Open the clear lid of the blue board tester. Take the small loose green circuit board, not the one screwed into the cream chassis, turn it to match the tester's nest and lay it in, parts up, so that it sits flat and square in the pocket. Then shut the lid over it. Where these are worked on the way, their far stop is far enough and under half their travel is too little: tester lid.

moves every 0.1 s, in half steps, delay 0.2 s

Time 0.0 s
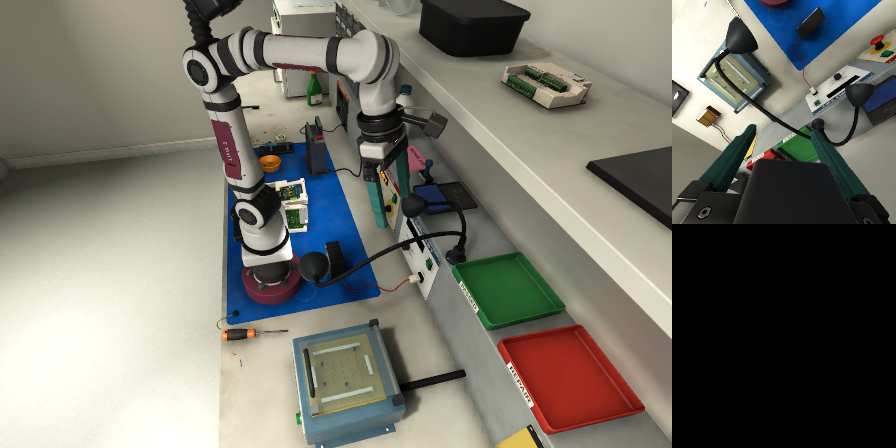C546 R528601356523597489557496582080

hold
R494502484498496501500
R488506460497488502500
R483512432491476501500
R481518407481464501496
R479528394471452500500
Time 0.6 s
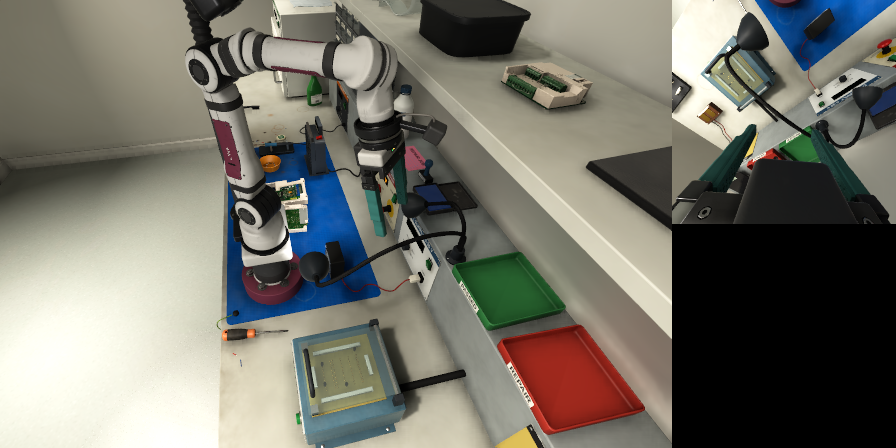C546 R525602347524596489548498588080

R477538390462440497492
R476548403457436497500
R472556422457438500494
R468560442461442502500
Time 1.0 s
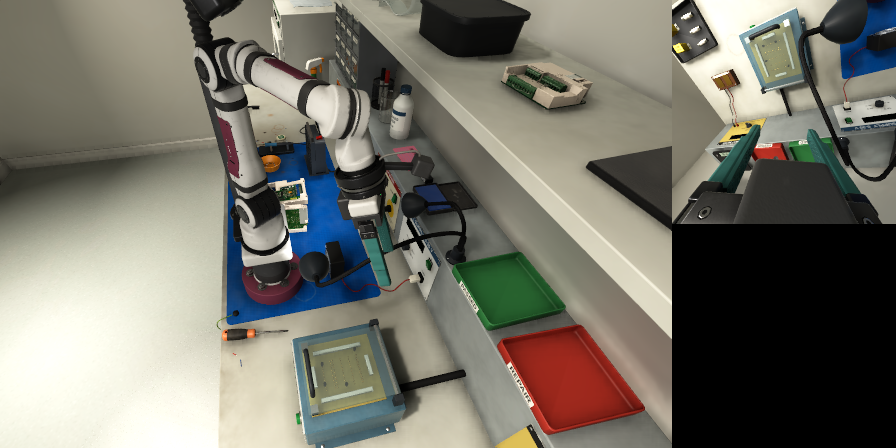C546 R521609327531593479514517597068

R467560457467446505495
R463556470470452506500
R459552479472456505495
R459548486473460503500
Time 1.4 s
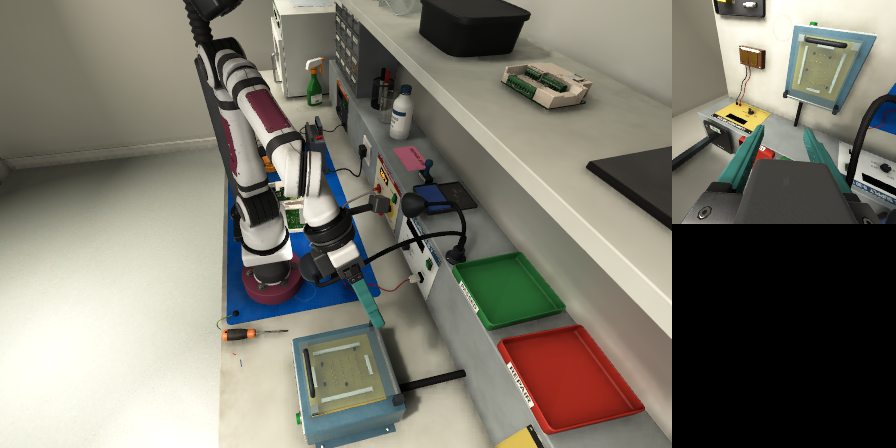C546 R515622316541586471473542587057

R460544491474464505496
R461540495476468507500
R461538495476468507496
R459538496475468510500
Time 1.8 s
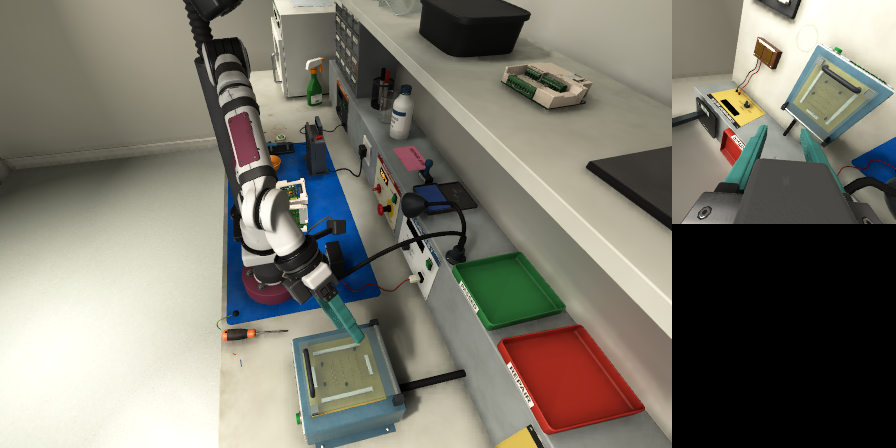C546 R506632313548581468450556566048

R457536497476468511495
R456536498478466510500
R455538497478462510495
R453540498480460509500
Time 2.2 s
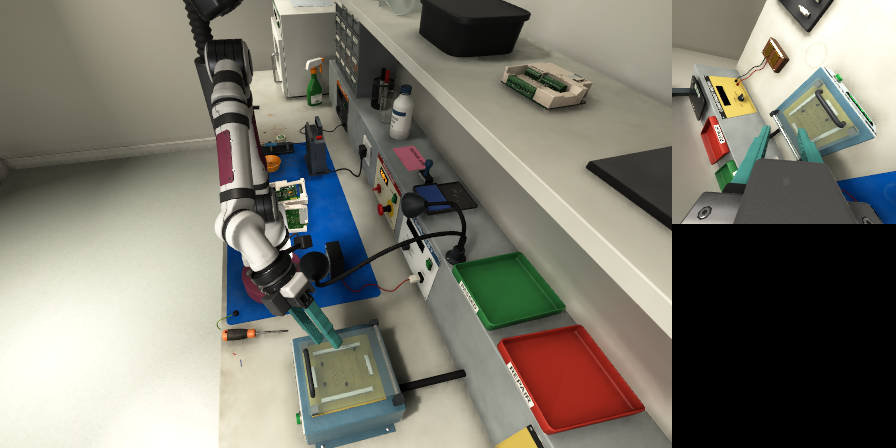C546 R497640312552578465433563541039

R451540499481456508496
R455544501482454505500
R463548503483454499500
R479546502486464497500
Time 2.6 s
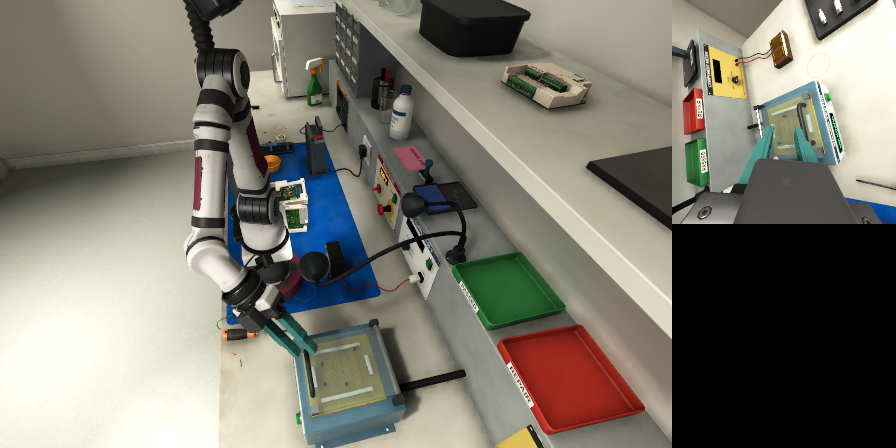C546 R486648312559576471423563508030

R499540498492478498500
R508526497496490501500
hold
hold
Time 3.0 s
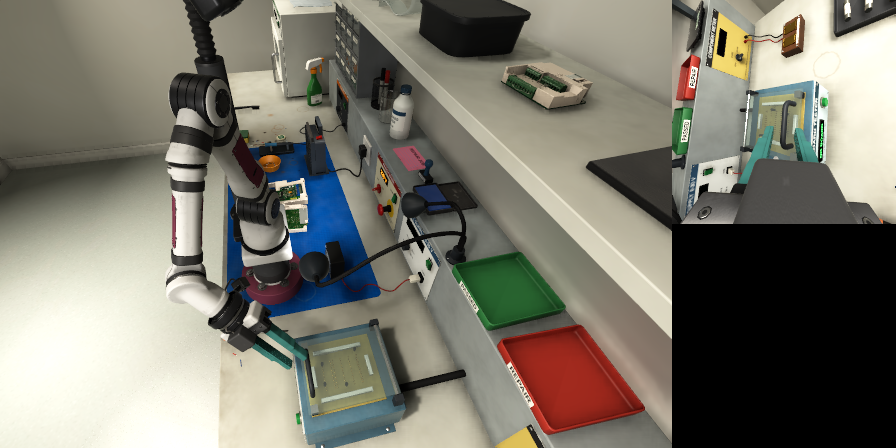C546 R483658312566572479425565485030

R500502500500500500497
R507508496500500500497
R514514493
R520520491
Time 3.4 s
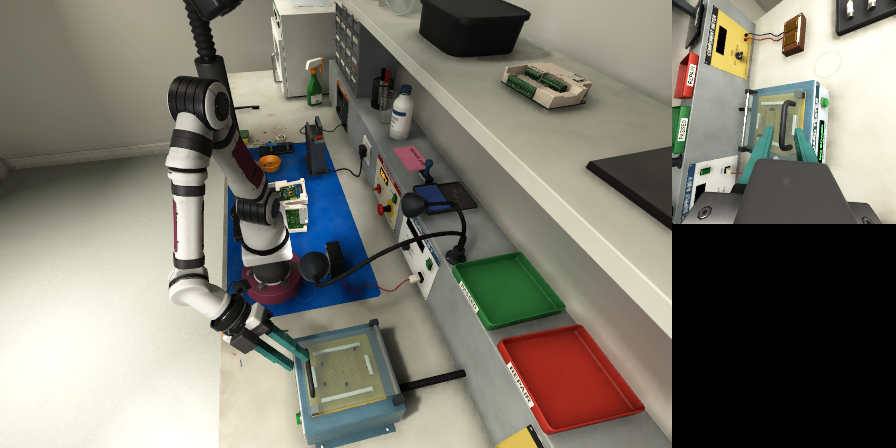C546 R484659312566572479425564484030

R523524492
R520520494
R512514497
R506508498
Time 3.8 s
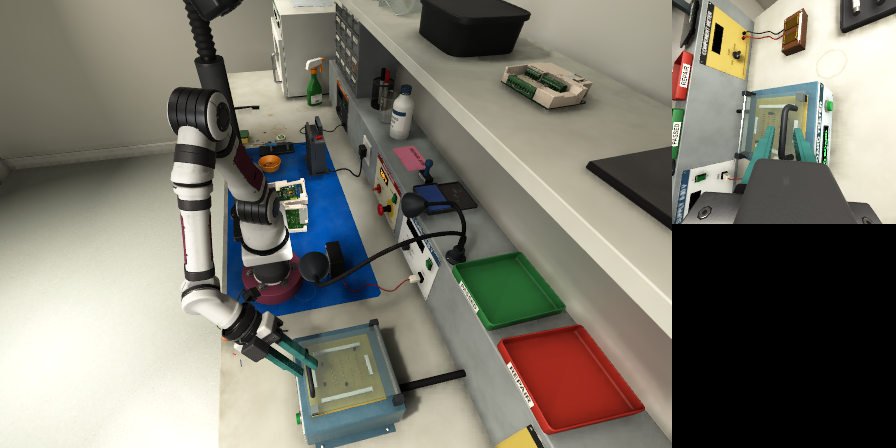C546 R488663310566572479425564484027

hold
R500500500
R500500500500500500473
hold
hold
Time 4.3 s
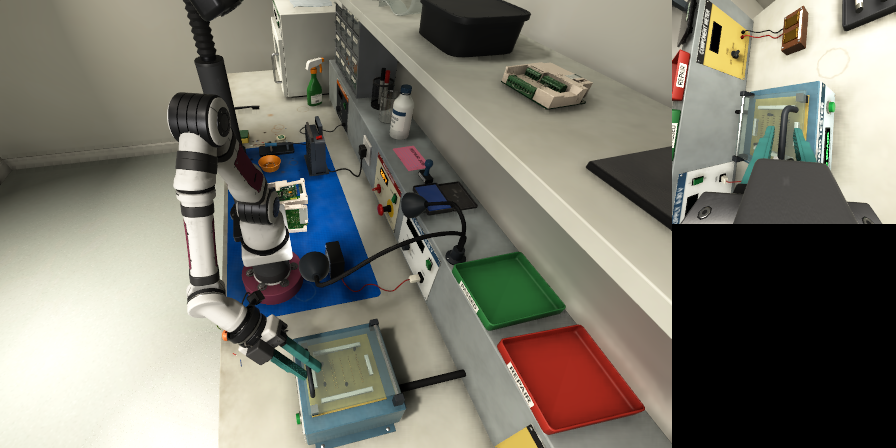C546 R490665309566572479425564484027

hold
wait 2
R499498498
R502484499499500506500
R507466500496502512500
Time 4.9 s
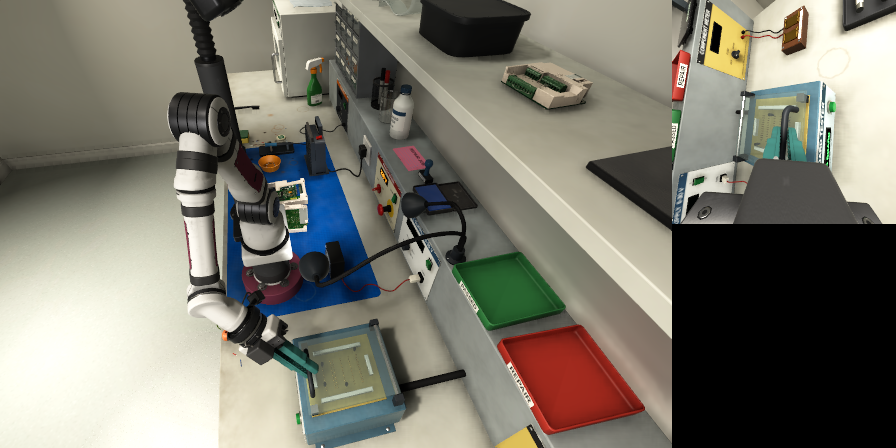C546 R490665309566572479425564485009

R518442502494500516500
R529426504492500517500
R544422509492500520500
R556424511490500521500
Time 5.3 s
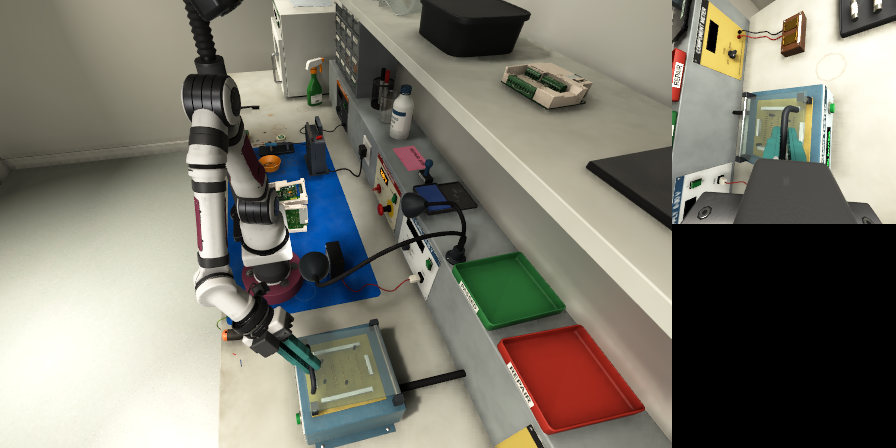C546 R491658310558578477419556485010

R568432515490500521500
R576440516492498520500
R584452518493498522500
R590462519493498522500
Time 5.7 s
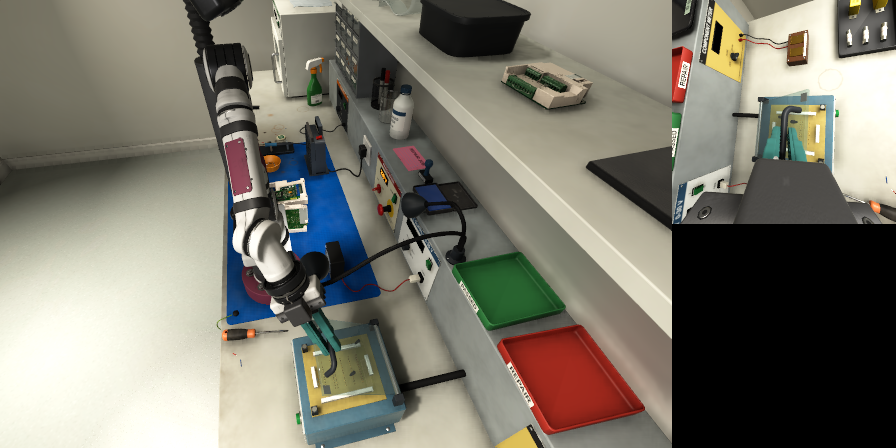C546 R501642312541586470409537483009

R594474519493498522500
R595486520493496522500
R594500519493496522500
R586508517493496519500
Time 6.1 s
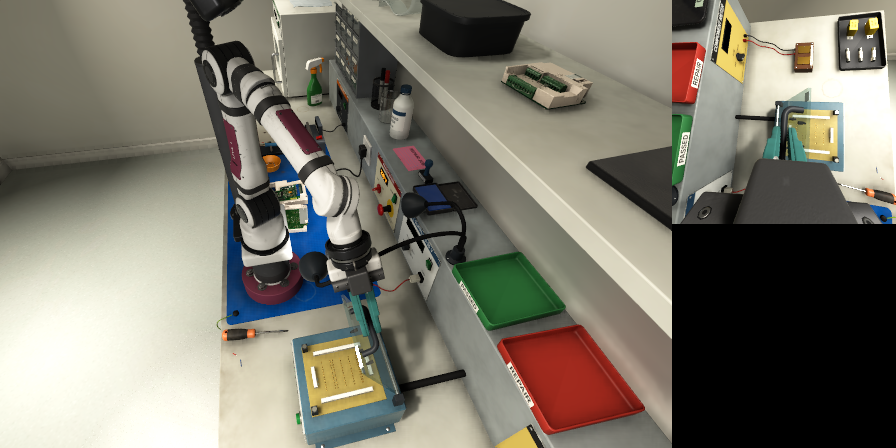C546 R519633315522591464403517482010

R565512514496496515500
R543512510497496509500
R522510504
R508506502502498499511
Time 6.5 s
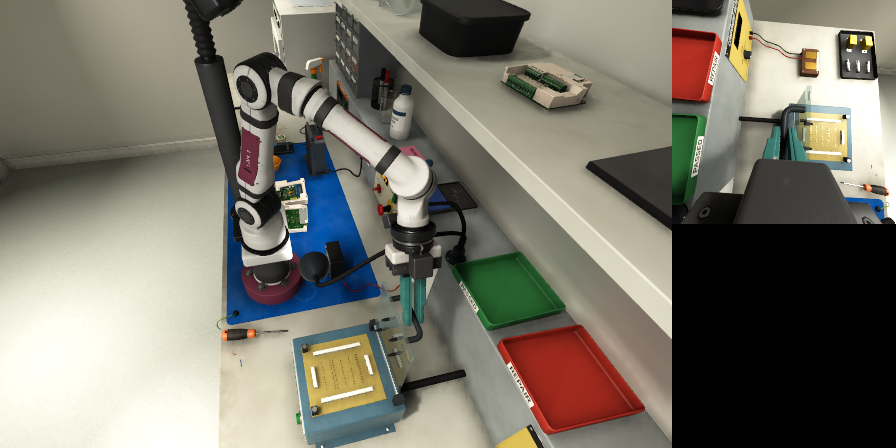C546 R536633318507591458402499481010

R503504501
hold
hold
hold
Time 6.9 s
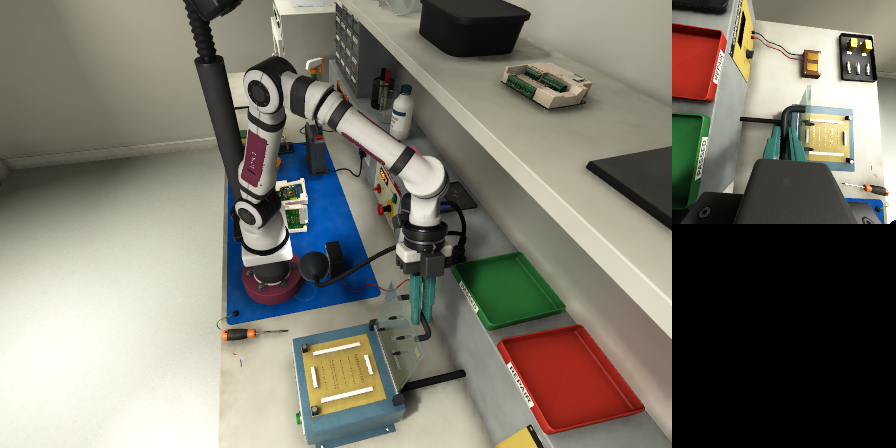C546 R539633319506590457402497481010

hold
R498484508502500499500
R501466519501498494500
R510456529503488486500
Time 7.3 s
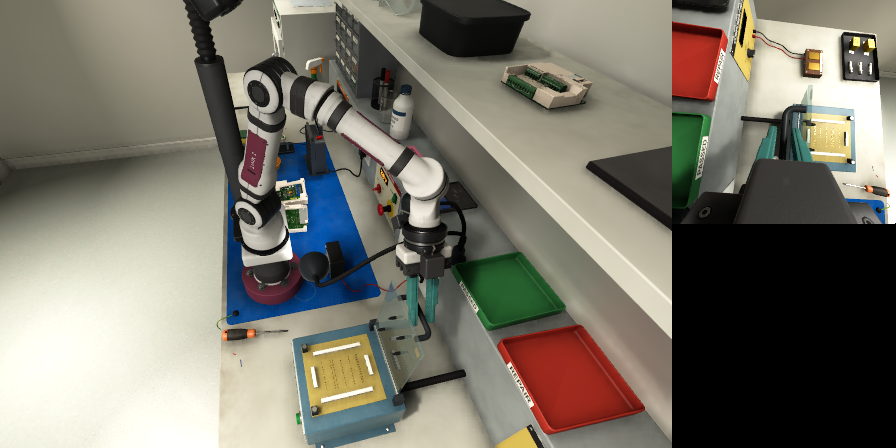C546 R539634319506591458402498480021

R522452540503476479500
R538460549498460475500
R548468557491448472500
R551474562487444473500
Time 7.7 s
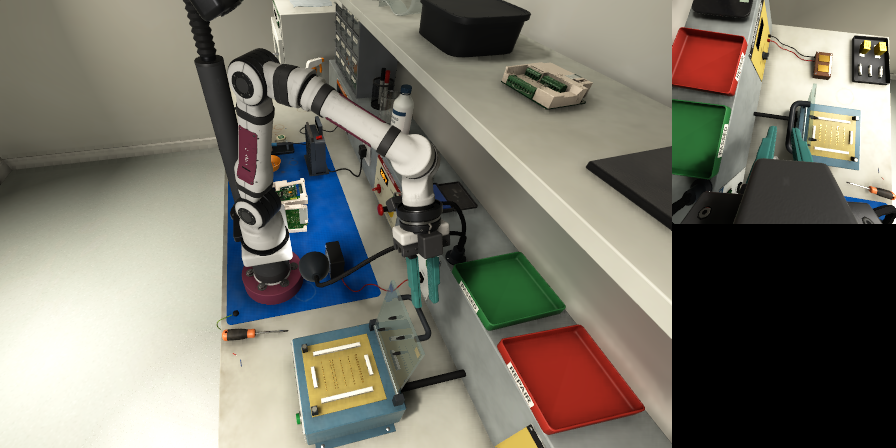C546 R542624327523589461406510467021

R551476569483440475500
R544478576479440480500
R535478588476440485500
R515480605479440495500
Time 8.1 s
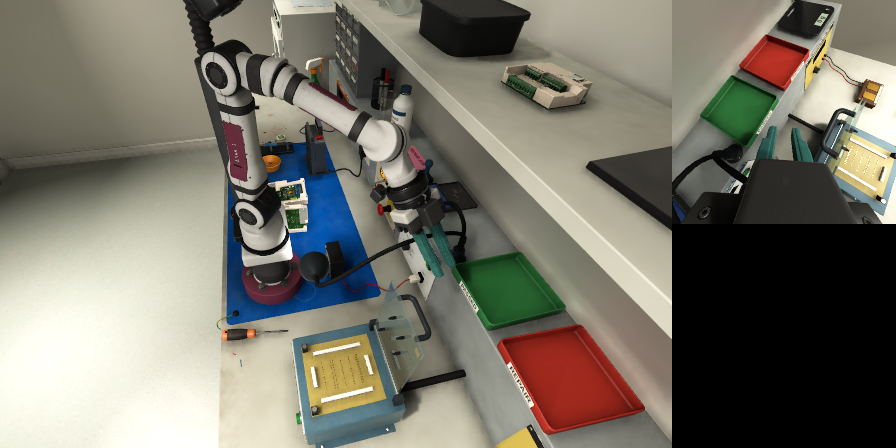C546 R553618341554578468431519430021

R495484621486442504500
R475492625493448507500
R459500626498452508500
R450510623501458504500
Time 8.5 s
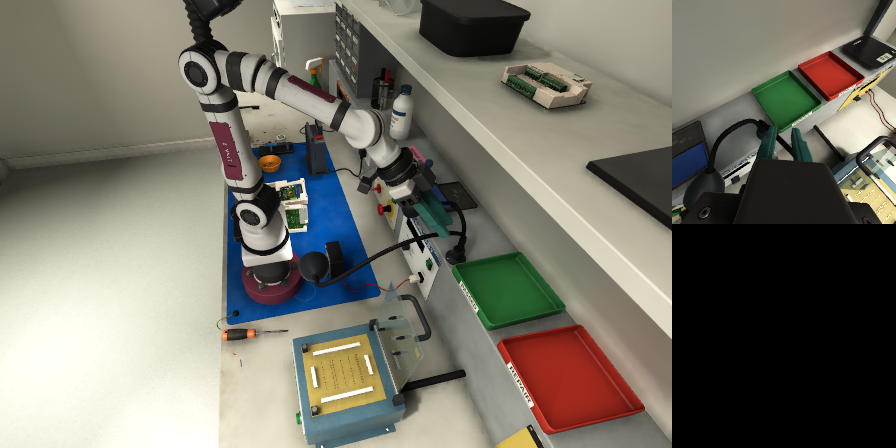C546 R554614364566573483467508406021

R446518621502462499507
R444526617505466497500
R441530617507468500513
R441534617507468507500
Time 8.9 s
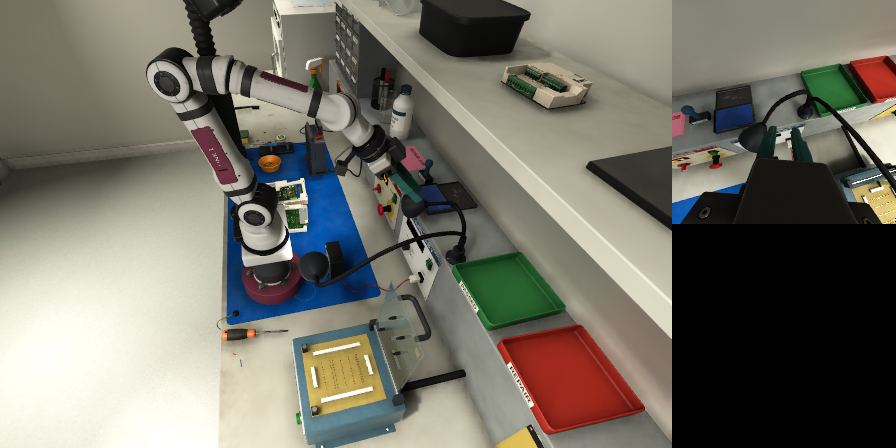C546 R545616387568573500492507401021

R439536618509468513507
R438536616509472518500
R434540617511474519507
R432544613510476522500
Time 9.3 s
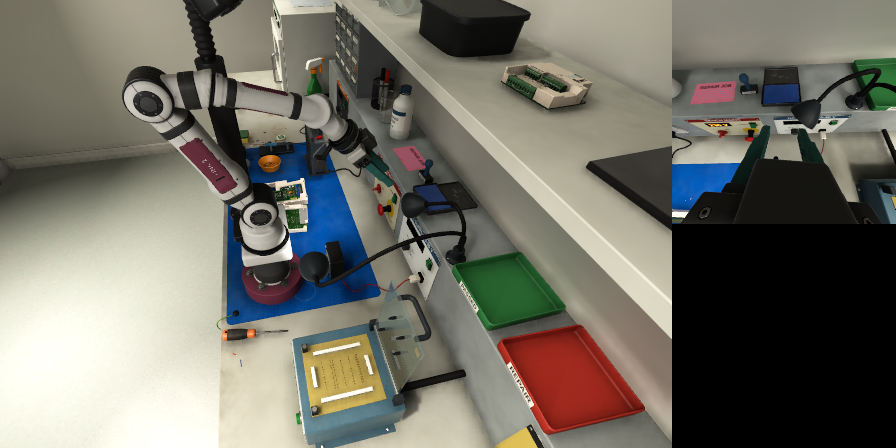C546 R533622411564575518514511402041

R428546608508478523507
R425548603508482523500
R424552599507484524506
R424558595502488525500
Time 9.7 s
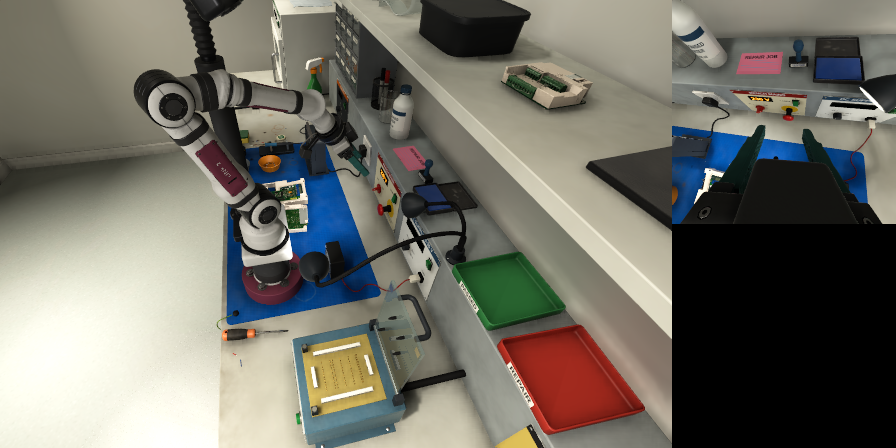C546 R517632437547582533529520407055

R424564592499490527507
R424570585496494527500
R423572578492498527506
R419572573487500523500
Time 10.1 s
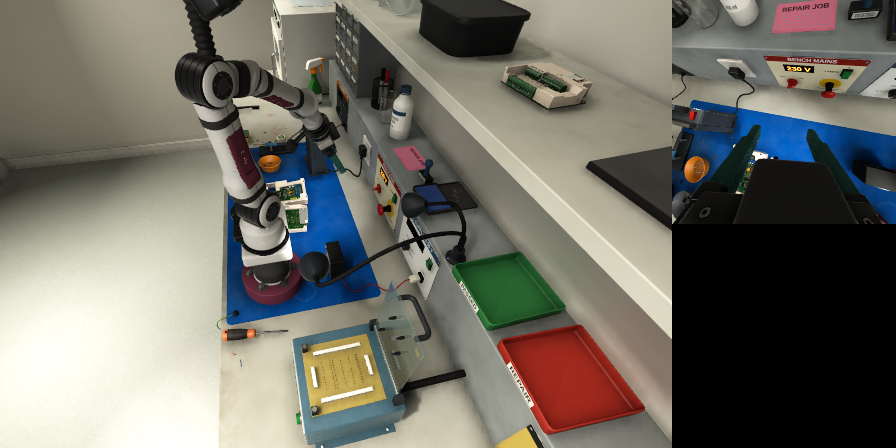C546 R501645457529589535531526409068

R418574567482504519500
R415574560476508511500
R416572551473510503500
R429574538477510498500
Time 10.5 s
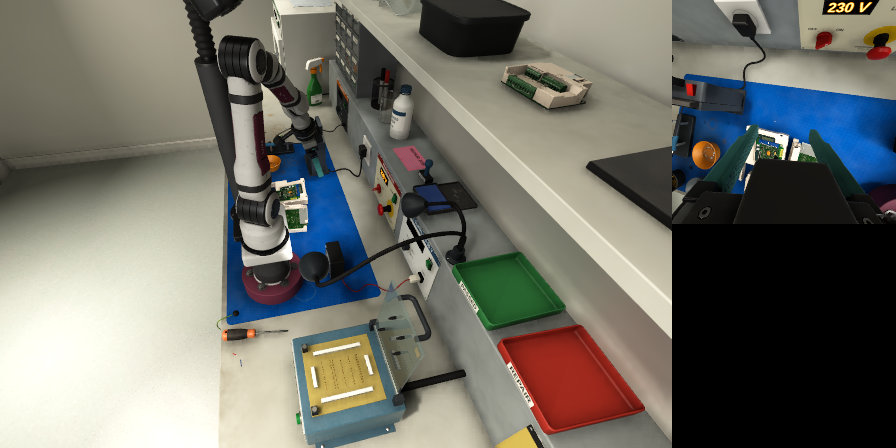C546 R487659471518595525526520406074

R446574524482508498503
R468562514489504498500
R487544506
R496524501500500500500
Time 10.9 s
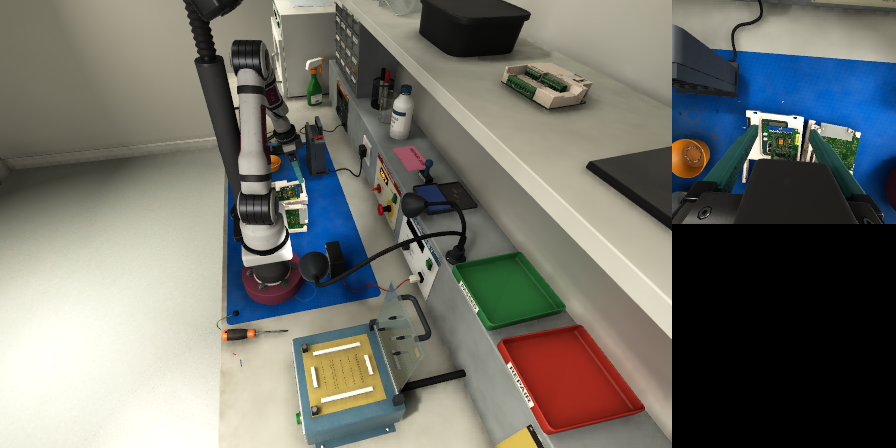C546 R472674480520598506519502402074

hold
hold
hold
hold
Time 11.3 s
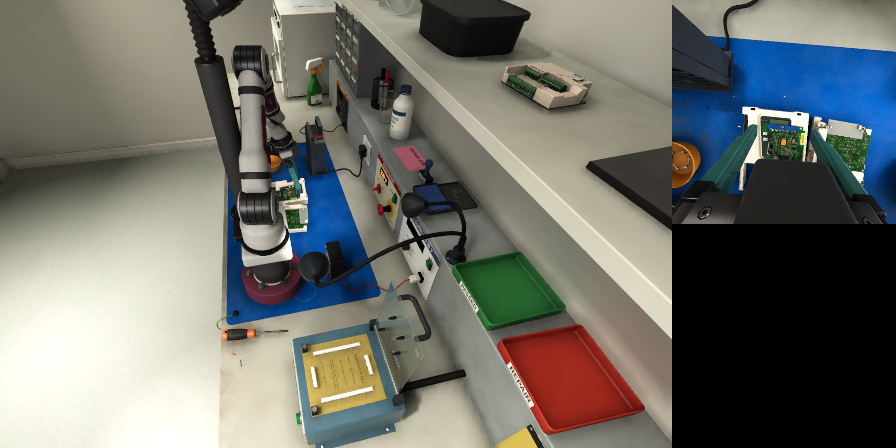C546 R470680480521598504518500402077

hold
R503516501
R504532502
R503538501
R500538500
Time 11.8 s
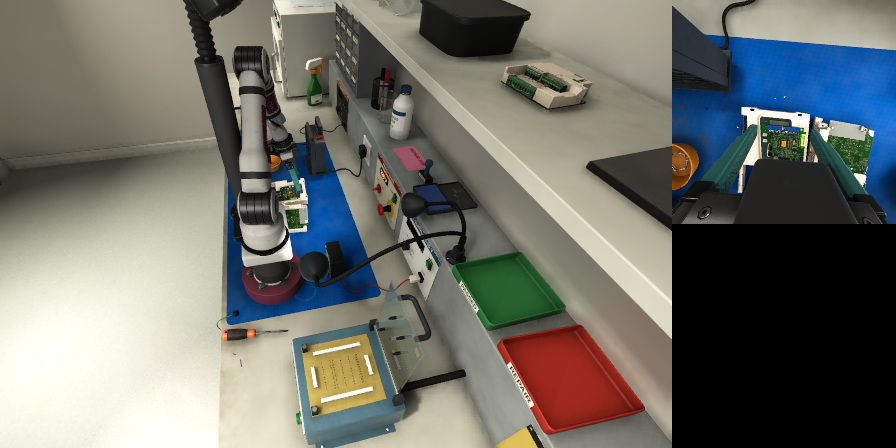C546 R470683480521598504518500402077

R500530500
R500518500
hold
hold
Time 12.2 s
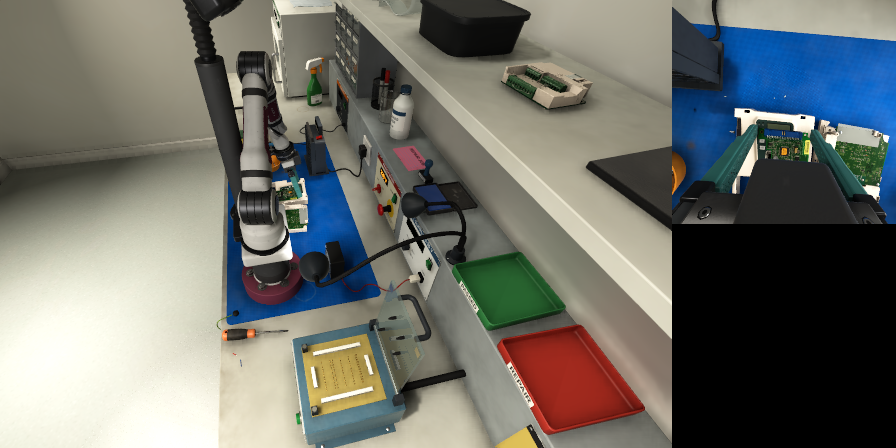C546 R470690480521598504518500402077

hold
R501500502500500500475
hold
R500500500
hold
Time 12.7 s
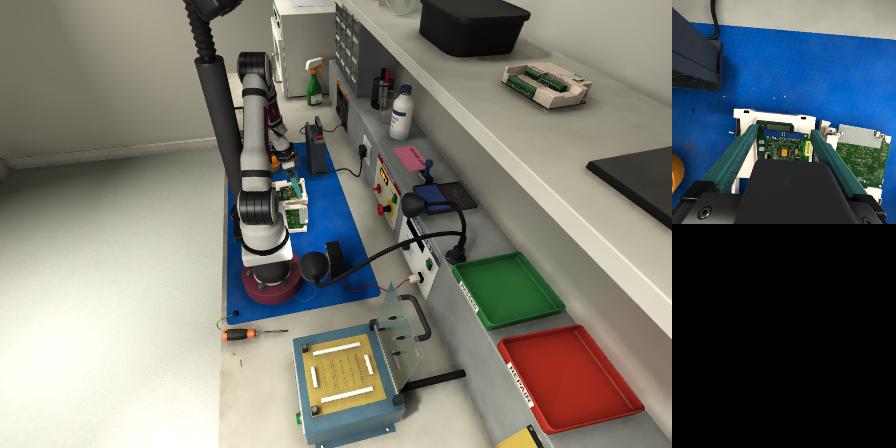C546 R470691481521598504518500402076

hold
hold
R500500500500500500493
R500500500500500500504
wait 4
R500480500
R503458498503500501500
R515438487507498500500
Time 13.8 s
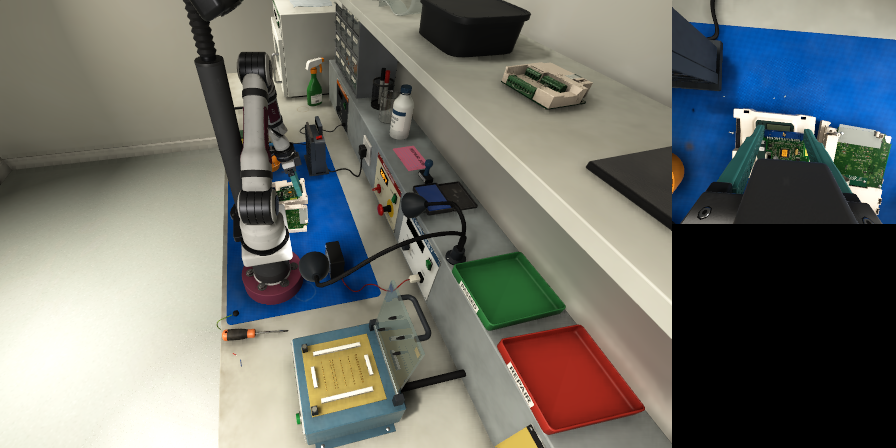C546 R470691480521598504518500402056

R530420477511496498500
R546408464517494496500
R557404452523492494500
R564408445524492493500
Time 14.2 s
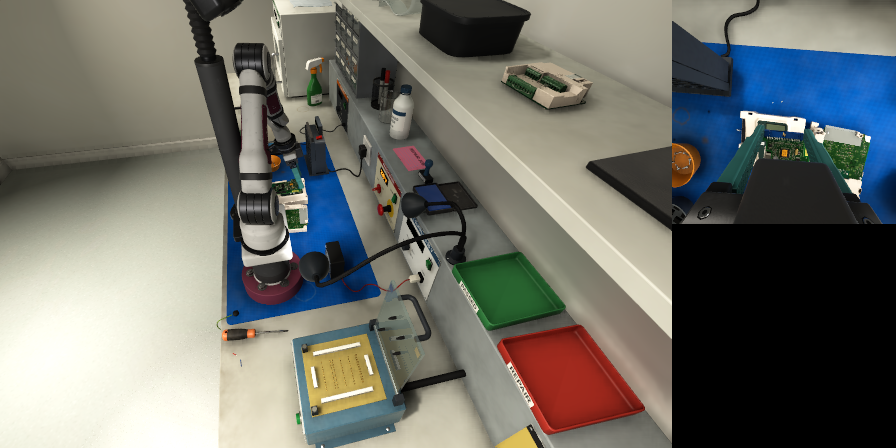C546 R474678478521597510520506402056

R567410443522492490500
R569412437518494488500
R570416432514496486500
R570420424508500483500
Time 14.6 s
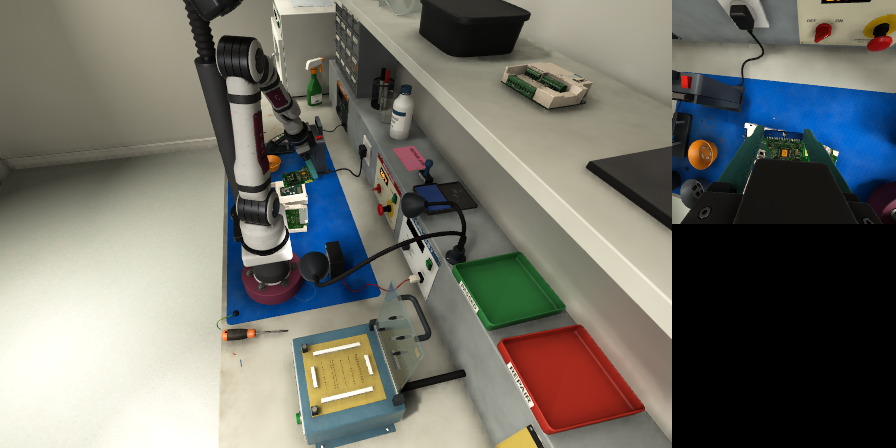C546 R487657467523593529527523407056

R569424415502502482500
R567430407497506478500
R566436401490508475500
R563442393488510475500
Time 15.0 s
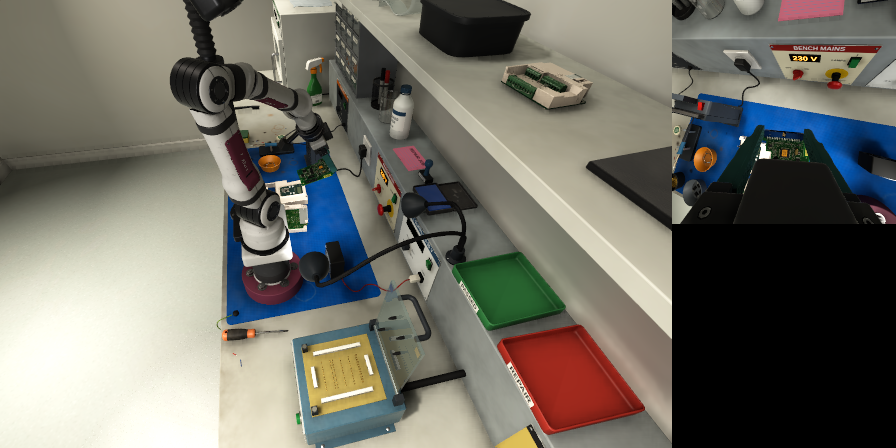C546 R501639451532587538532528410056

R561446389486512476500
R557450384483514475500
R554452379481516475500
R552456376479518476500
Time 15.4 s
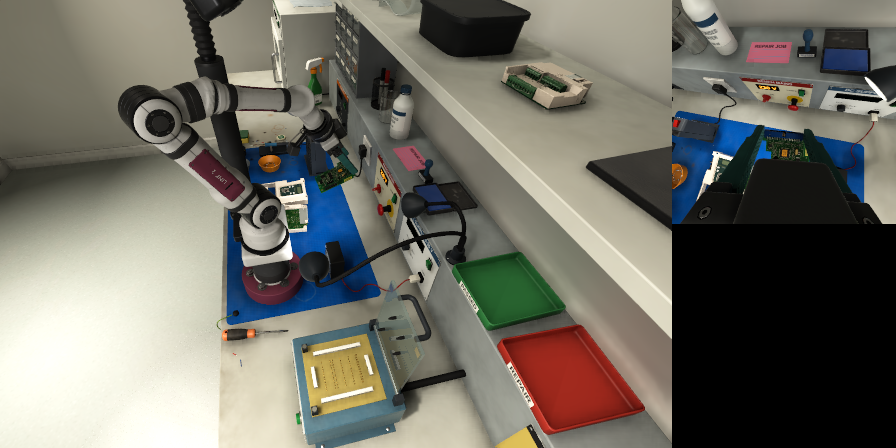C546 R514626429549582531531517406056

R550458373475518481500
R546460371471520486500
R542462368468522492500
R539462368468522502500
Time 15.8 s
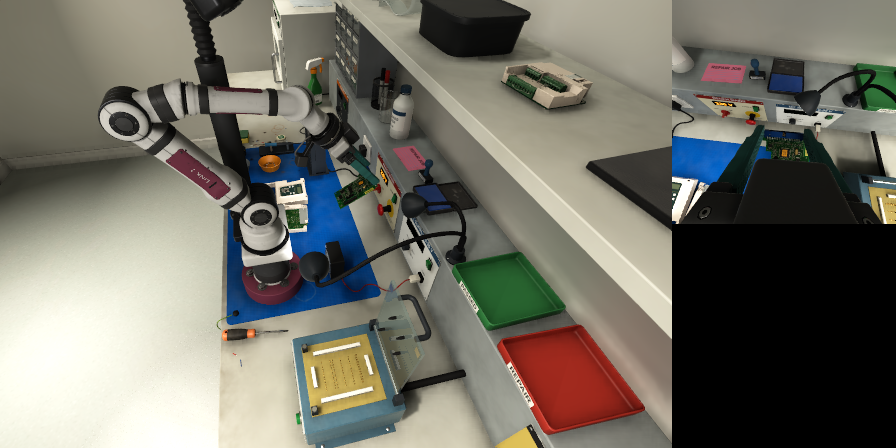C546 R526616400565575511521496402056

R536464367468524514500
R532468368470524527500
R526472367471522536500
R516480366472518541500
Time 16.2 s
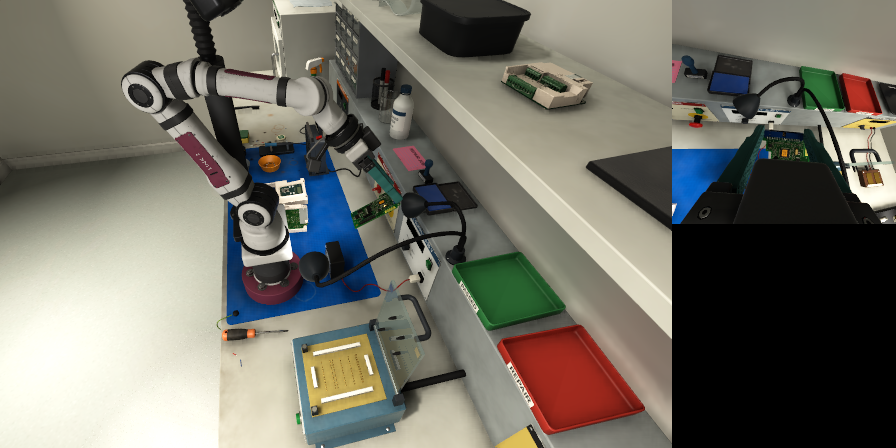C546 R533609376563577488508478403056

R503490365473514539500
R484506369476506528500
R467524375480498516500
R456544388486494507500
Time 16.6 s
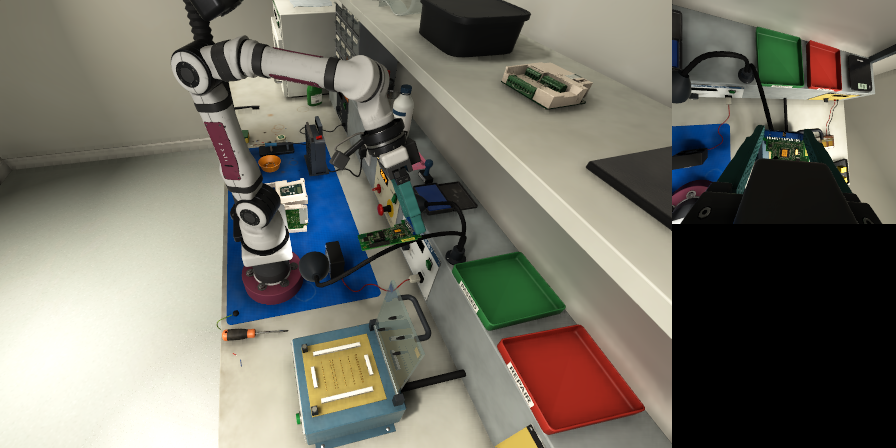C546 R537604347536587467506462408056

R450560401491492501500
R448576415498494501500
R449590428507496503500
R457606450518498505500
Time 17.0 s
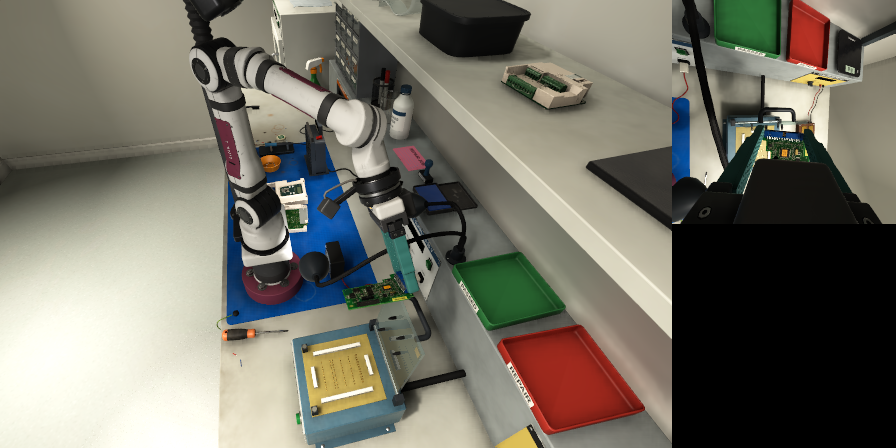C546 R528613323532586460513454412056

R464618468530498509500
R474624493539498512500
R484626516544498516500
R491616526539496515500
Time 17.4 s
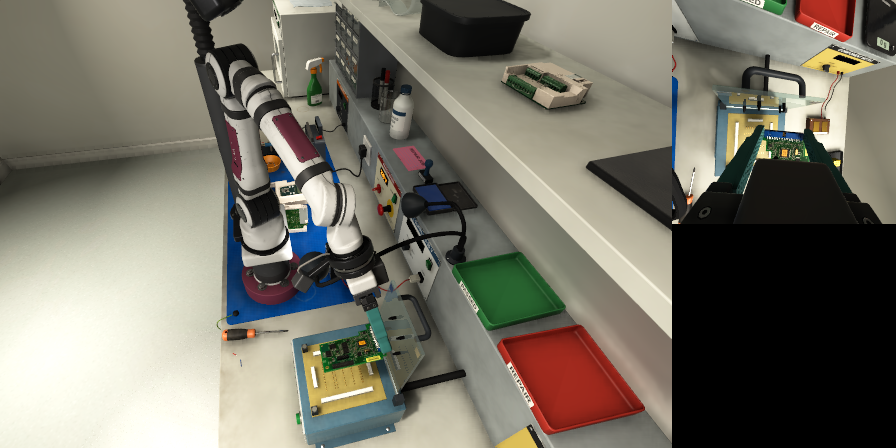C546 R518639312530593477517471406056

R494602523528496510500
R498574516516500506500
R500546507507500503500
R499522503
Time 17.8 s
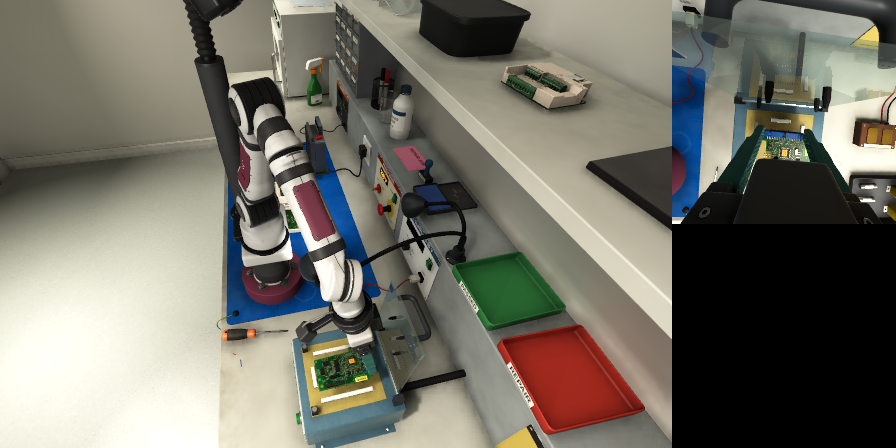C546 R516661316522598502521497402056

hold
hold
hold
R502510499
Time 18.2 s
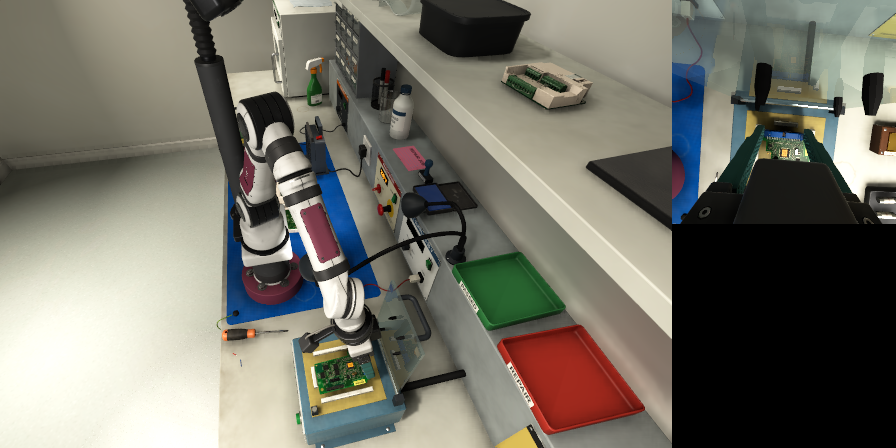C546 R516667317521598504521500402056

R502520499
R503520501
R502516499
R500512500
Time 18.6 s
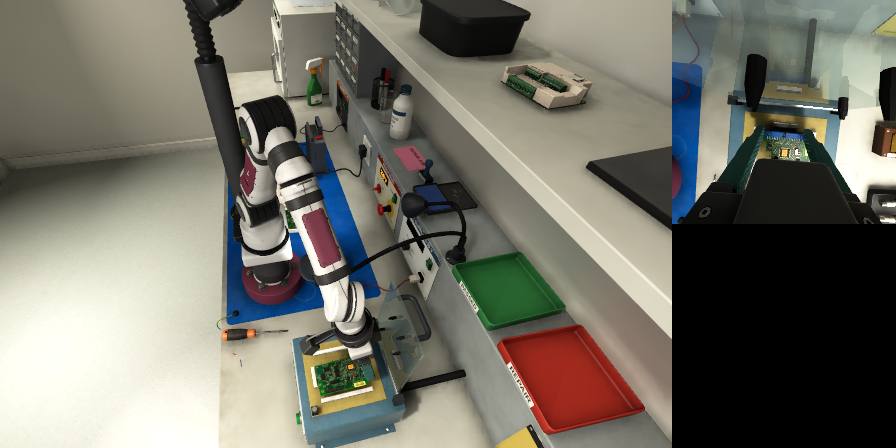C546 R517670317521598505521500402056

R500510500
R500506500
R500502500500500500510
R500502500500500500508
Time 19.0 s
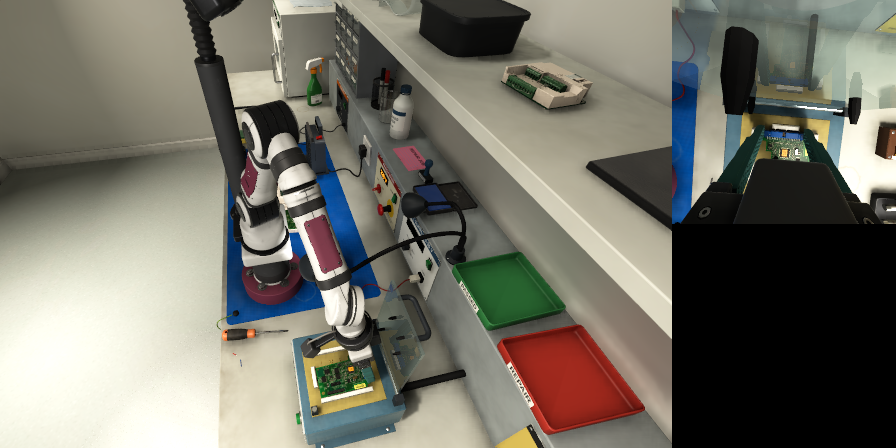C546 R517673317521598504521500402056

hold
R500500500
hold
hold
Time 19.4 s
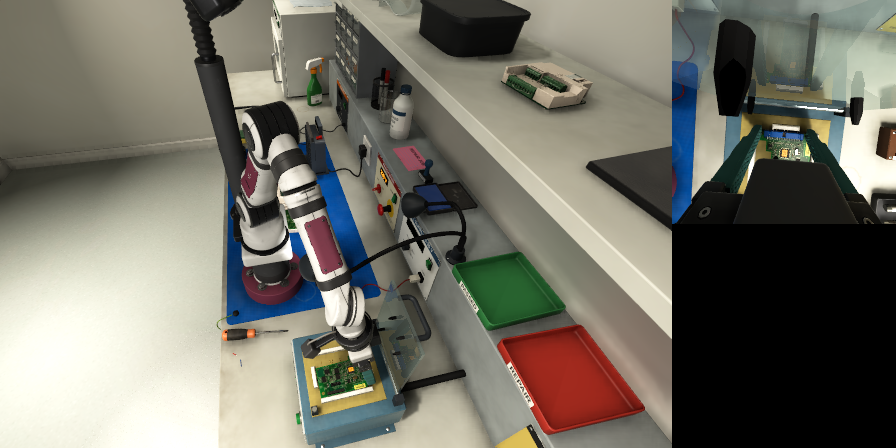C546 R517673317520598505521500402064

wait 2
R500484500
R499464498499502498500
R499440496495510496500
R499420491490520492491
R500400486486532486500
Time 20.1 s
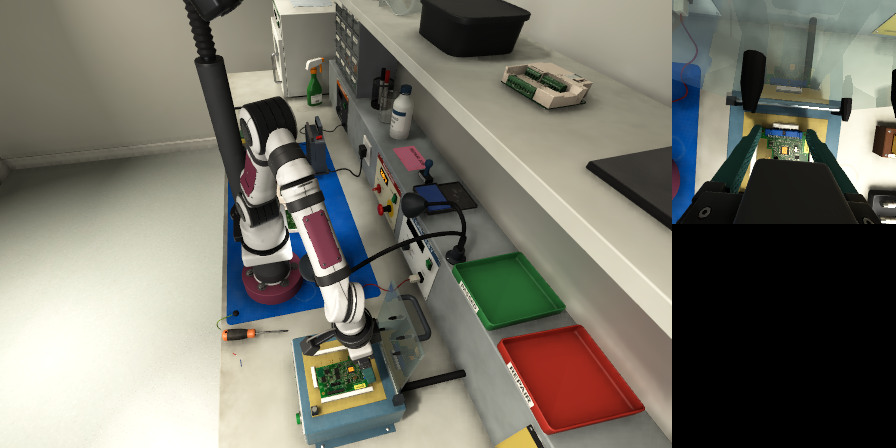C546 R517669317521598504520499402064

R502386484486542478480
R504382488488548475500
R510382493489552473488
R527392504495554472500
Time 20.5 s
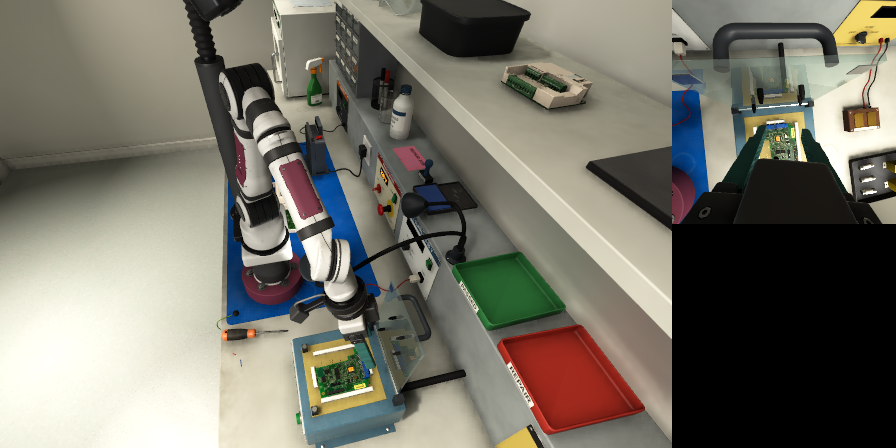C546 R517648314530595488497489401045

R544406512502554470491
R562430516505548472500
R575454519507540474497
R578476520509536477500
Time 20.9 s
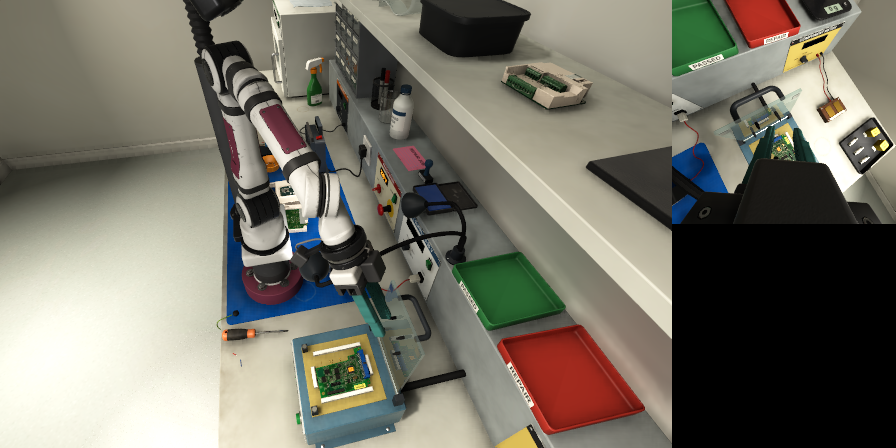C546 R522625314541586470456490411024

R571490520511536481500
R552500520514542488500
R532508519518546495500
R512516518519552504500
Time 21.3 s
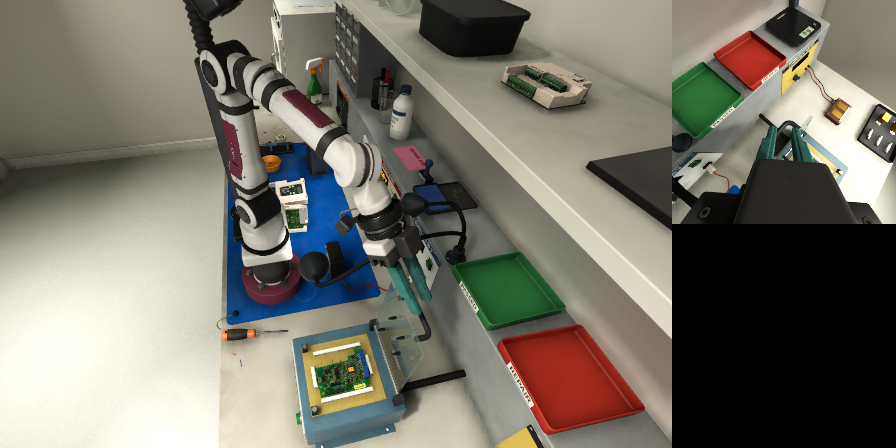C546 R539618319543582461428505431021

R496524515519554511500
R487532509513548515500
R484538501507538517500
R490542492503524515500
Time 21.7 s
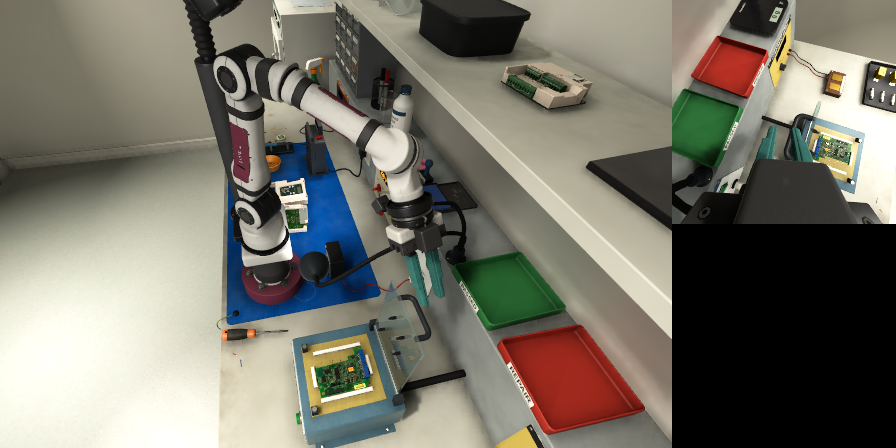C546 R541622322523589460407508464021

R496542486501512512500
R500536486
R501528487499500503479
R500516493
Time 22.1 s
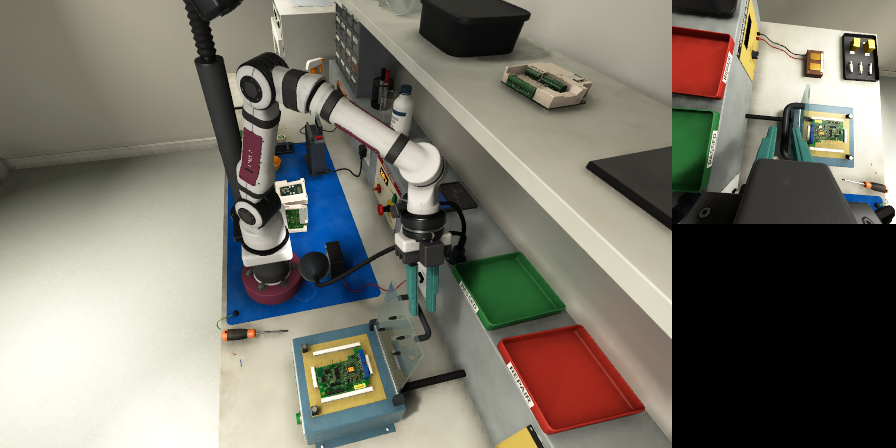C546 R539630321508591459402499480021

hold
hold
hold
hold
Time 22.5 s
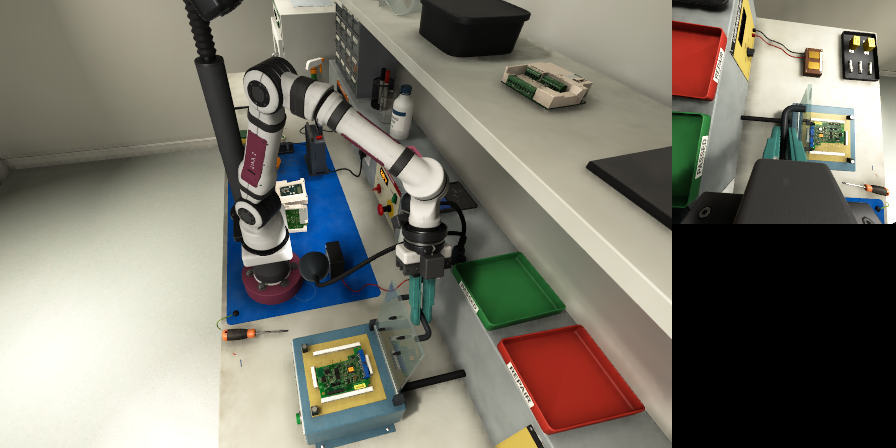C546 R539634319506591459402498480010

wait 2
R483494497501500494500
R464490493504498488500
R441490487506498484500
R424494484507500481500
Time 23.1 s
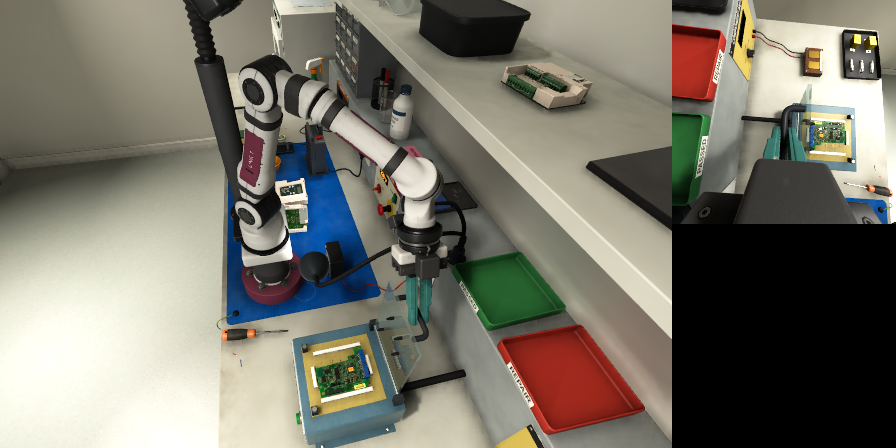C546 R536633319510591460402502480009

R416504482505500479500
R414514483505498479500
R417526484505498479500
R420536484505498479500
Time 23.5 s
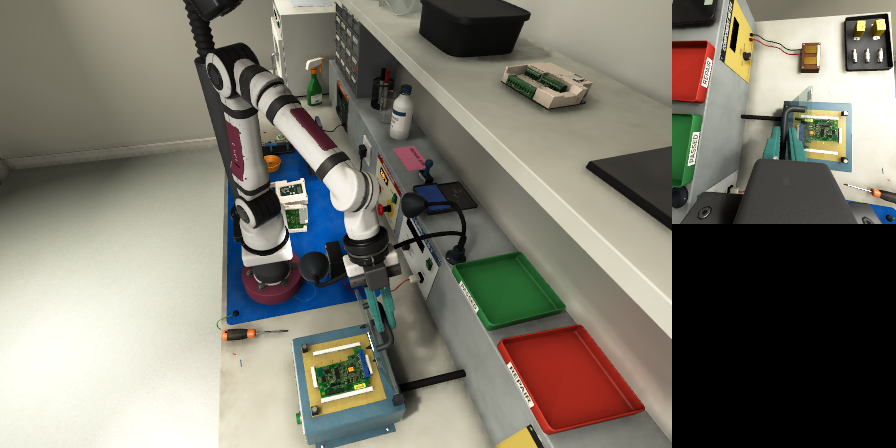C546 R520633315526590466404521481010

R422548485507498478500
R428556486507498478500
R437564489505498479500
R444570489505498479500
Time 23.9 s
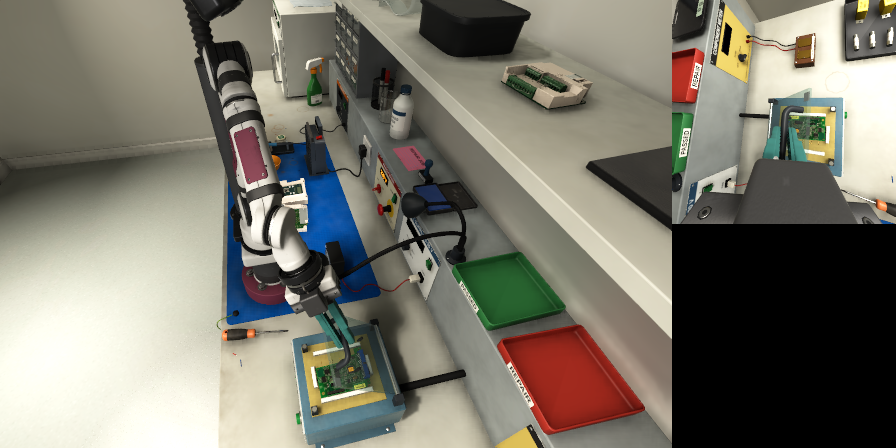C546 R504641312544585472410541482010

R456574491508498480500
R465572495507496481500
R478556496504498488500
R486540497503498493500
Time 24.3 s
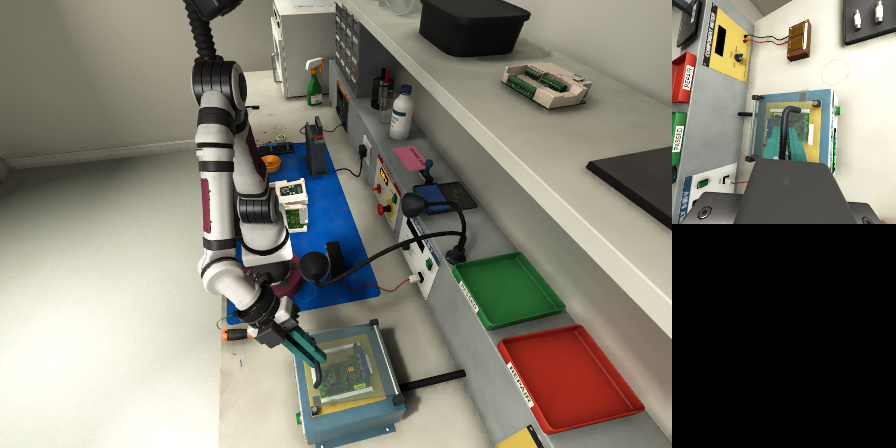C546 R493656310560576476420558484010

R492528498502498496500
R494520499501498497500
R496512501
R497508499499498503517
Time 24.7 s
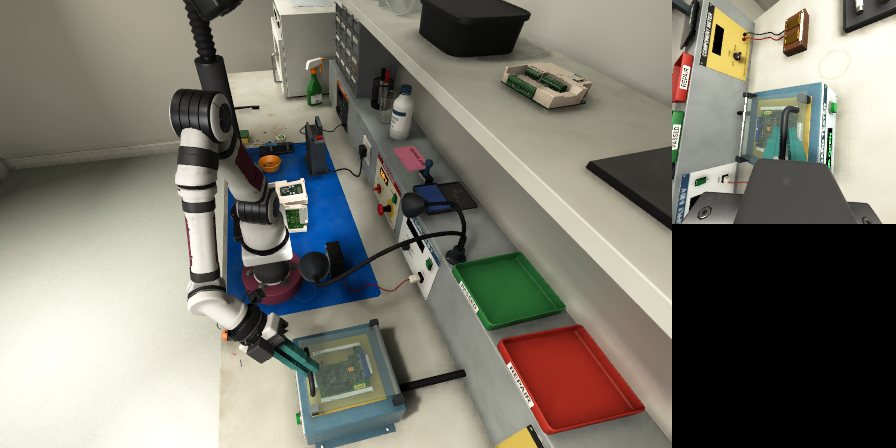C546 R490664309567571478426565485009

hold
hold
hold
R500500500501500502500
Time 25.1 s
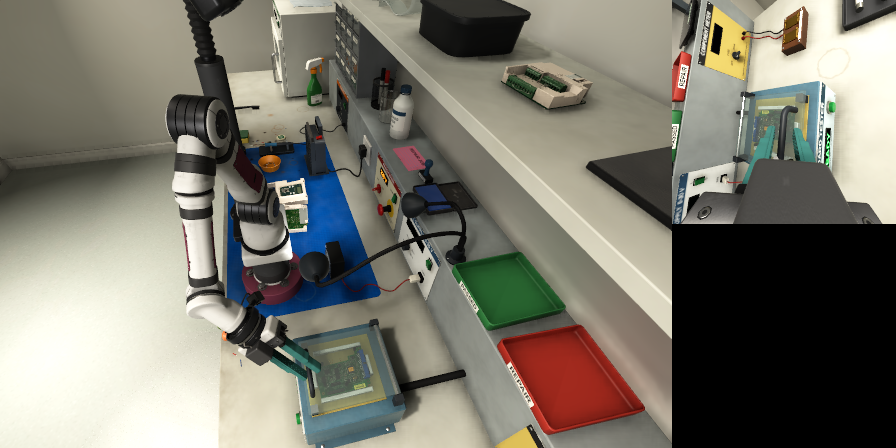C546 R490665309567571479426565485026

hold
hold
R489488505500500500503
R476470507500500500519
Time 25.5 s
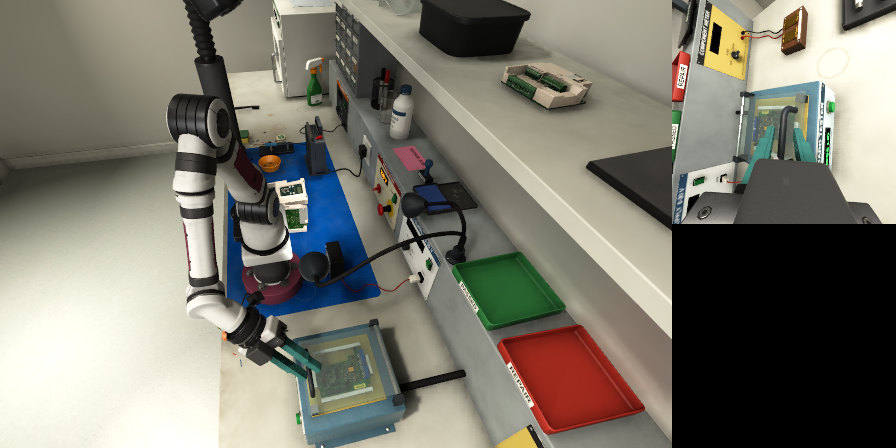C546 R490665309566572479425565485026

R467448508499500498500
R462432508499498498534
R461426510
R465430512500500500520
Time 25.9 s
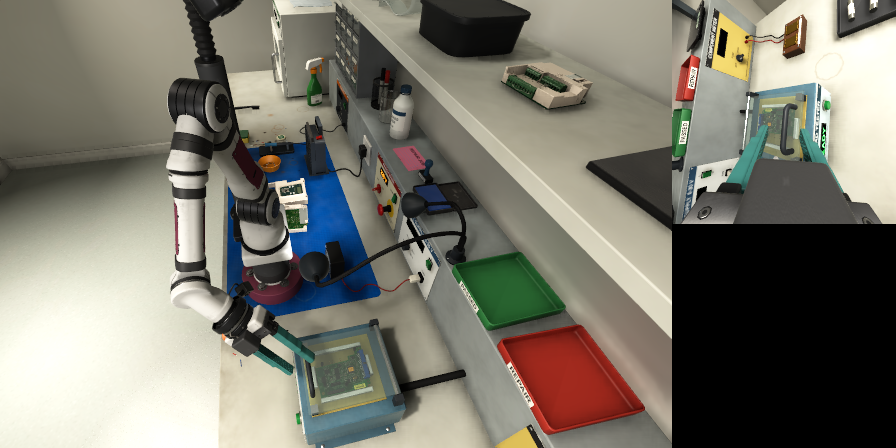C546 R484656311567571478426565485052

R475446512501500502500
R485466510
R492484506
hold
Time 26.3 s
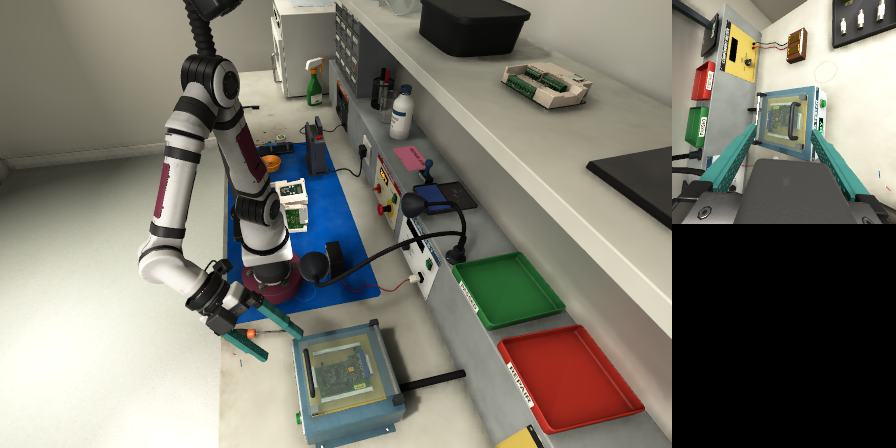C546 R477643313566572478425564485079

hold
hold
hold
hold
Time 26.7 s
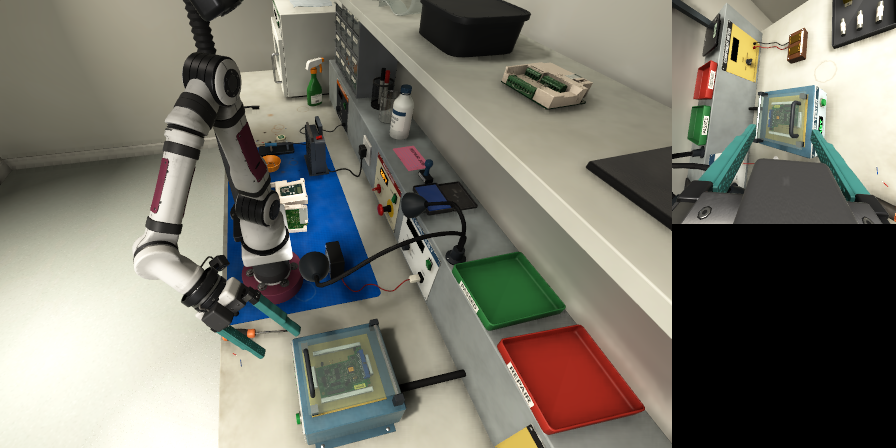C546 R476642314566572479425565484079

hold
hold
hold
hold
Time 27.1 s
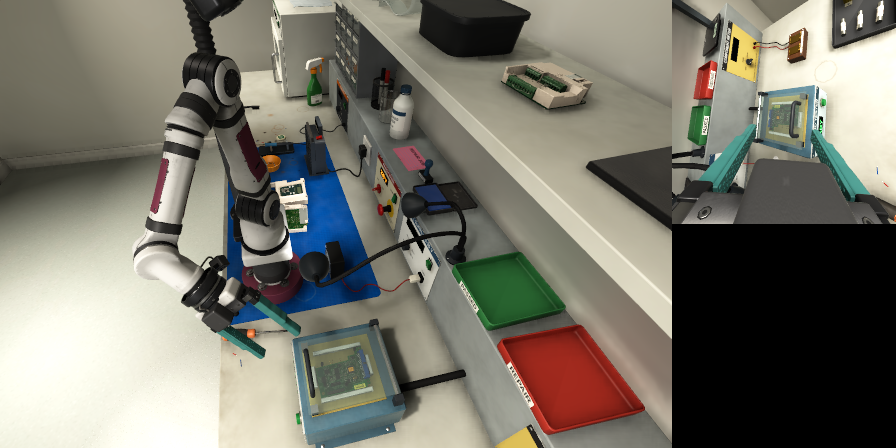C546 R476642314567572479425565484079

hold
hold
hold
hold
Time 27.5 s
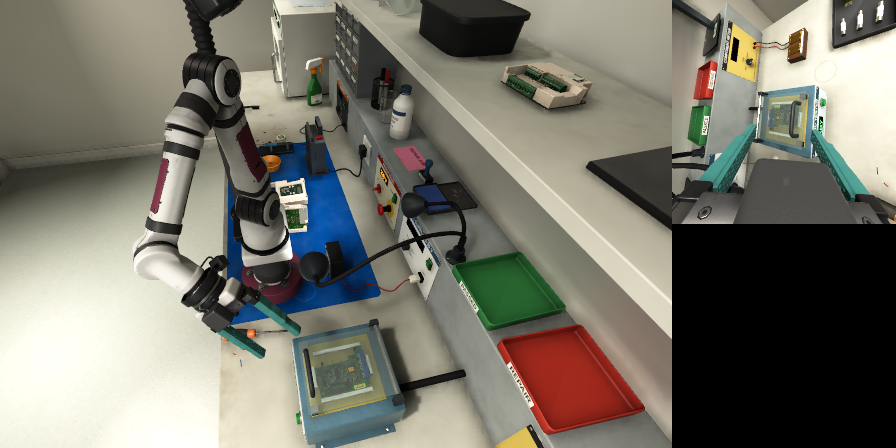C546 R476642314567572479425565484079

done
